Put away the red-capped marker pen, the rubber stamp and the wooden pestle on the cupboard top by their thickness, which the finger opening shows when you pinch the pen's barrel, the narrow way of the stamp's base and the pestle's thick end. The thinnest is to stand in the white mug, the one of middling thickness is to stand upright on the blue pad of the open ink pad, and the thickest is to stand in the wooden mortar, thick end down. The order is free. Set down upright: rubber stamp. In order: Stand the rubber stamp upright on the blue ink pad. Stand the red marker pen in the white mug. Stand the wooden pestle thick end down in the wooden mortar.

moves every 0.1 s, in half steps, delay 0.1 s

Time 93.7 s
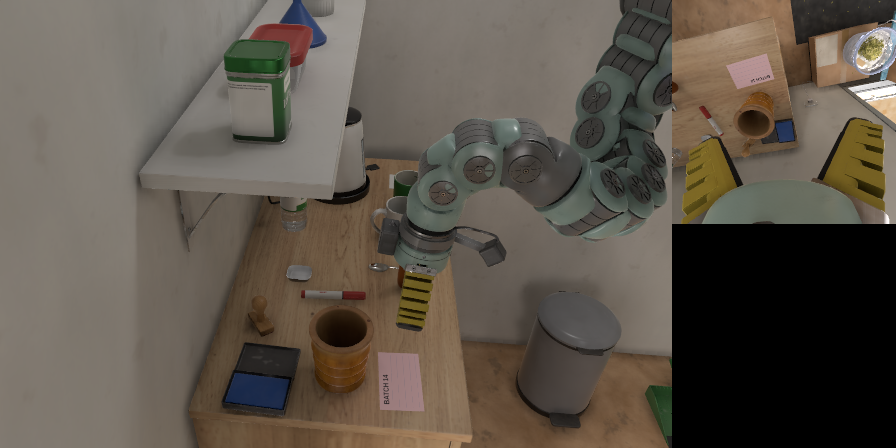C536 R526628384489599500485499401087e571587378

hold
R500504500
R500512500e500512500
R500522500e500524500
R501534498e500534500
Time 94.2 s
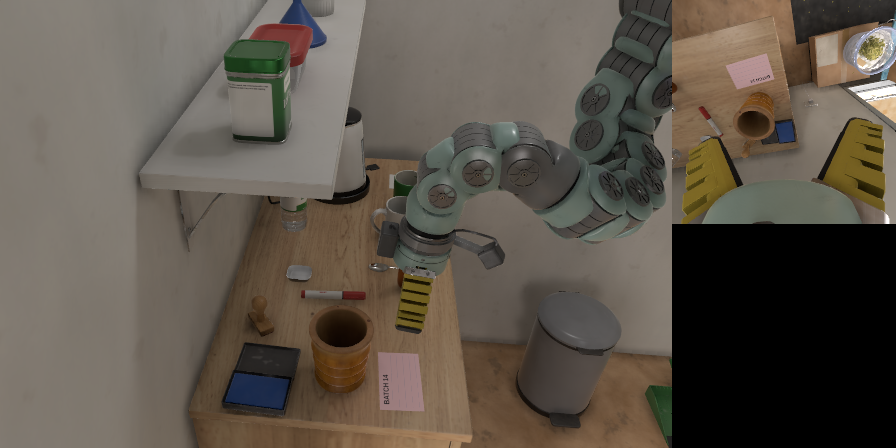C536 R526630384489599500486499401087e571588378

R501544498e502540501
R500548500e502544501
R500546500e500544500
R500544500e500544500
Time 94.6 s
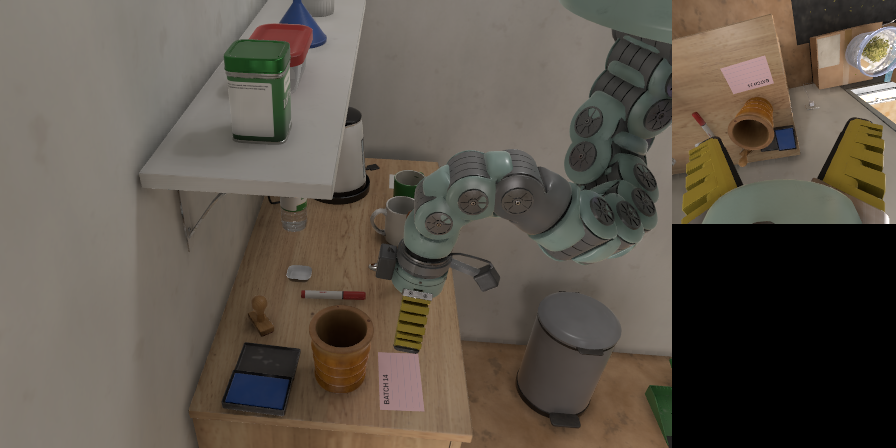C536 R526640384489599500486499401087e571596378

R500540500e500542500
R500540500e500540500
R500538500e500538500
R500536500e500538500
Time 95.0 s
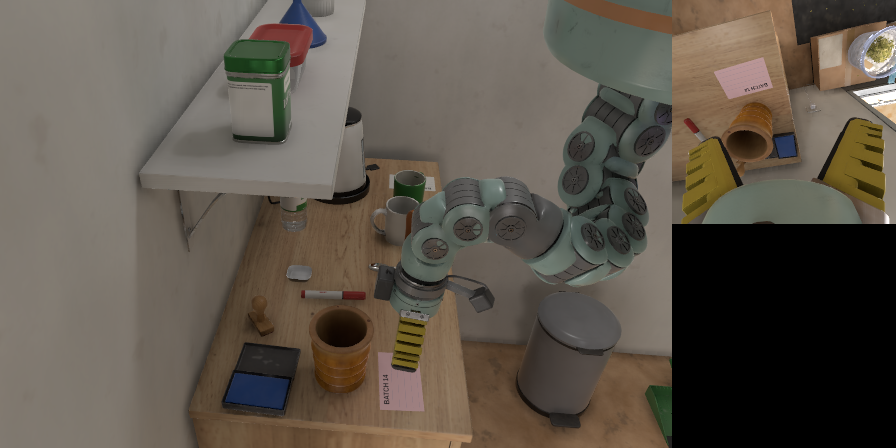C536 R526649384489599500486499401087e572605378

R500538500e500538500
R500540500e500538500
R500540500e500540500
R500538500e500540500
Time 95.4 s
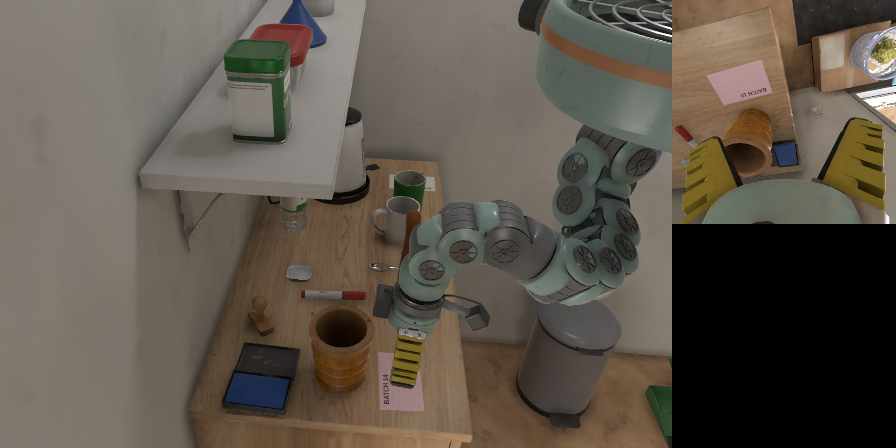C536 R526657384489599500486499401087e572614379

R500538500e500538500
R500538500e500536500
R500536500e498536499
R500538500e498540499
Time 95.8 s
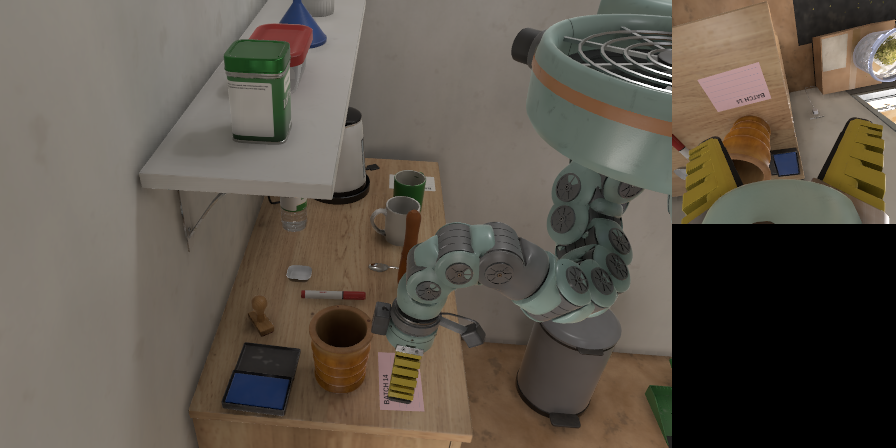C536 R526665384489599500486499401087e572622379

R500540500e498542499
R500534500e498540499
R500524500e497530498
hold
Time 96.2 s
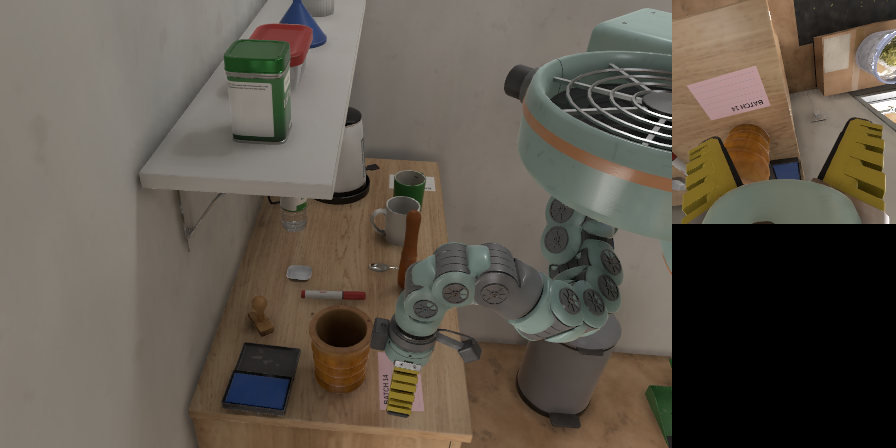C536 R526673384489599500486499401087e571631378

hold
hold
hold
R500502500
R500502500500500500473
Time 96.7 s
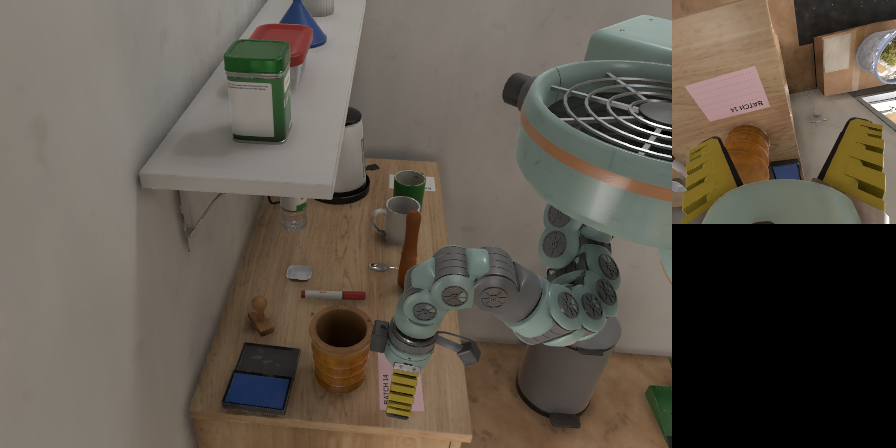C536 R526674384489599500486499401087e571632378

R496494502499510502500
R494482505496522505500
R479468515493540512500
R465460527491560516500
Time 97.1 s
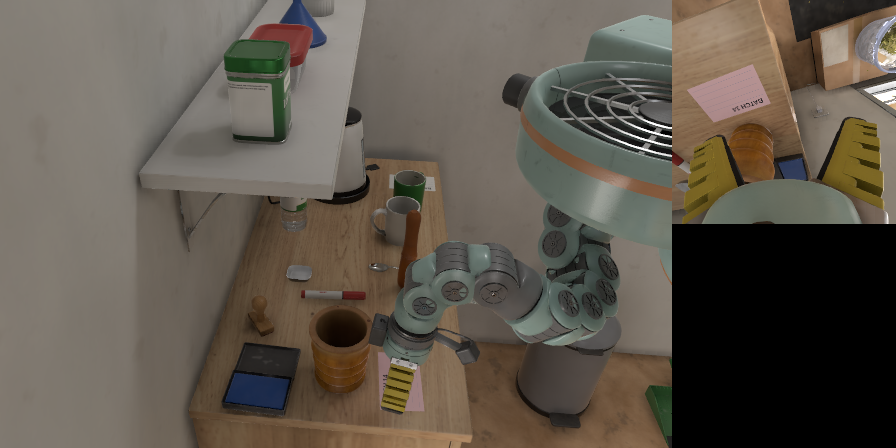C536 R525671384486599500475496403080e571631378

R451458539485572517500
R443462547481574519500
R438468551479574519500
R436474552477574518500
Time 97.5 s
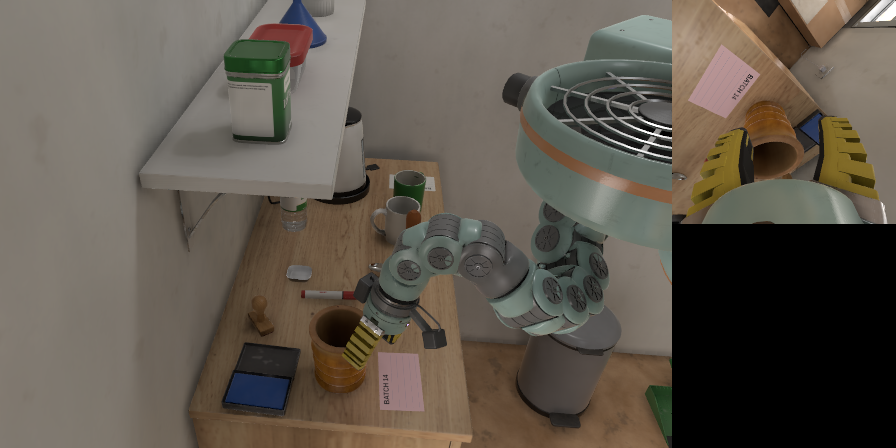C536 R515662393473596499431480430061e565628381

R437480555474574515500
R436484560471574516500
R438490561468574516500
R438496561465572514500
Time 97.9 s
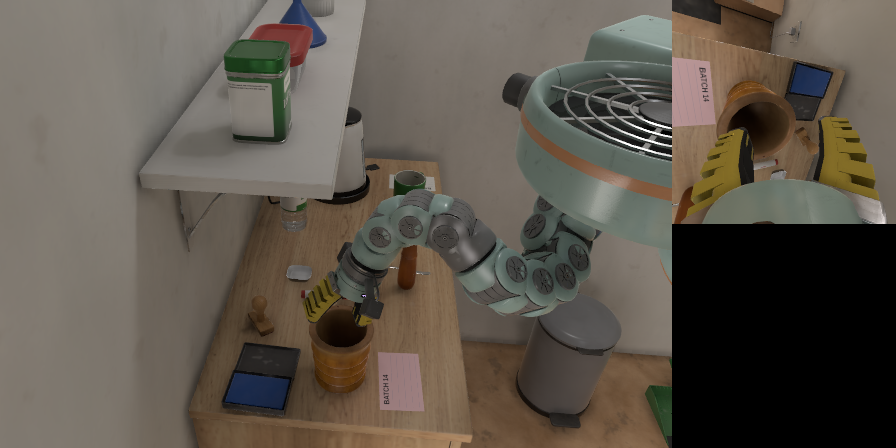C536 R502658404463593499410464474061e556626390

R439500562463570513500
R441504563460570510500
R444512563457570508500
R444518566455570507500
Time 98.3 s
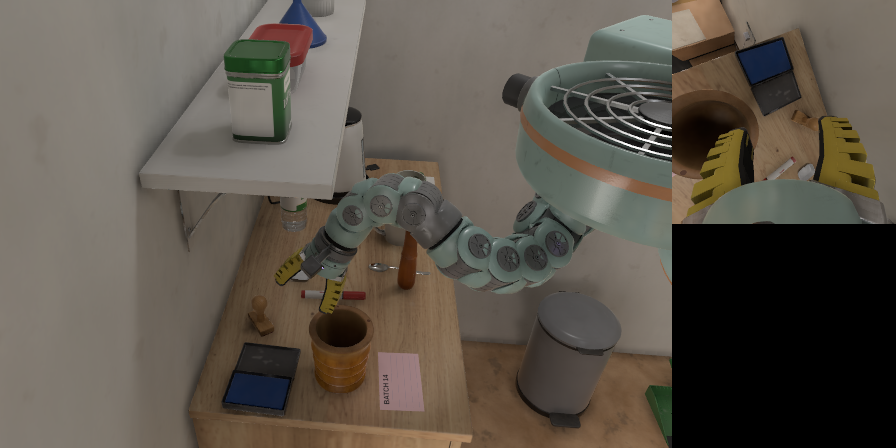C536 R488658419453588496418458540061e548626403

R451528566455570504500
R457536565454568501500e474532585
R466544557454564498500
R473550550456560495500
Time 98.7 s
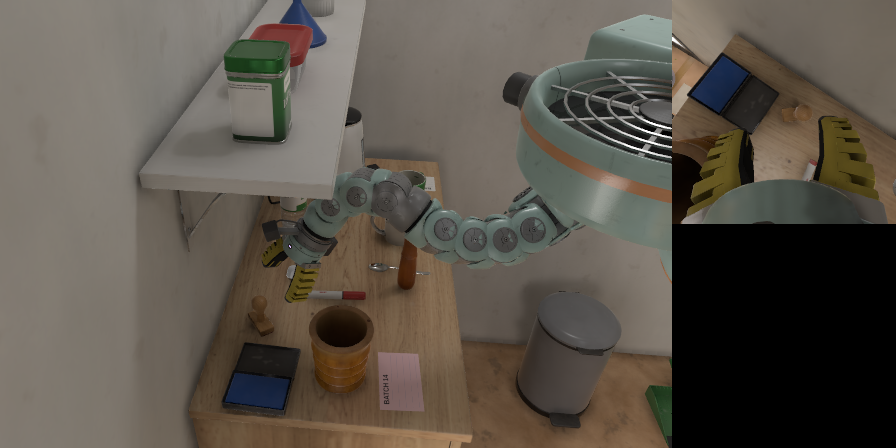C536 R478665434449586493452478585061e542631421

R486550532466546495500
R490538517478528499500
R495524504488514499500
hold
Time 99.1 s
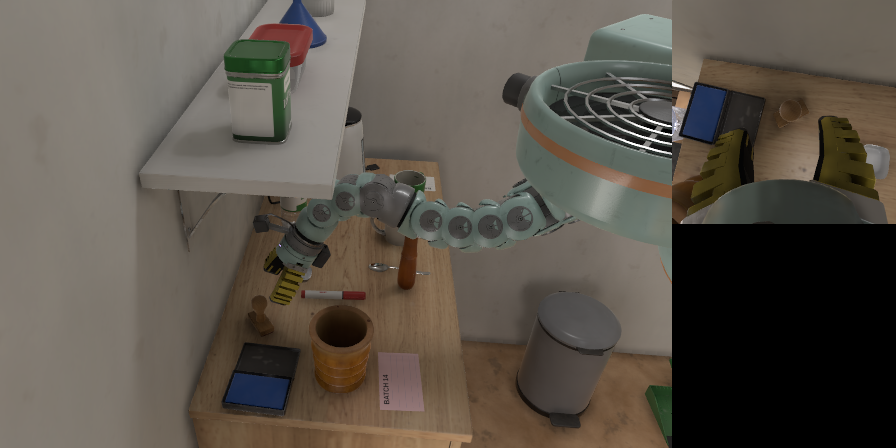C536 R475674440449586490477498597061e541634434

R500502497
hold
hold
hold
hold
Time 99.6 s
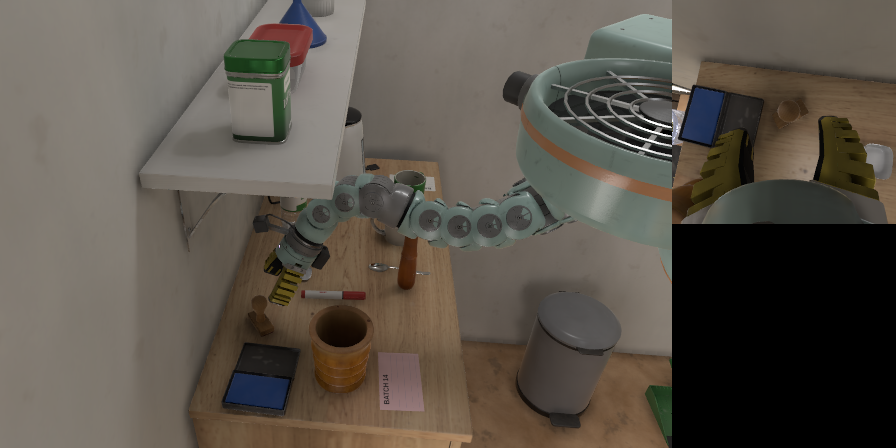C536 R474675440449585489480500598061e541635435

R500502497
hold
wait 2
R492510501
R480520503
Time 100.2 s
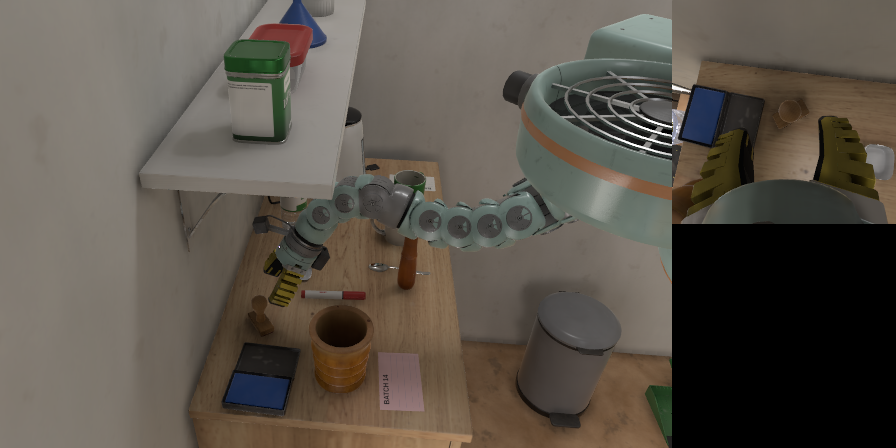C536 R474675440449585489480500598061e541635435

R476526505
R475530504500500503500
R478534499
R480532497
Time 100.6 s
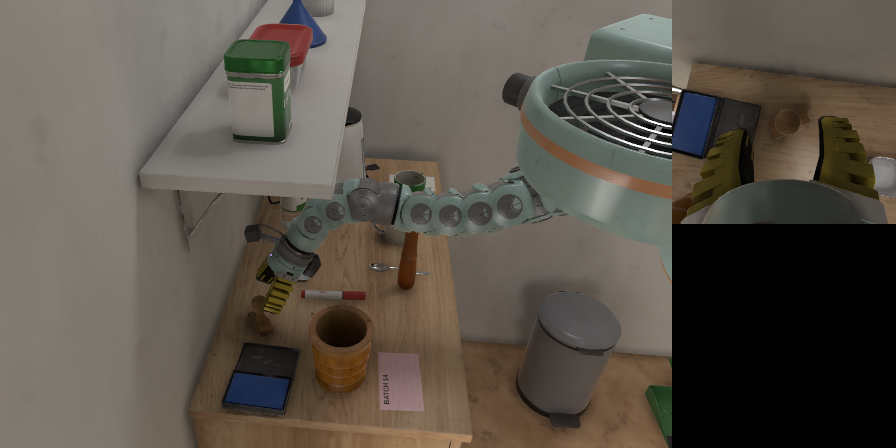C536 R470681441449586490479500598061e537633440

R484526498
R488518499500502500460
R494510498500500500460
R497502500499500502460
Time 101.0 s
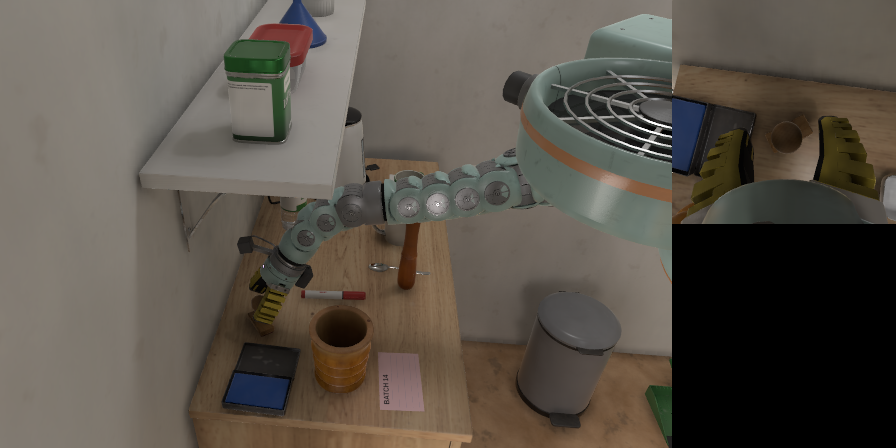C536 R467686440449585490480500598061e533630443

hold
R500500503500500500463
hold
hold
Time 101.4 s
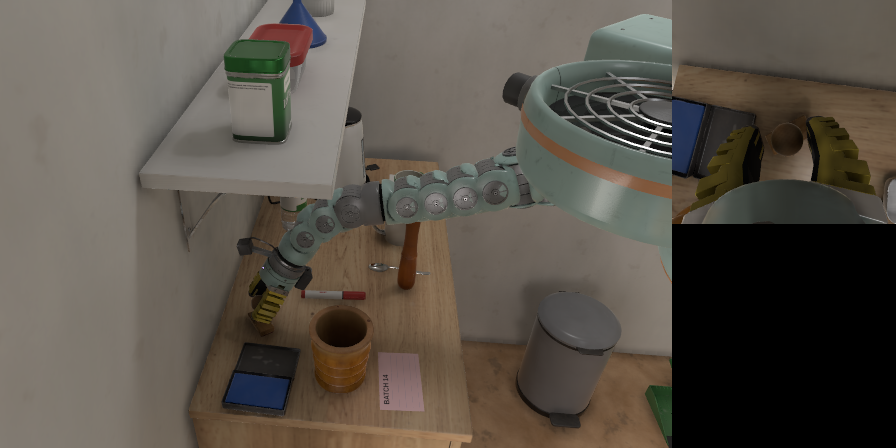C536 R466687440449585489480500598044e533630444

hold
R500500500
hold
R500498500
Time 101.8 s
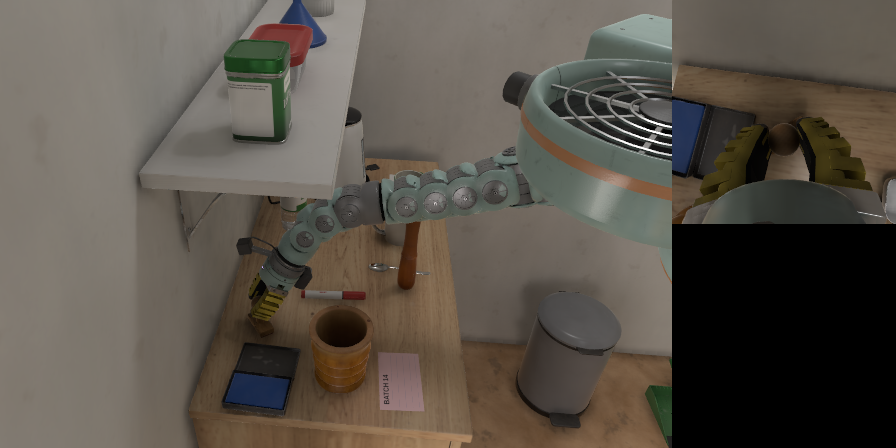C536 R466687440449585489480500598027e532630444

R501484496503496500500
R500468487506488499490
R500456463508476496500e494462491
R505452439510466493500
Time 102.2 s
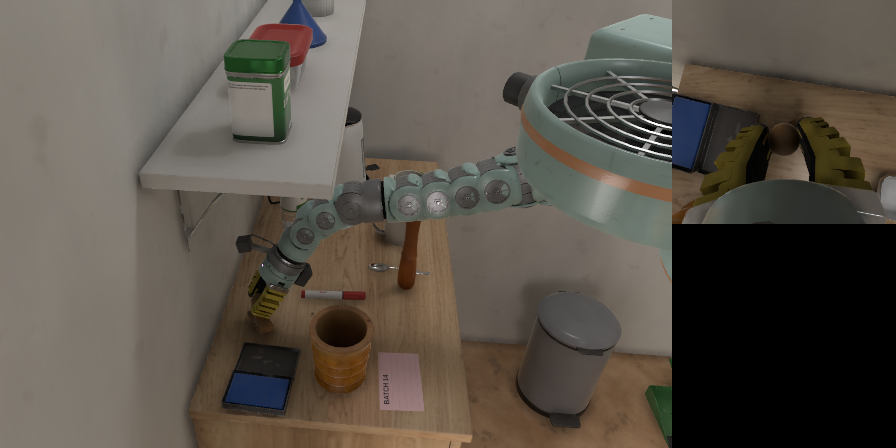C536 R466683439449586489476498597027e533628443

R508458419509460494500
R509472407504458495500
R511482401498458496493
R510486403496460499500
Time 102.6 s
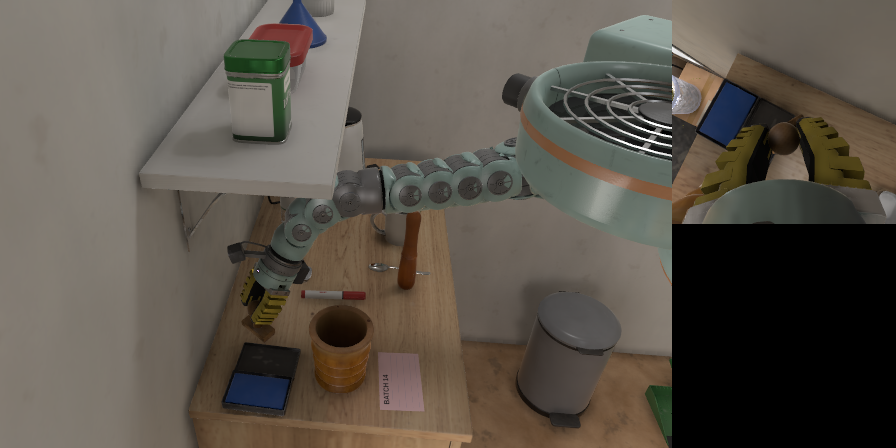C536 R468675423457588481450494586026e530620437

R508492412492462501500
R508500422489466502500
R506506445489474502500
R503510465493482502500
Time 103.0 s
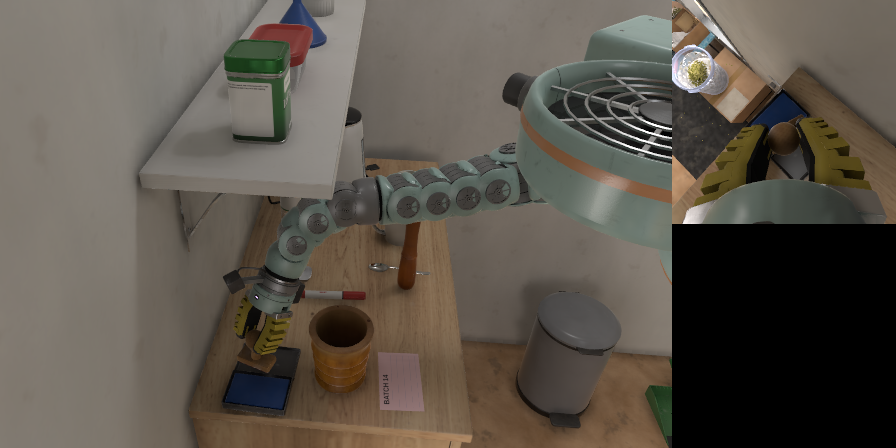C536 R469673404465587465428498569026e528621430

R501508486
hold
hold
hold
hold
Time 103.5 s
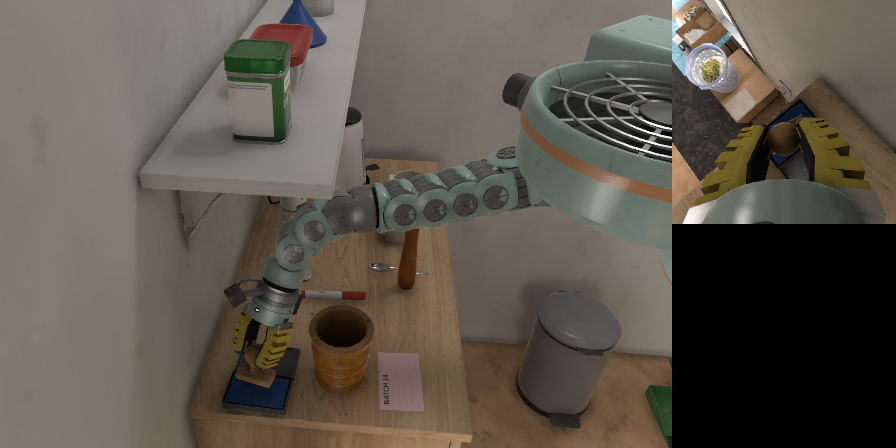C536 R470675399467585460423499563026e527622428

hold
hold
R500500503
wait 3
R498512499498500499500
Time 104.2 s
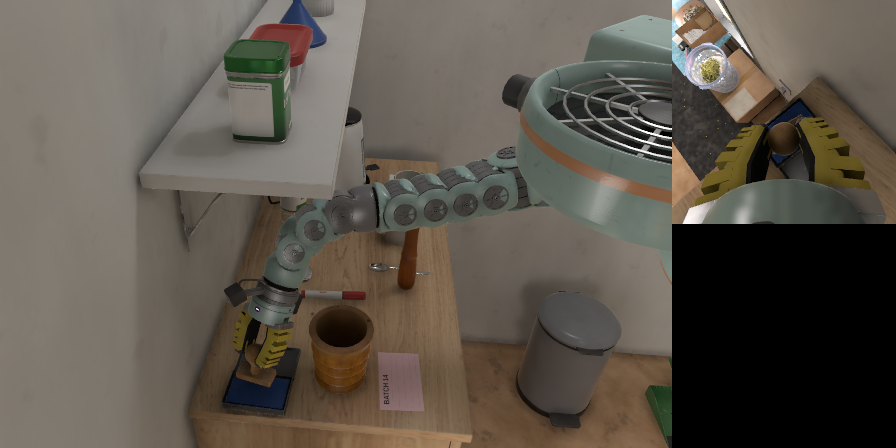C536 R470675399467585460423499563026e527623428

R497522498
R498530496
R497532498
R497528500
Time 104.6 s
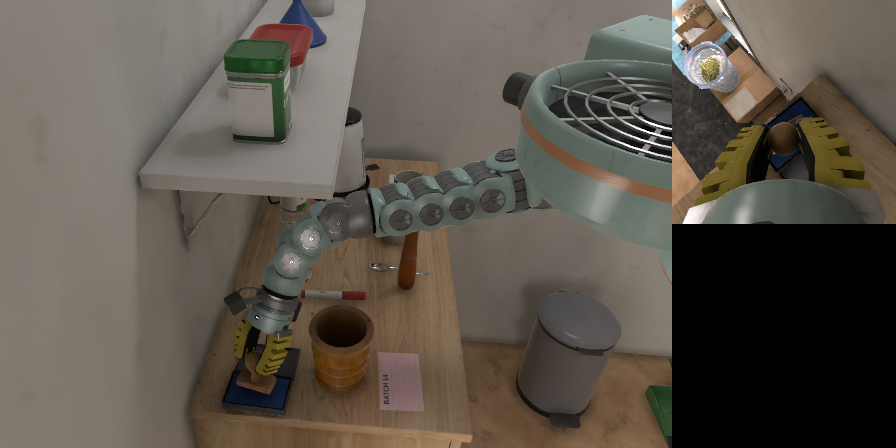C536 R469680399467585459423501563026e526624427

R499520502502500501527
hold
R501504498
hold
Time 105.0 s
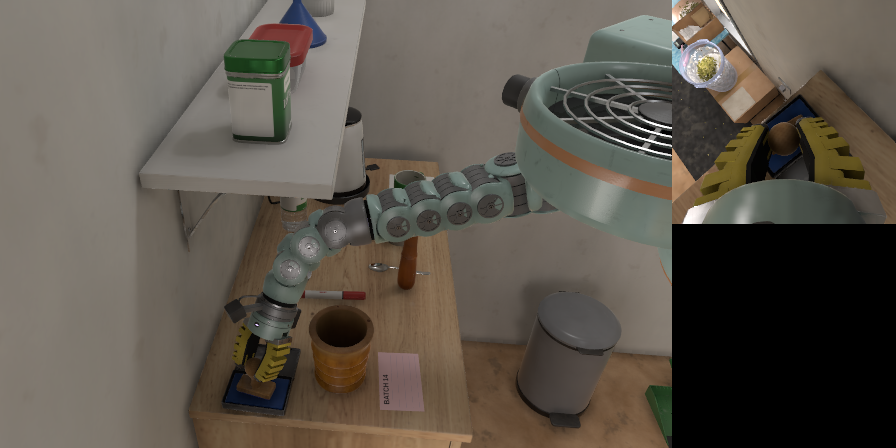C536 R469683399467585459423500563026e525626426

hold
hold
hold
hold
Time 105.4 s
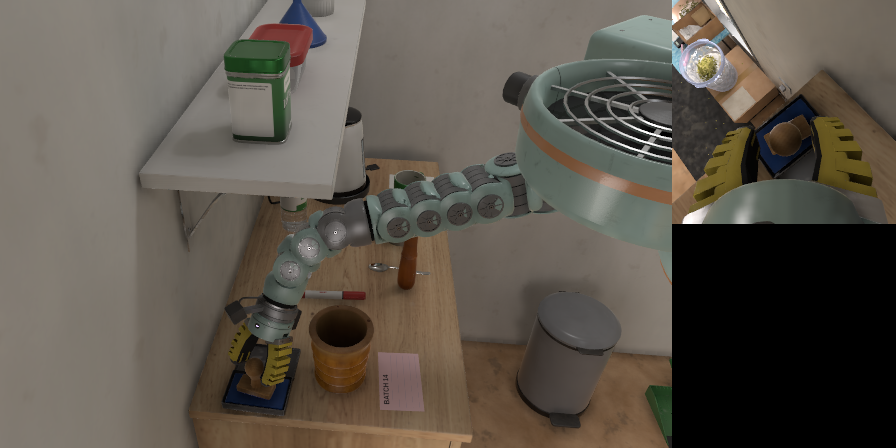C536 R469683399467585459423500563051e525626426

hold
hold
R505482506498500499504
R509462514500502497500
R513446532502508497500e520482530
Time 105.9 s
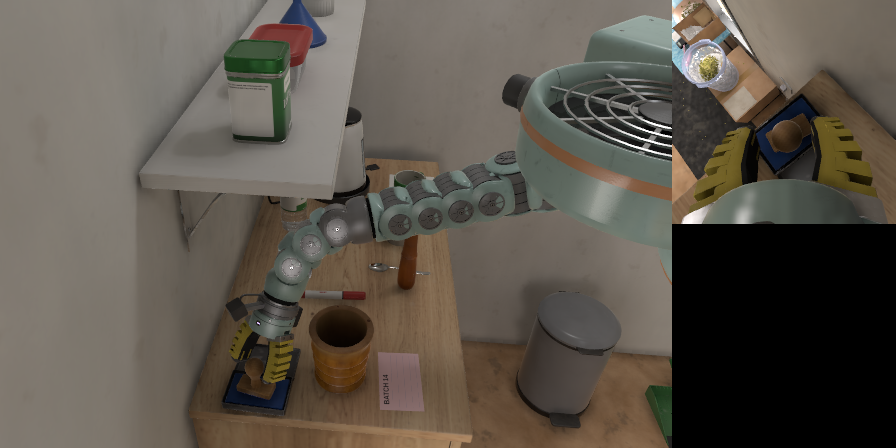C536 R470681400467585459423501563051e526626427

R514446545506518495491
R511478566511538488500
R508516580517552483500
R509532586516556485500
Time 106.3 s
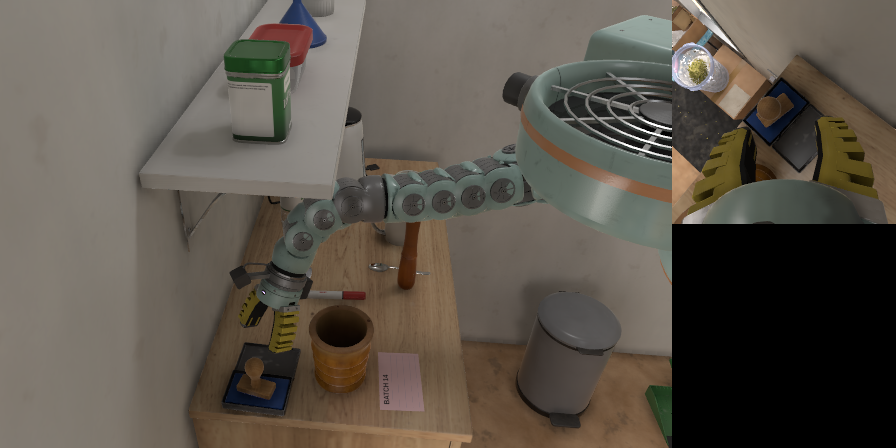C536 R473674411466590472437500578056e531621432

R513534584516554489500e511520508
R521534590514552491500e521536505
R527534597512550491500e524542508
R535532608508546493500e527542517
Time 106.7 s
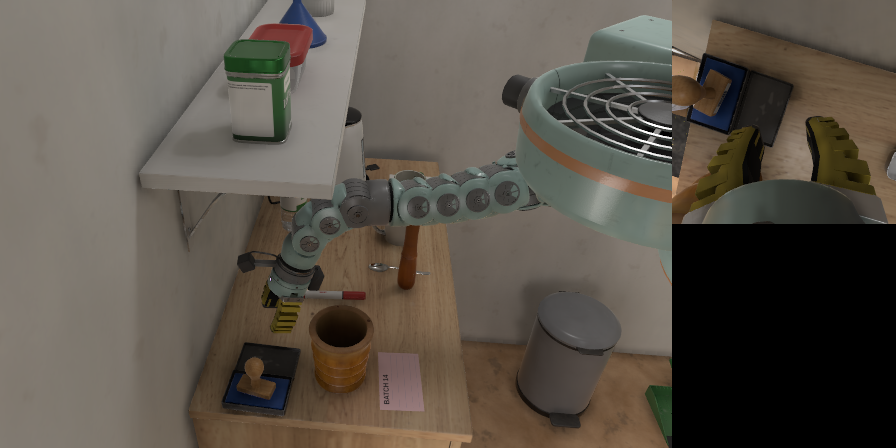C536 R476681427467594493467496594044e534625434

R545530608506540492500e531536523
R554524599500530490500
R556518589496522489500
R549516568494514491500
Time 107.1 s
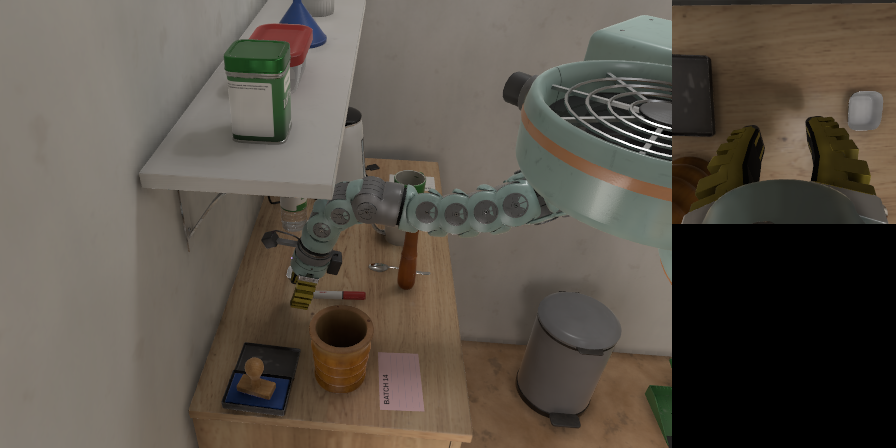C536 R487687452474596505498495600043e540633439

R533514542495508494500
R519510519496504495500
R505504506
hold
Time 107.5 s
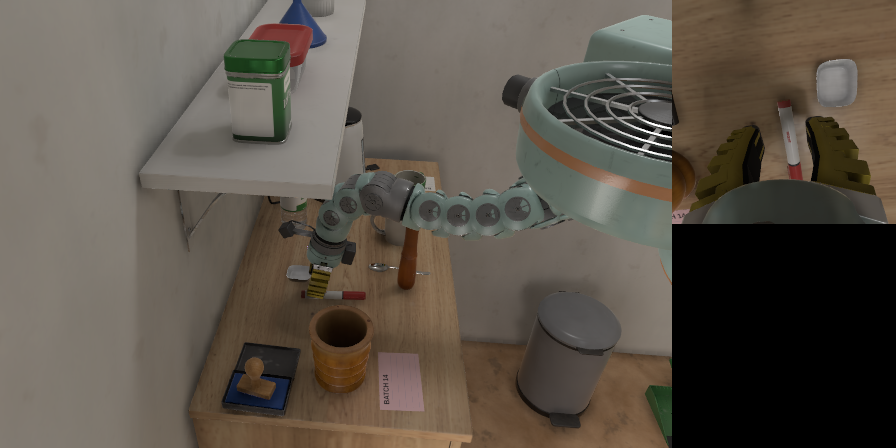C536 R493690460478598503504498600043e543636444

hold
hold
hold
R496512502
R494526505502498501500
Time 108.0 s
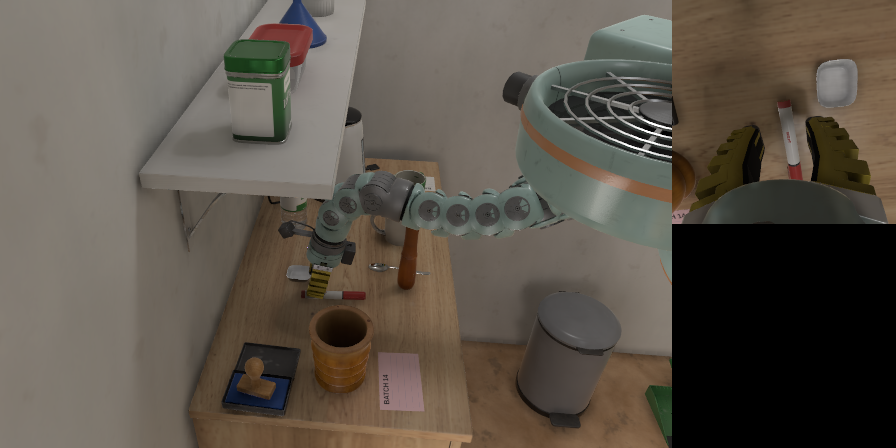C536 R493690460478598503504498600043e543636444

R495532504
R494532501499498502500
R498528499
R499520502500500500465
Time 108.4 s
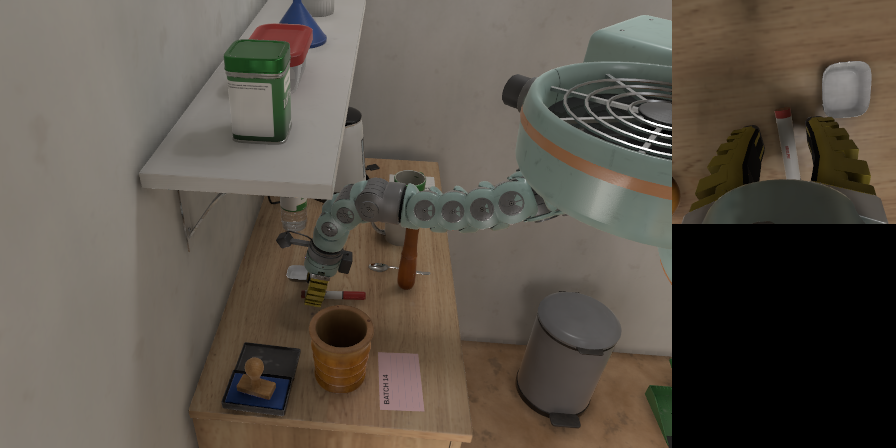C536 R492697461478598503503498600043e542637448

R498510499
hold
hold
hold
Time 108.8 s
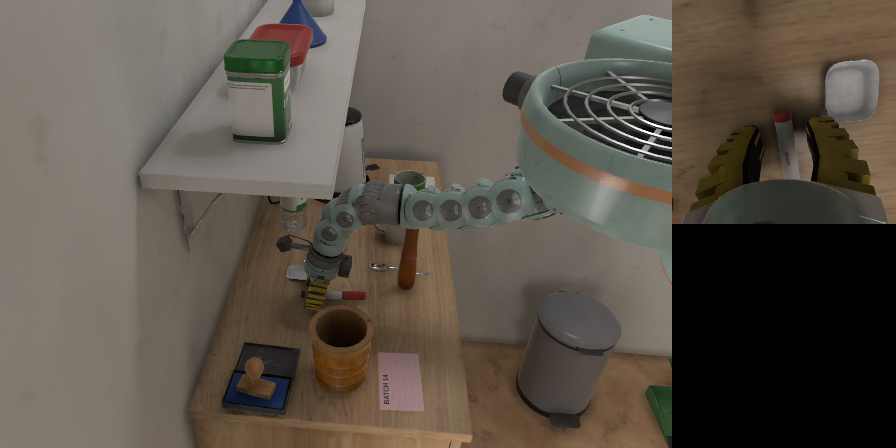C536 R492699461478597503503498600043e542638449

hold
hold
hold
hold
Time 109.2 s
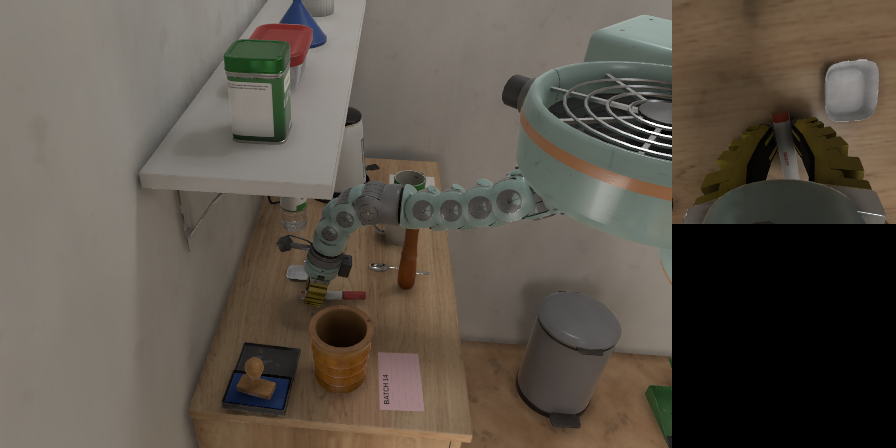C536 R492699461478597503503498600017e542638449

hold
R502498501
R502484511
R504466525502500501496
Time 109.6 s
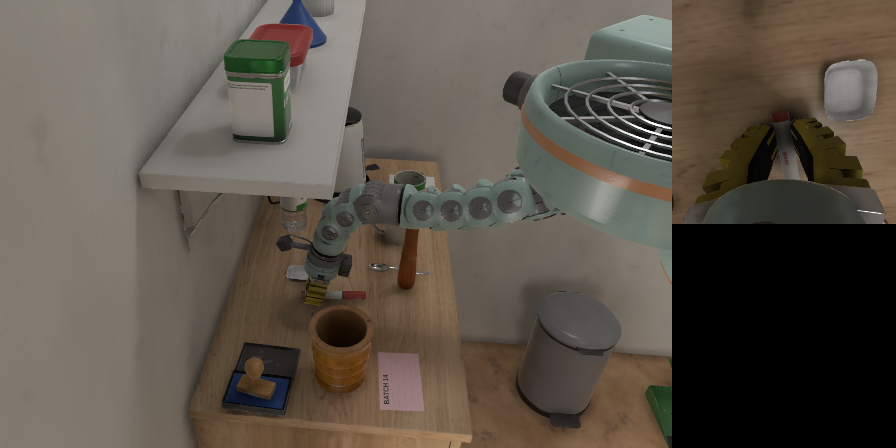C536 R492698461478598503503498600014e542638449

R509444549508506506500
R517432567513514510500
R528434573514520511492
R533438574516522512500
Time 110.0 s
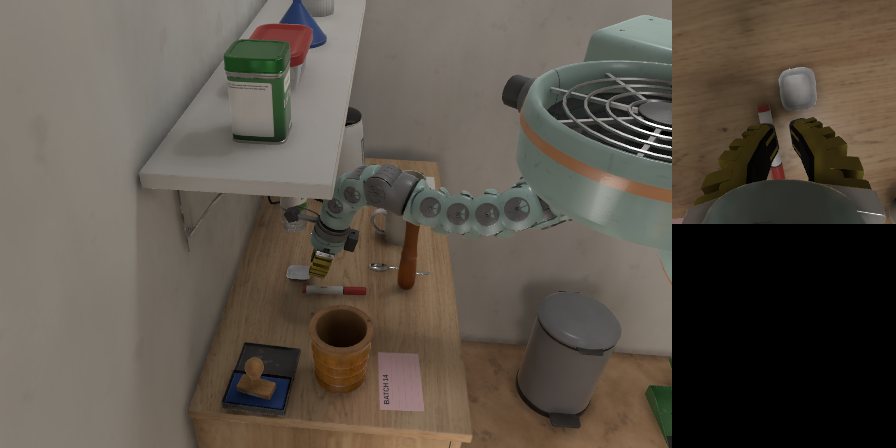C536 R494687470474596509508493599015e545637447

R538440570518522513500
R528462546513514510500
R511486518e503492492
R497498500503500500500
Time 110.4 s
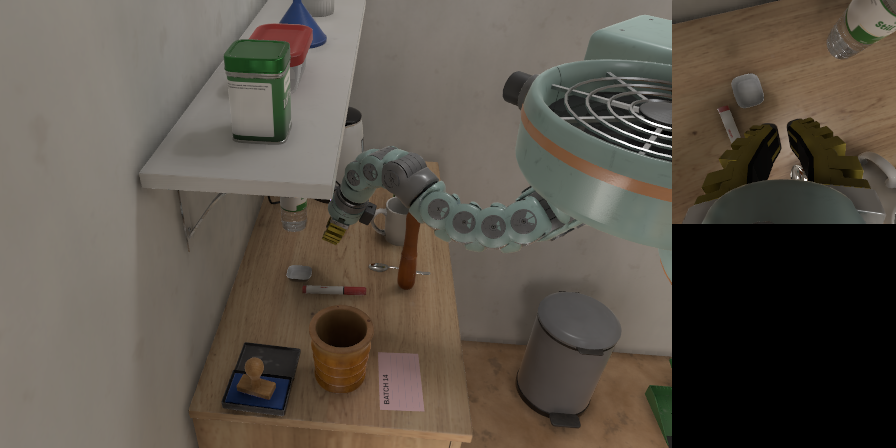C536 R502675484468592523523484596009e548637444

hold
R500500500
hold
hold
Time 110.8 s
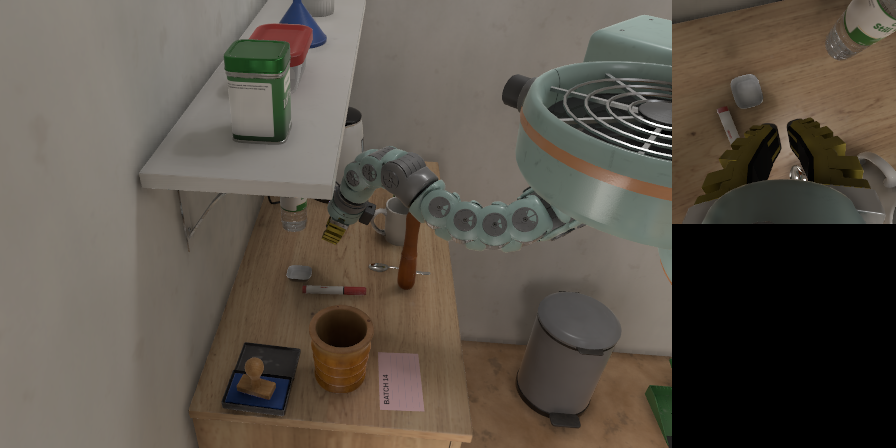C536 R501675484468592524523483596009e548636444

R498502499500500500522
R493508490498498499500
R487516478496494495500
R477534461490486490500
R473548445485480487500
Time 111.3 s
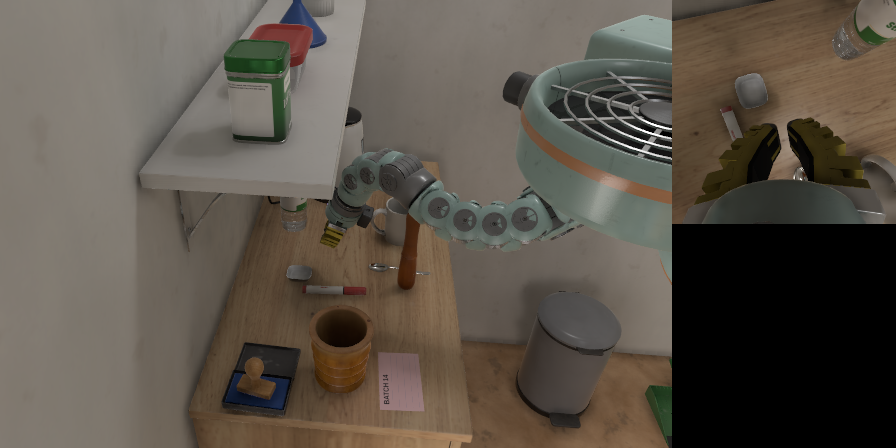C536 R500677482469592523522483596010e547636443

R477550433481480489500
R482540430482484491500
R492528444486490495500
R499520462491494496500
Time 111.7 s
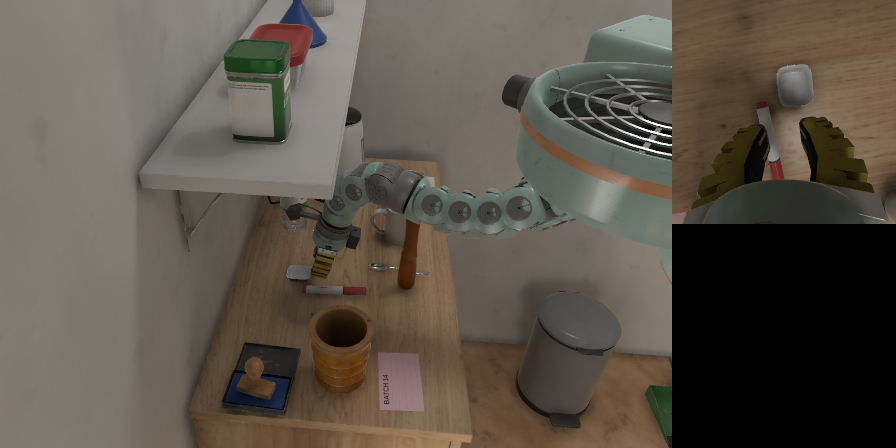C536 R495687469475597508507494600033e545636447

R501512481
hold
R500502500499500502500
hold
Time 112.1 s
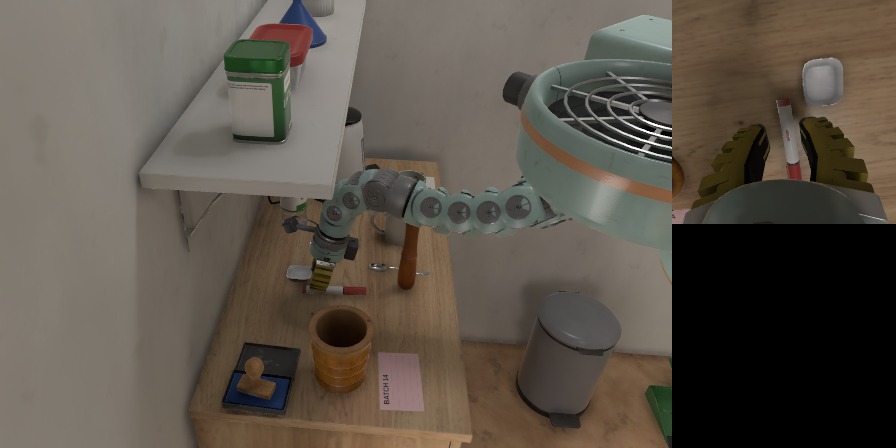C536 R494690464477597503504498600033e545636446

R500502500
R499512502
R498524503
R499532502
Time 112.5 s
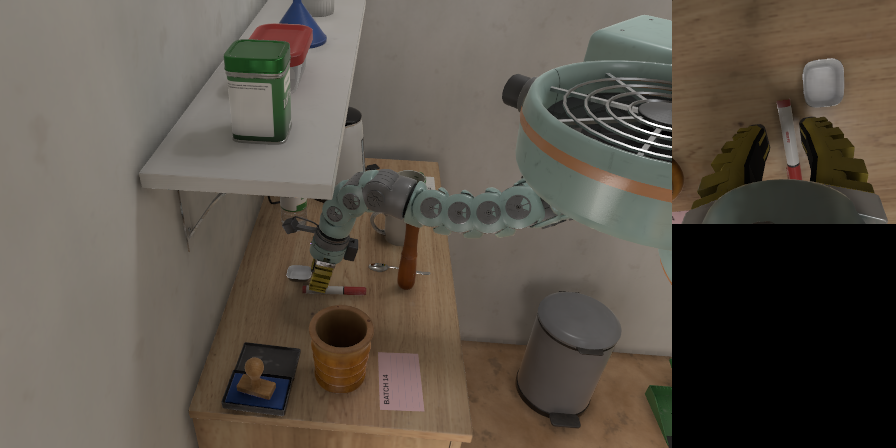C536 R494691464476597503504498600033e545637447

R496532502
R496526502
R499520502500500500474
R500510500
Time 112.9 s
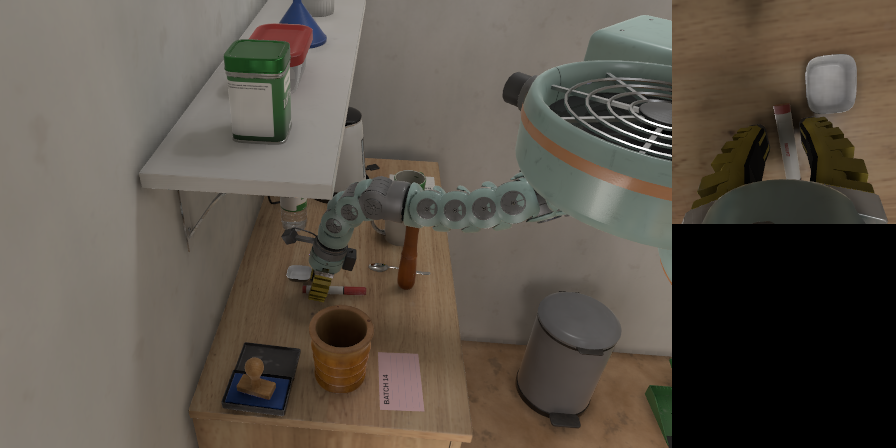C536 R494698465477597503504498600033e544638450

R501504498
hold
hold
hold
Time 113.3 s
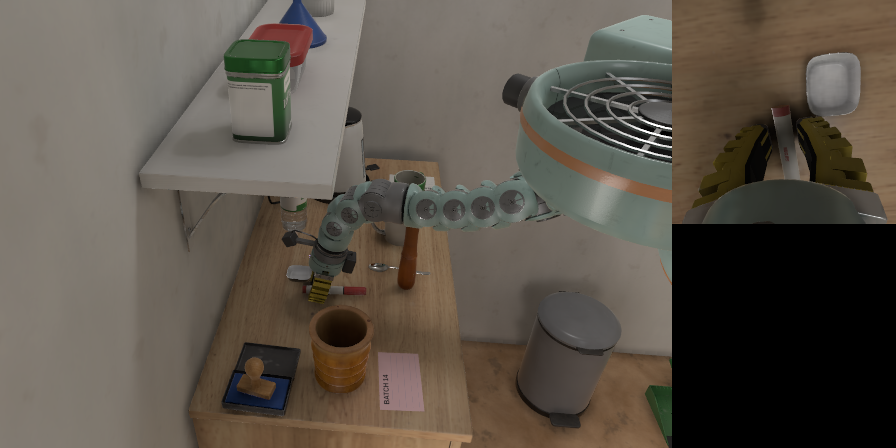C536 R494699465477597503504498600028e544639450

hold
hold
R499500502
R497486510
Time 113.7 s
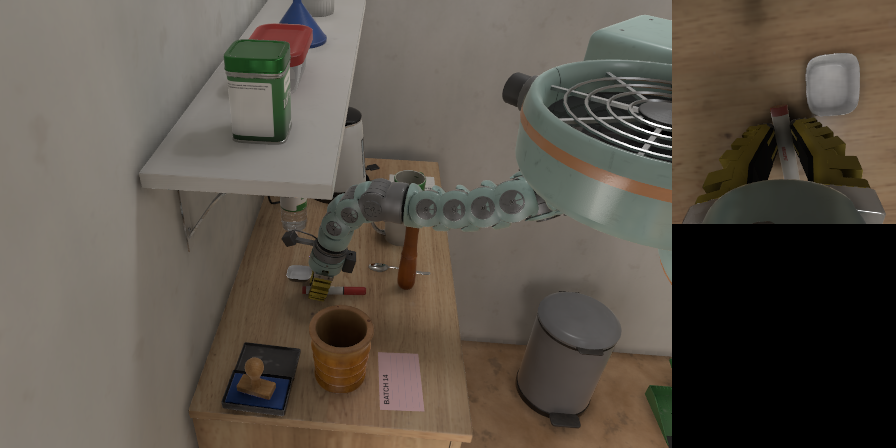C536 R494699465477597503504498600014e544639450

R498466523502500501496e499494502
R504444548502510507500e507500498
R511432566506520512500e514496498
R523426579510530517500e522490494
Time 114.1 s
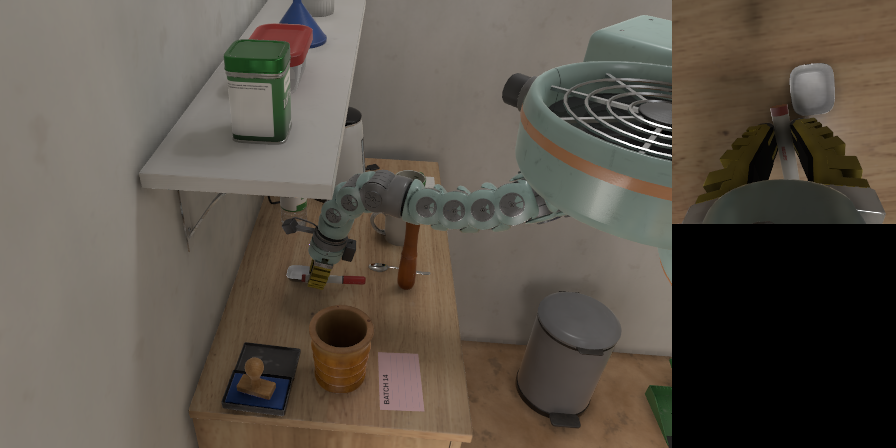C536 R493693468475597503505498600014e545638450

R533424579511536523500e523488485
R543432576513538527500
R548438573514536525500
R553440569517534527500
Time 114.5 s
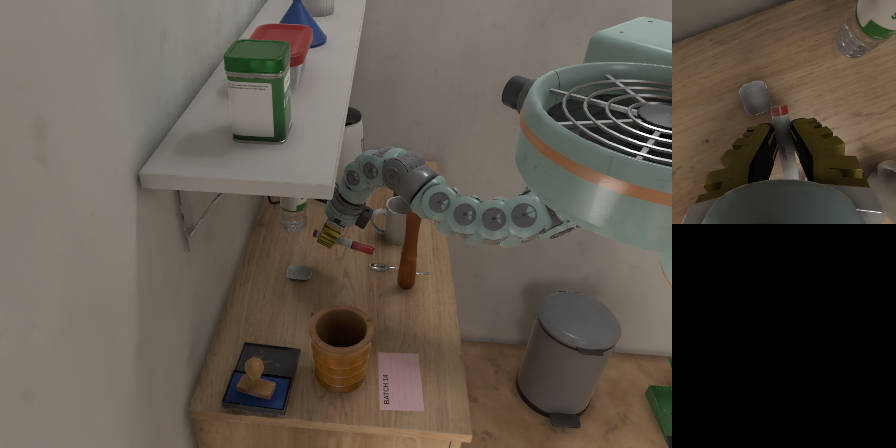C536 R500676485461590518531494595013e549636447

R558442570521534533500
R563446566524532535500
R564448562525528536500
R563450559527526537500
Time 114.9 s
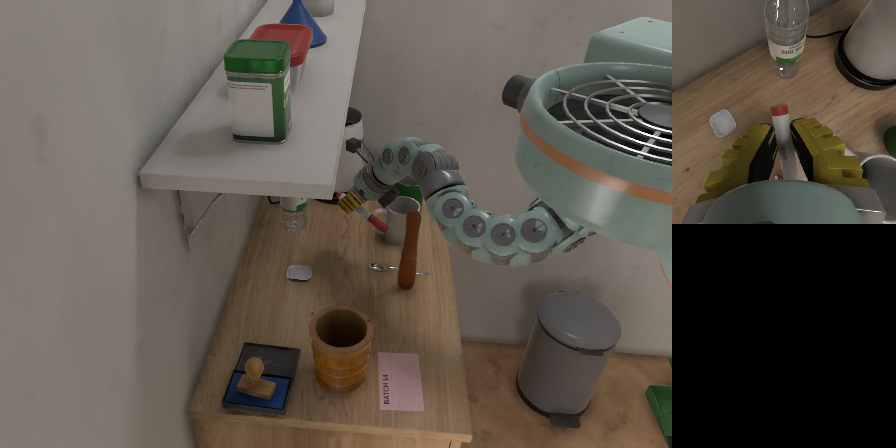C536 R511665498450578538552492585013e555638442

R564454558530524540500
R562458554532522541500e543534489
R562462548533518542500e546542494
R556468542533516539500e544544495
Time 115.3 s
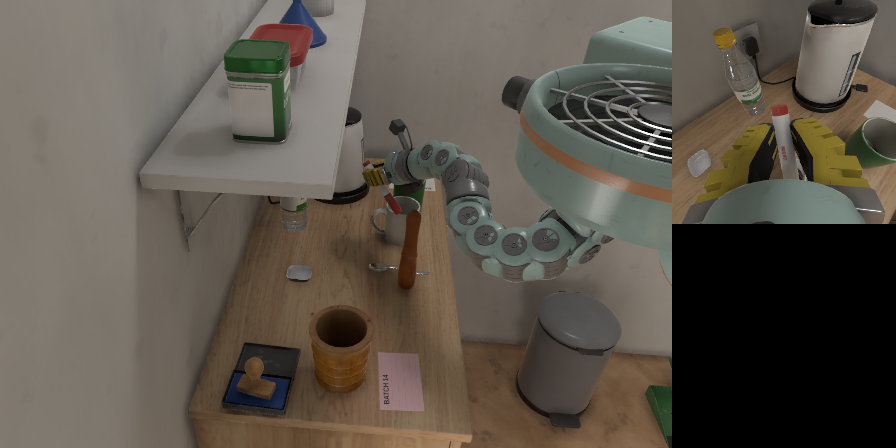C536 R525655510440552561568494573013e562642439

R549476534531514538500
R533488519525510531500
R519496511518508523500
R506502505508504513500
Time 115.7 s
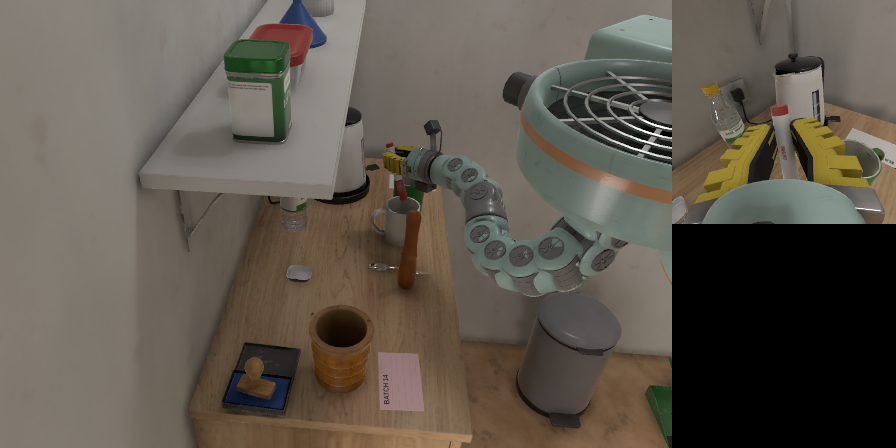C536 R536649518437516576577499564013e570651438

hold
R500498500502500501500
hold
R498500499
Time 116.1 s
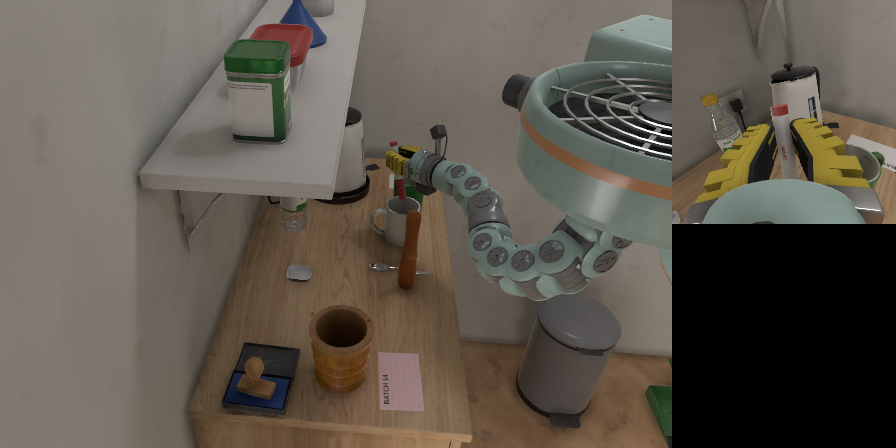C536 R537649519438510578578501562013e572654437

hold
hold
R501518498
R505538496
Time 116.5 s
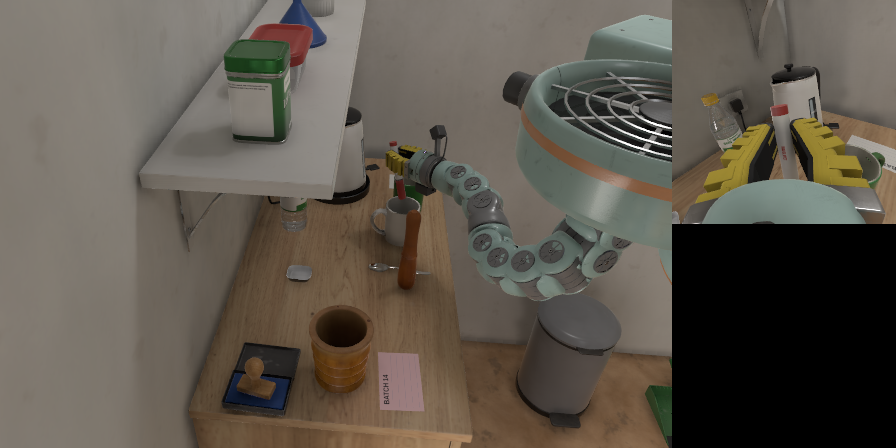C536 R537649519438509578578500563013e572654437

R508554496501500498500
R506560495
R506564492
R508560493
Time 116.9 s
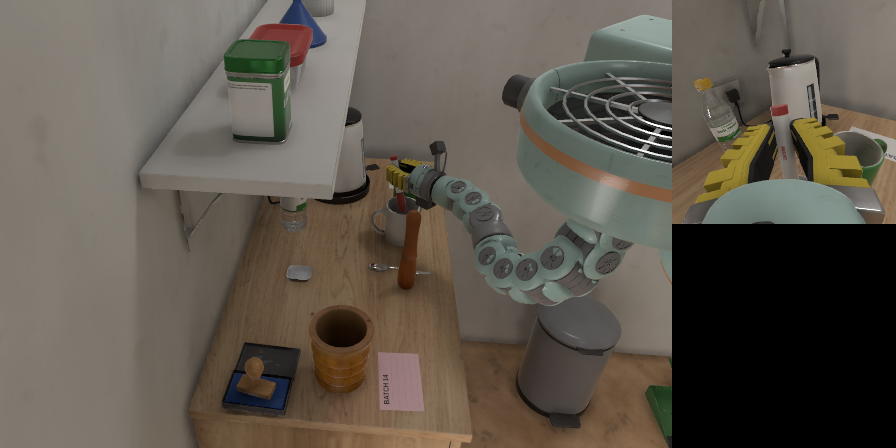C536 R538657518438509578578500563013e577661436

R505554494
R504544495
R502530497
R502520497498500499527
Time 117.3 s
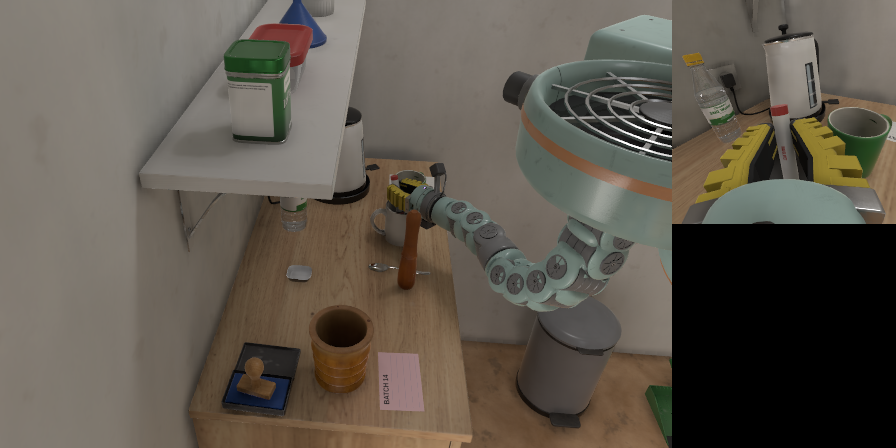C536 R539671517438509578578500563013e585668436

R501508498
R500502500
hold
hold
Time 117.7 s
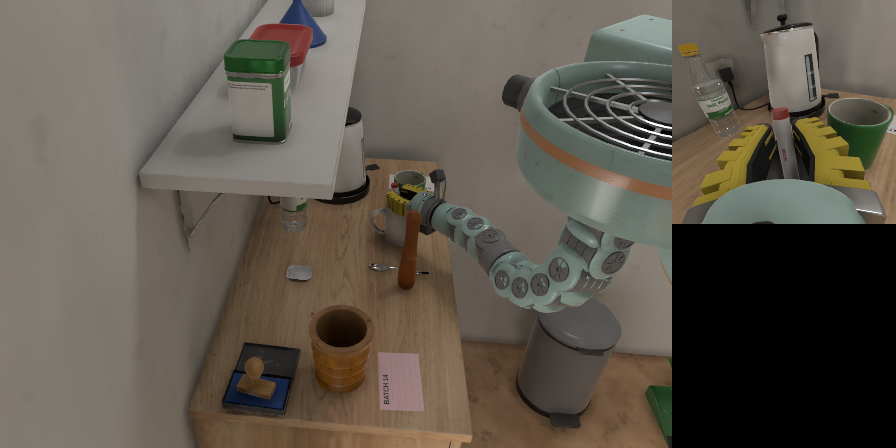C536 R540673516438510578578500563022e587669436

hold
hold
hold
R513498485502500501528
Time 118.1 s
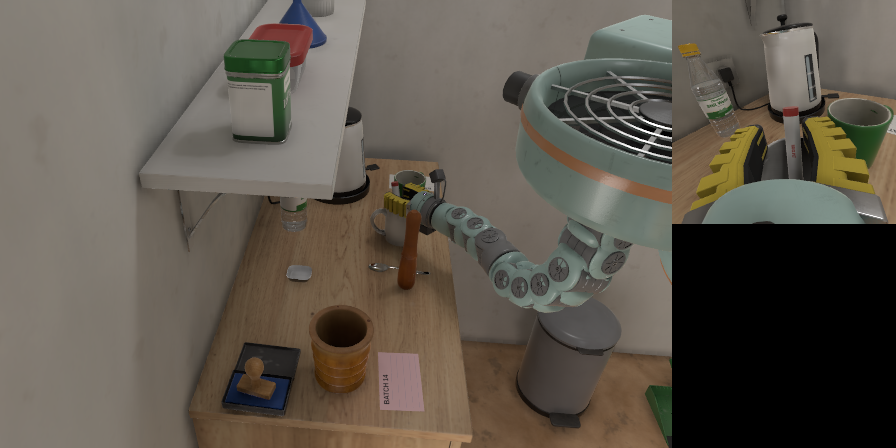C536 R540673516438510578578500563038e587669436

R527494467
R546492442498496499500e533500442
R558490428495490496500e550498435
R560490425492474494500e564496453
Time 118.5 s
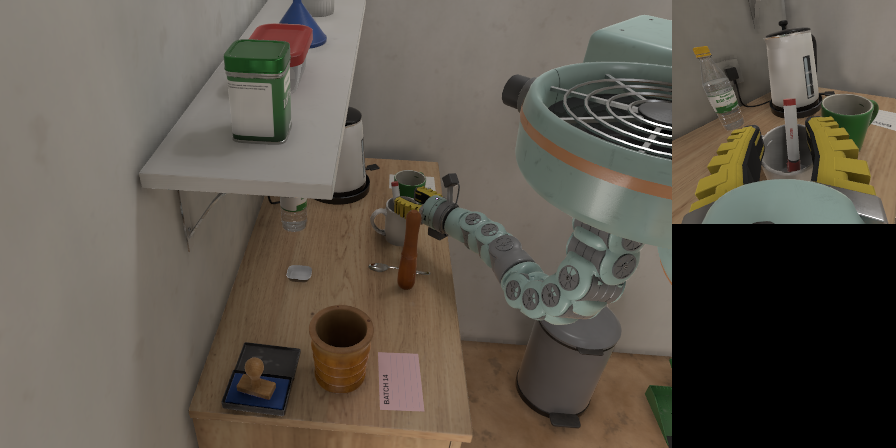C536 R547672507436510576577500564047e590669429

R550490430490458493500
R534488441492448494500
R525492449492444494500
R521492458495442494500
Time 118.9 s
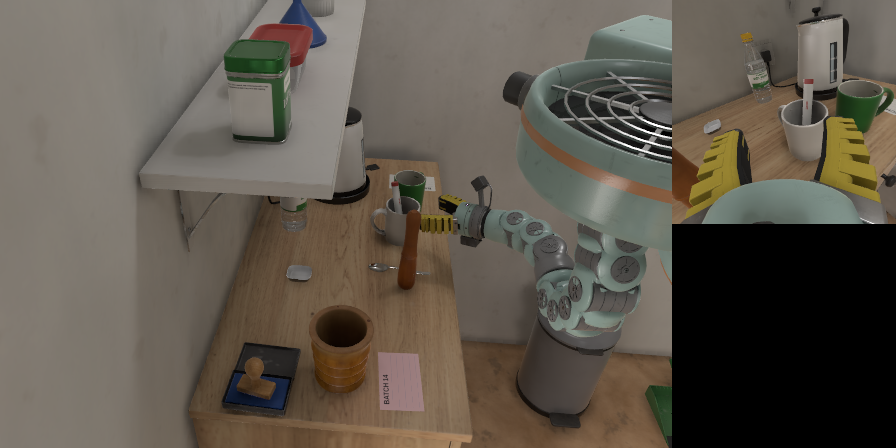C536 R557670493418518554555500584067e603668423

R519494461496440492500
R513492465499442484500e541490573
R508490469499446477500e555478578
R504486471499450467500e562462581
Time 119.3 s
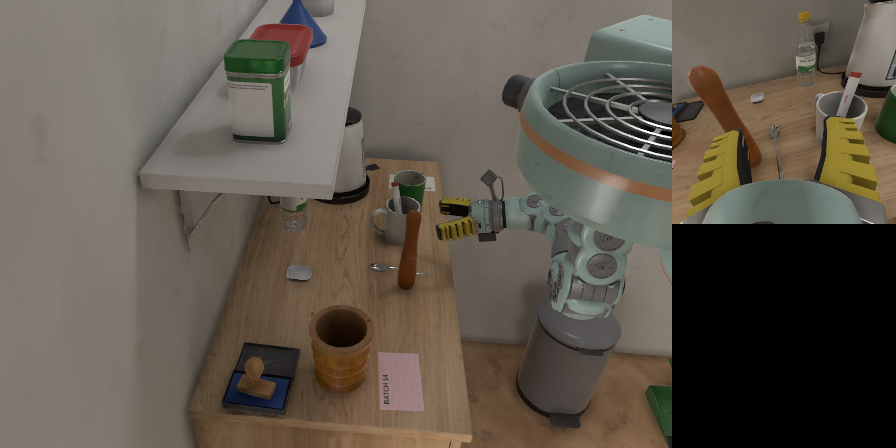C536 R560668485406528517518498598067e611667434

R501482471499458462500e558450580
R496472462499470467500e544446558
R490462453498480479500e533448532
R487468453497490490500e523462512
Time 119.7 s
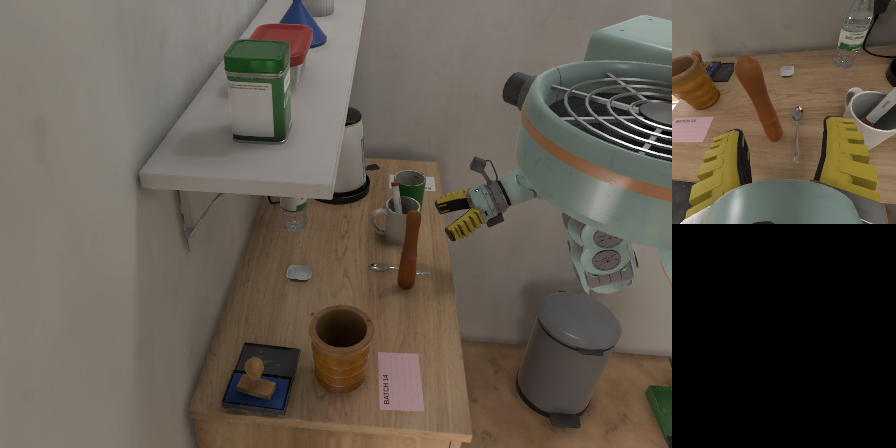C536 R560663477414550493491498600067e623658449

R488478466500496497500e511480498
R494490481
hold
R500500500
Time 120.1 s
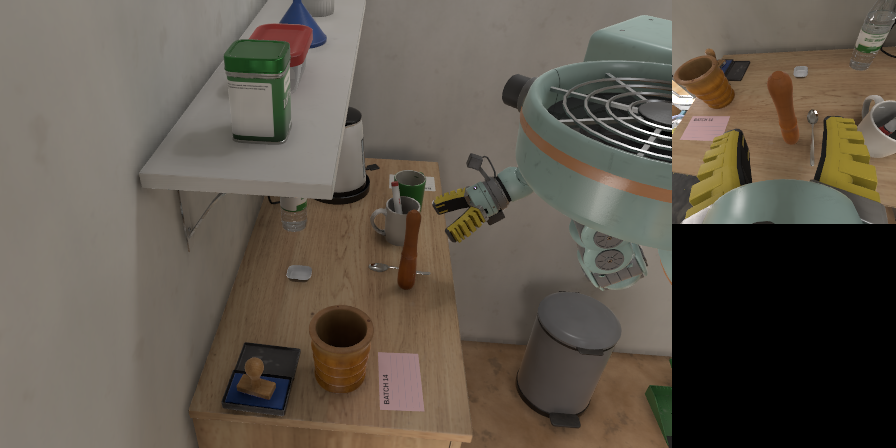C536 R558659471416553490488499599067e626652450

hold
R497502500
R484510498498500499500
R468518496
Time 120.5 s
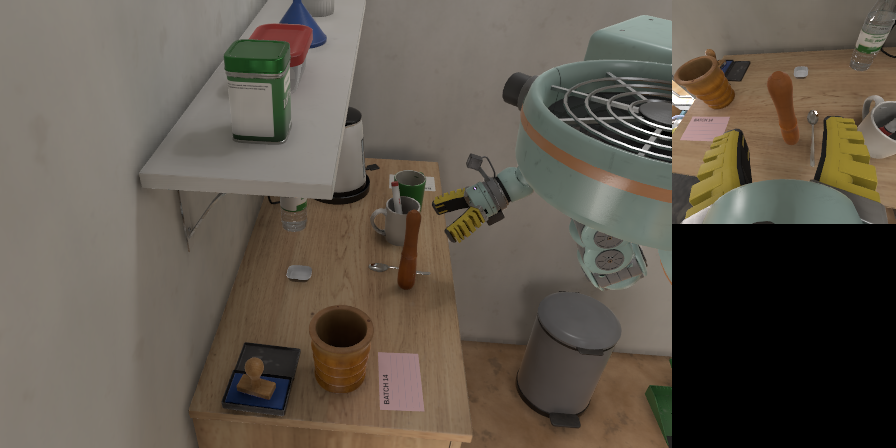C536 R558660471416553490488499599067e626652449

R458524494
R455526494
R453528493
R455524494
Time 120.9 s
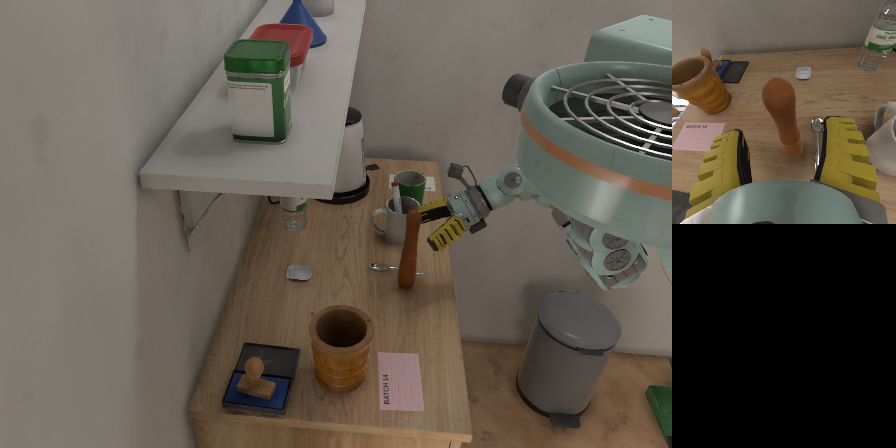C536 R548665470416553489487500599067e621654451

R464520495501502498500
R474514498501502498460
R486506499500500500460
R496502499500500500460
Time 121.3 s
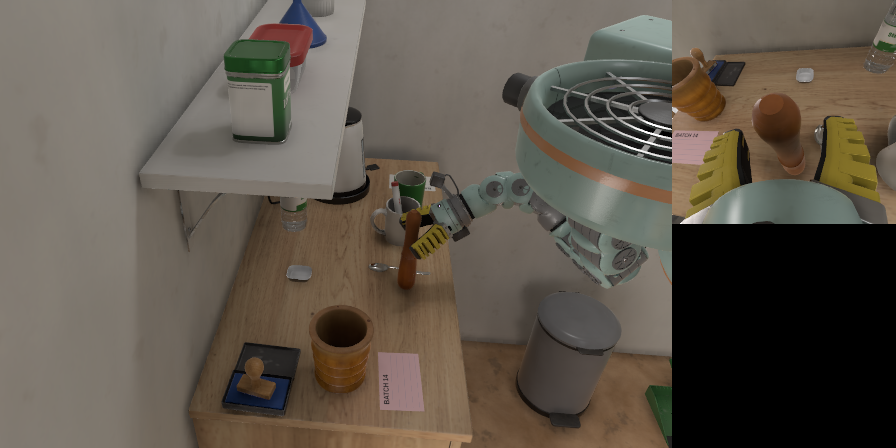C536 R541669469416554489487500599067e617655452

R500500500
hold
R500498500500500500460
R500500500500500500460
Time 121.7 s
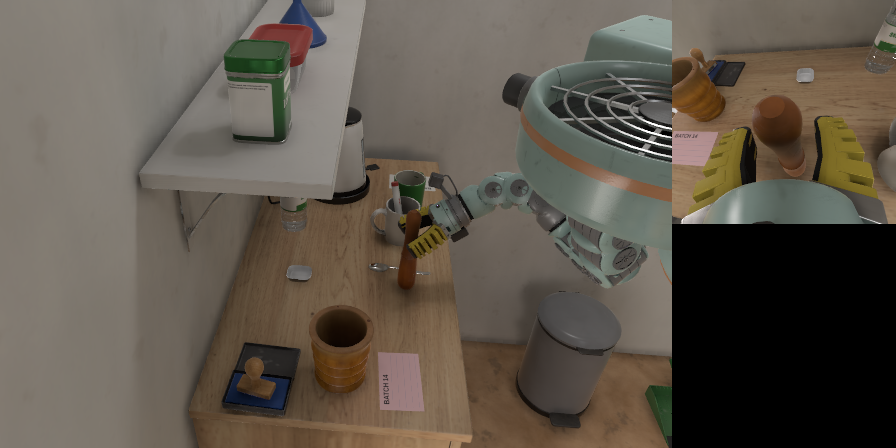C536 R540669469416554489488500599052e616655452

R500500500500500500464
hold
hold
hold
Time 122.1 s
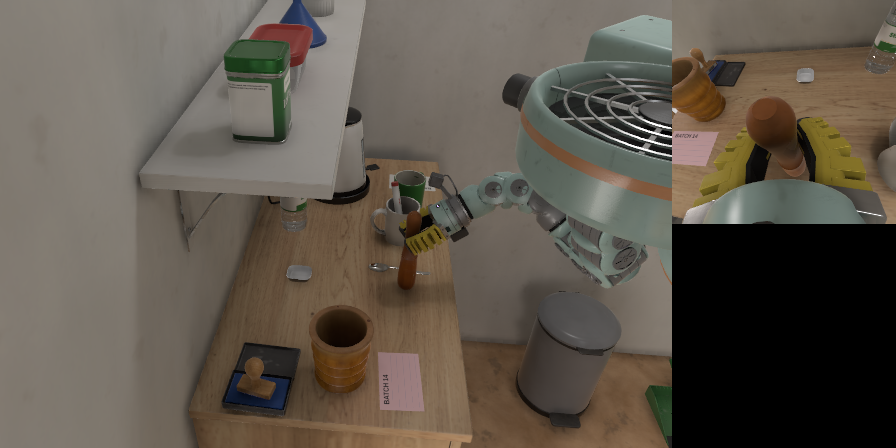C536 R540669469416554489488500599025e616655452

hold
R498498499
R495484494500496500500
R486464485503490500500e490482520
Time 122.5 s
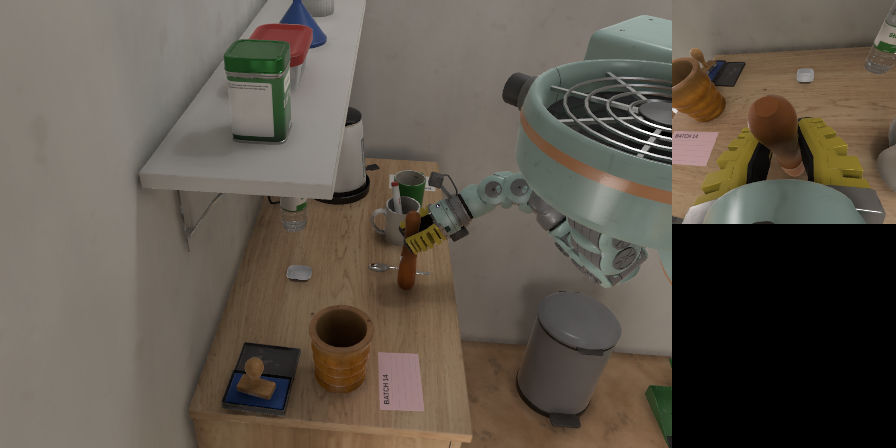C536 R540668469416554489487500599023e616655452

R475444469507476498500e471472539
R464432451509464494490e448464554
R456426438509458494500
R452428427508456493500
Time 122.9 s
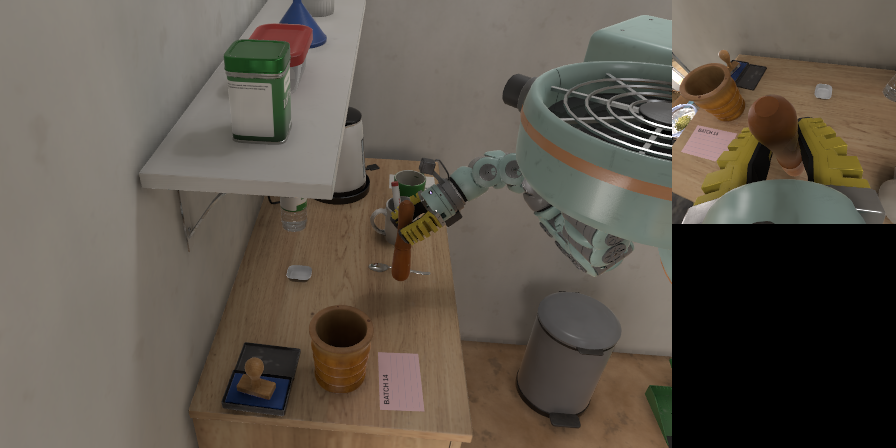C536 R536658463420557479472496596023e610649460

R449434420505458494500e410446548
R447438416501460496500e413436540
R448444412497464498500e412444522
R447452406493466500500e404464499
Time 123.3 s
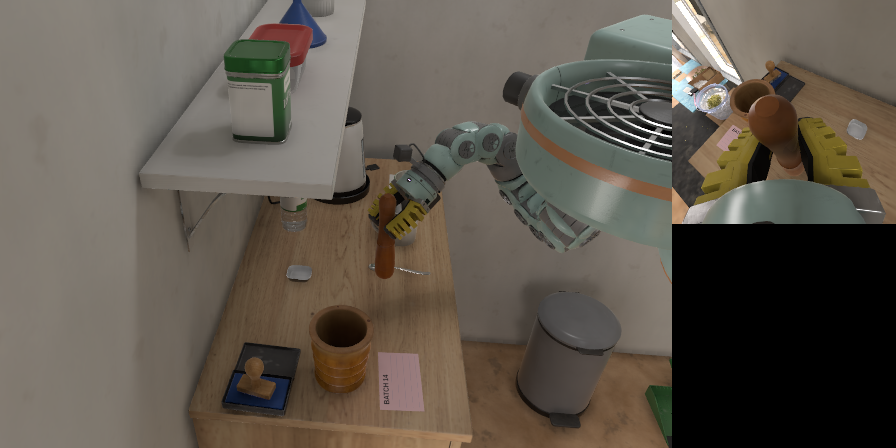C536 R525644446433561458444495582023e591638470

R445460402492470501500
R445468402492474504500
R449478405492480504500
R454488414492484504500
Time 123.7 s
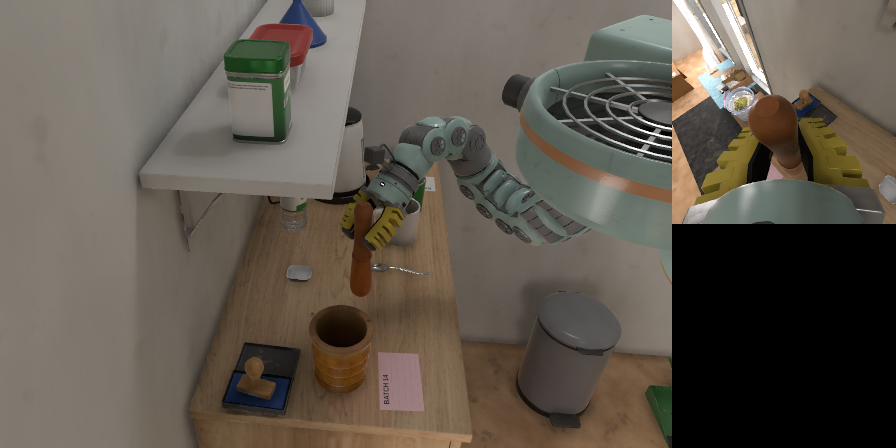C536 R511634423446558439425499566023e570632467

R467500433
R479508457
R490508483
hold
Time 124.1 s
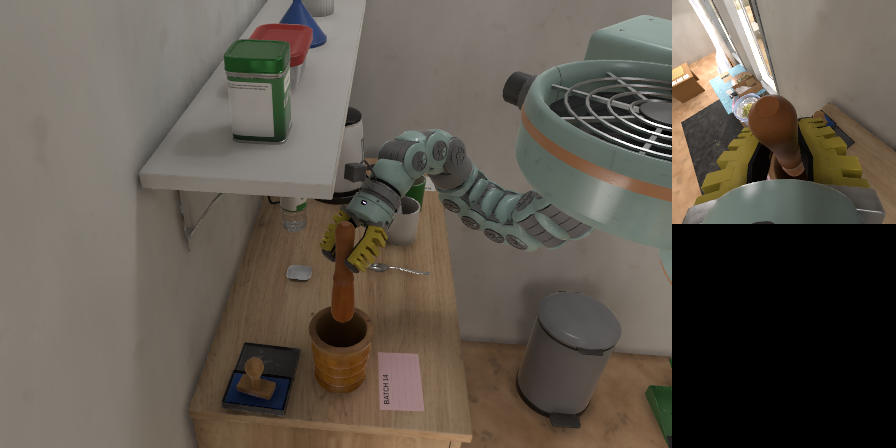C536 R505634410449555434421500561023e560633458

hold
hold
R502524501
R502550501e524528498
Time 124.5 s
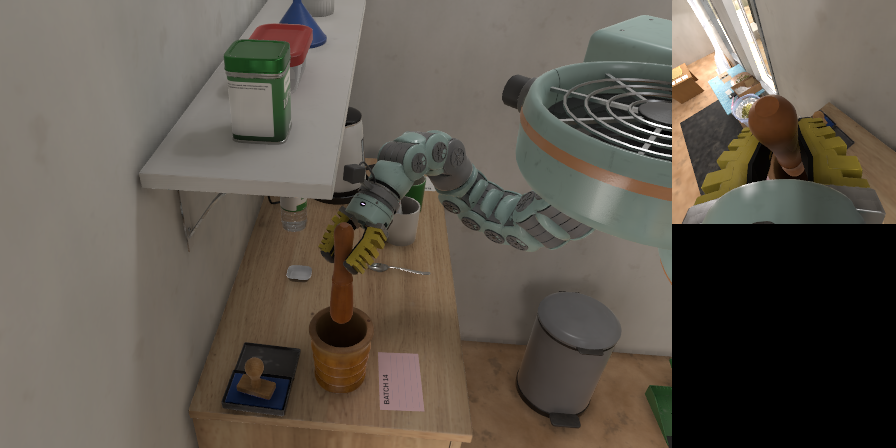C536 R504634410448555434421499562023e560633457

R503572500e530540493
R502578501e531544488
R500578500e530544487
R502572501e524536488
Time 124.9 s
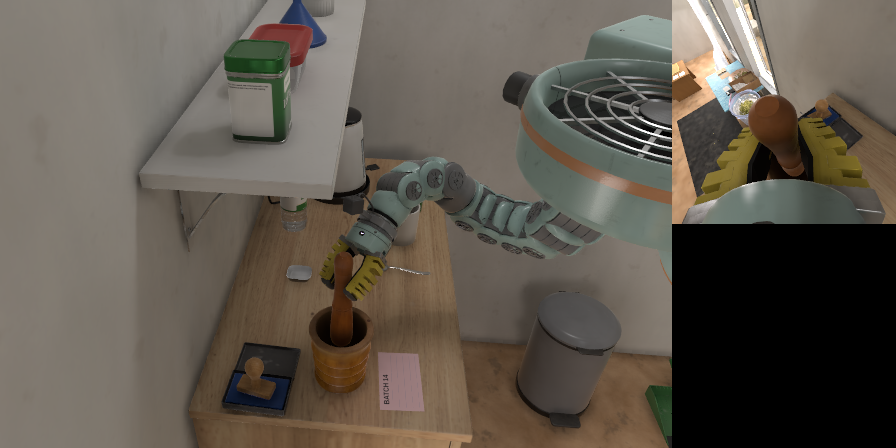C536 R505650410448555434421500562023e565641455

R502554501
R499534502502500501500
R500518500
hold
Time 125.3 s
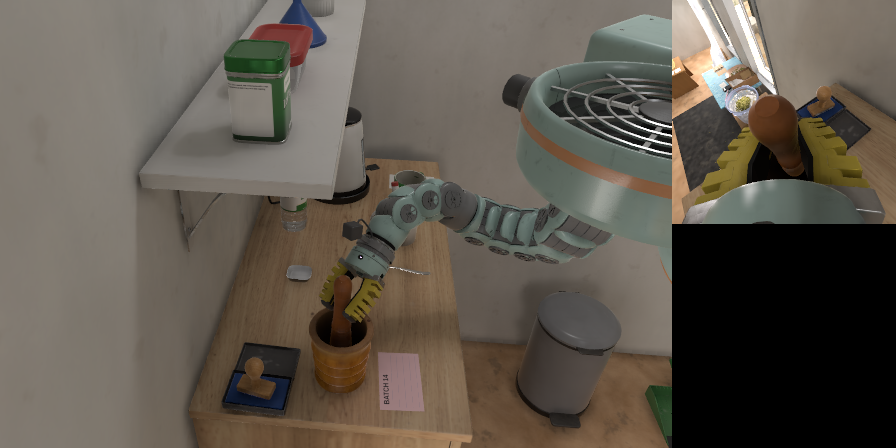C536 R504660410448555434421499561023e569648453

hold
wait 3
R500502500
R500506500
R500510500
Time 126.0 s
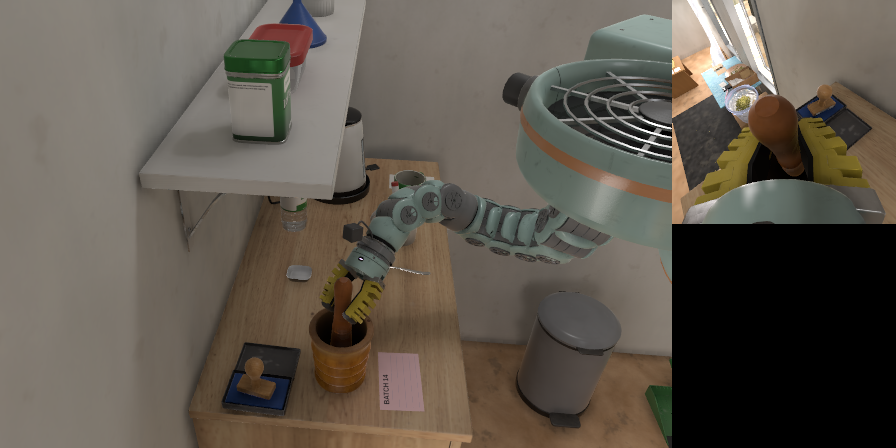C536 R505661410448555434421499562023e569648453

R500512500
R500500500
hold
hold
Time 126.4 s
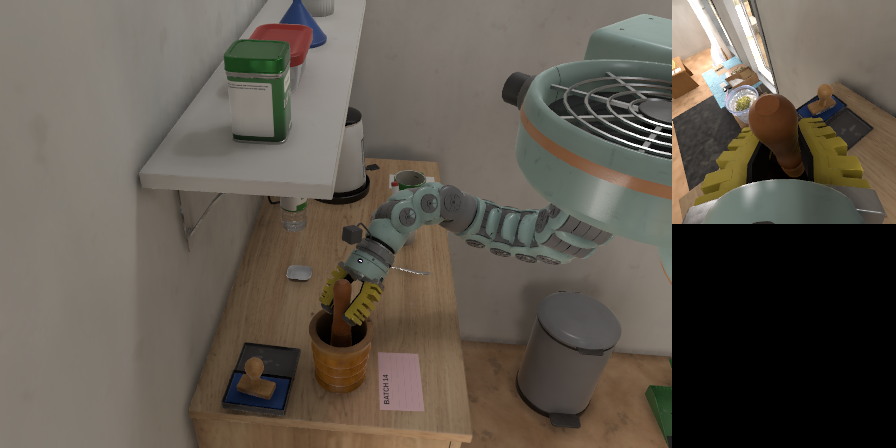C536 R504661410448555434421500561023e570649453

hold
hold
hold
R500500500500500500538
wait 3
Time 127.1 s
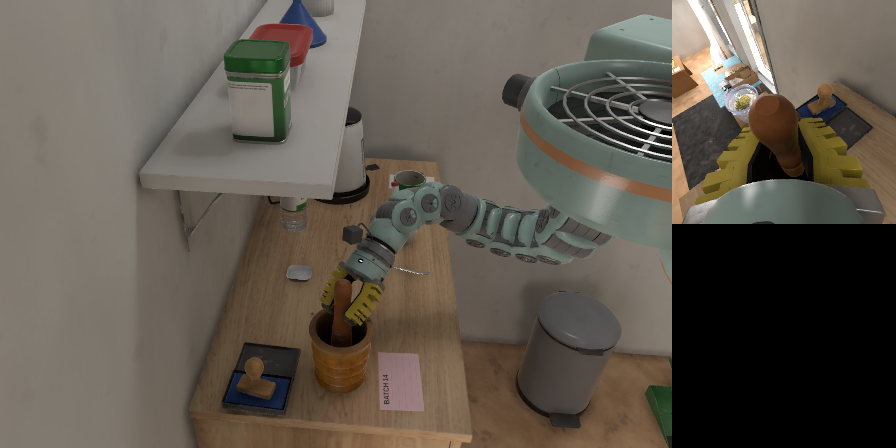C536 R505661410448555434421499562023e570649453

hold
hold
hold
hold
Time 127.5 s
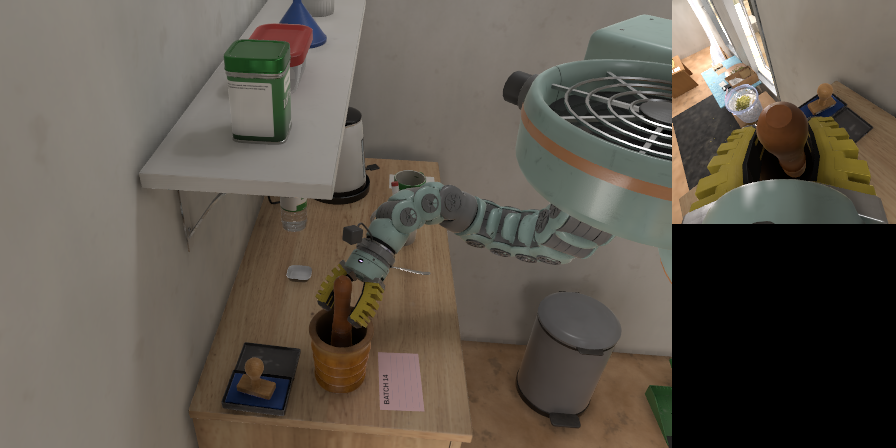C536 R505661410448555434421499562047e570649453

hold
hold
R502498501500500500522
R505488506
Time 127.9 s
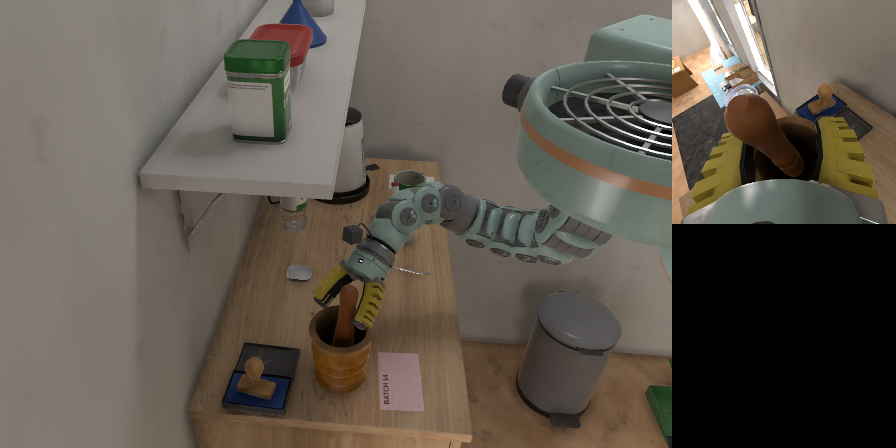C536 R505661410448555434421499561057e570649453

R509474514
R517456525
R523440532
R524432535
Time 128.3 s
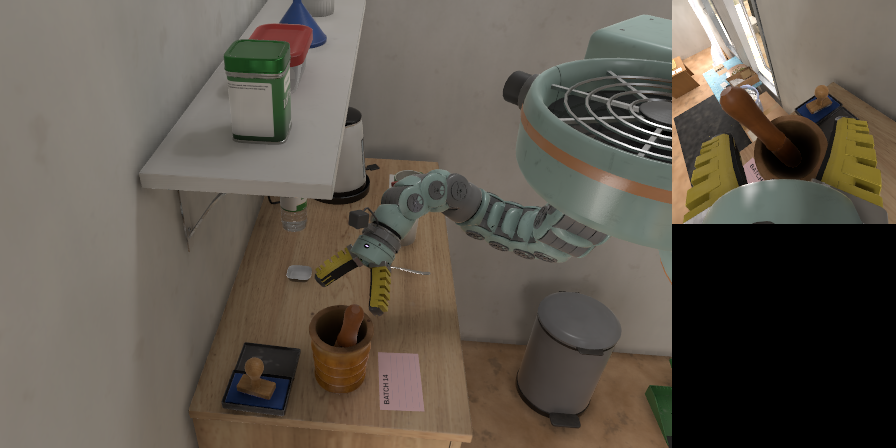C536 R508655414448555435421499562079e571646455

R525430536501498498500
R527430535502496497500e496456539
R527430535502496497500e498446546
R525434533502496497500e503438547
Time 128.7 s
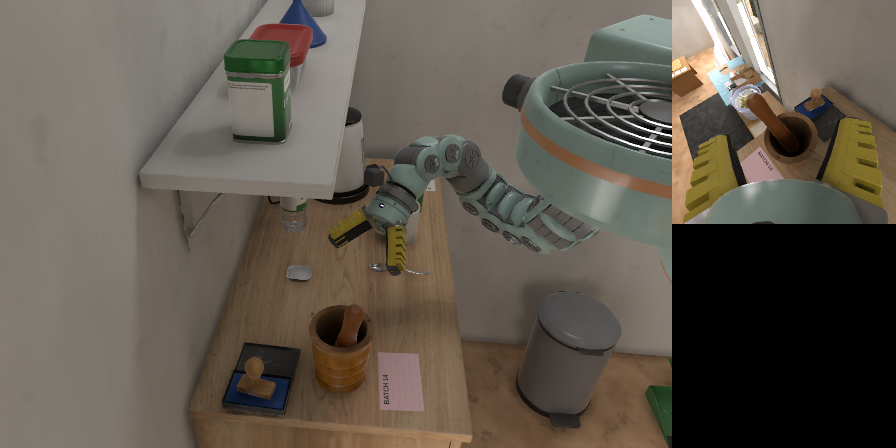C536 R514640421450557435421499561080e571638463

R522440531504496495500
R518454523502496497500e506444532
R512468514503496500500e511456523
R507484508e503480510
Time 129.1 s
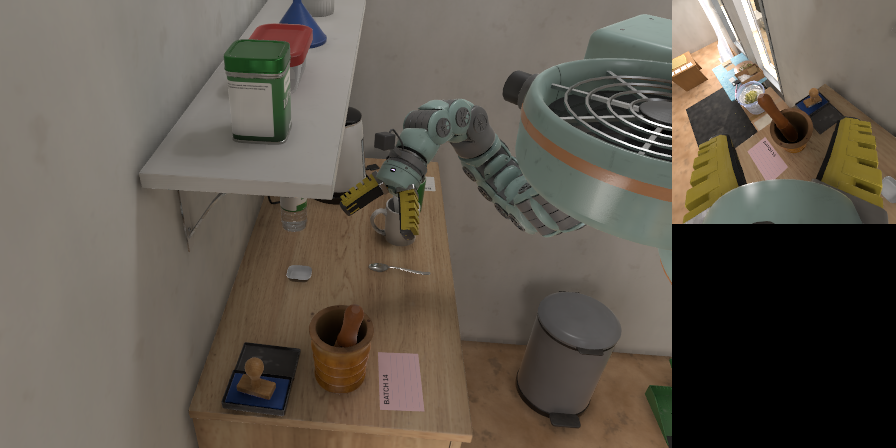C536 R518629427453560435419500559080e572626472

R502492501500500500500
hold
hold
hold
hold
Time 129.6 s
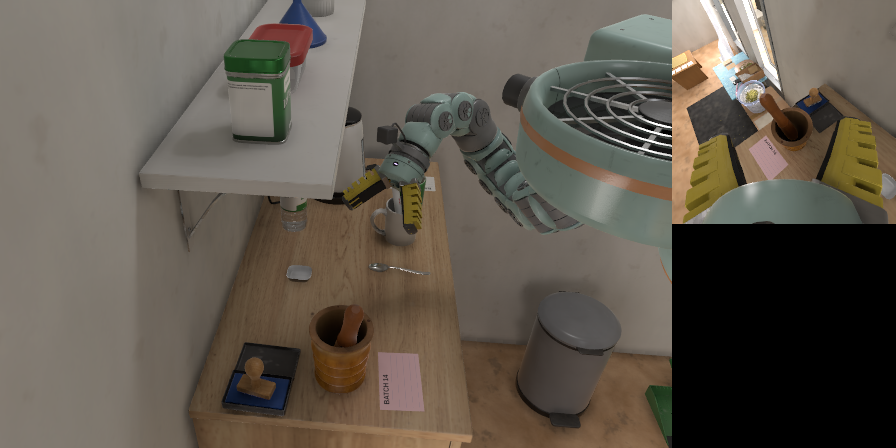C536 R519627428453560435419500559080e573623473

hold
R497500500
hold
hold
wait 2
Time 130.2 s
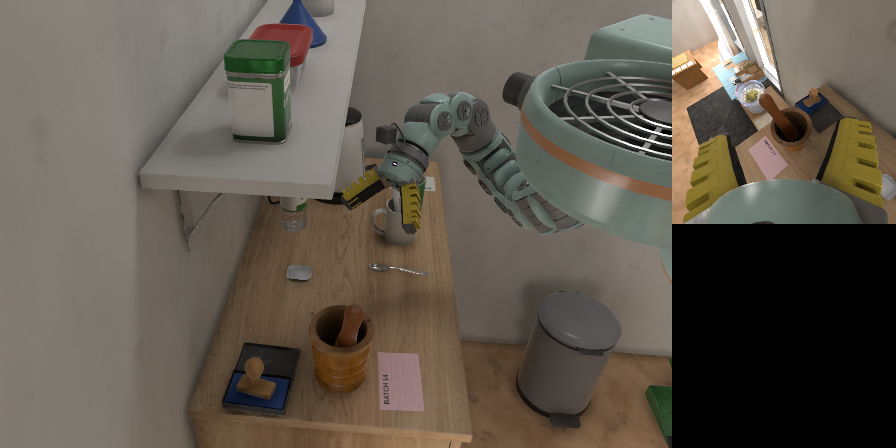C536 R519627428453560435419500559080e572623473

hold
hold
hold
hold
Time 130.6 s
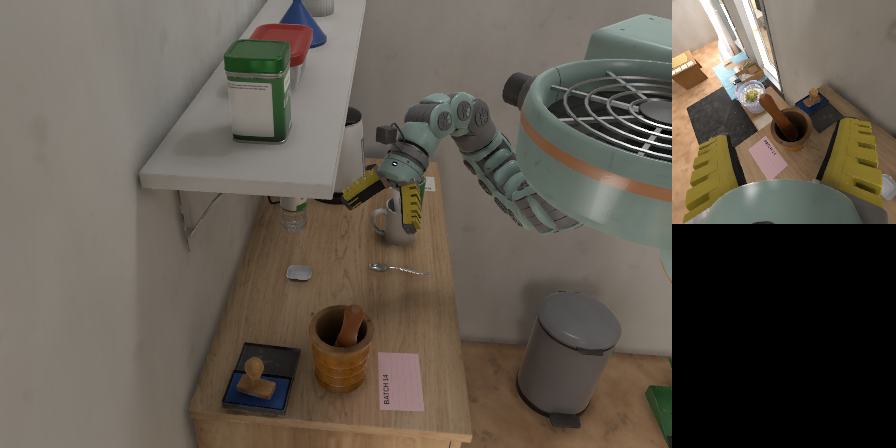C536 R519627428453560435419500559080e572623473

hold
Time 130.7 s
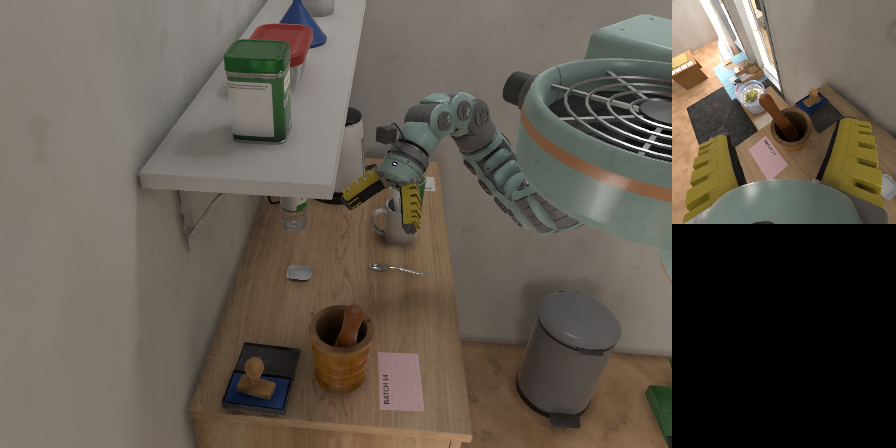C536 R519627428453560435419500559080e572623473

hold
hold
hold
hold
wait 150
done
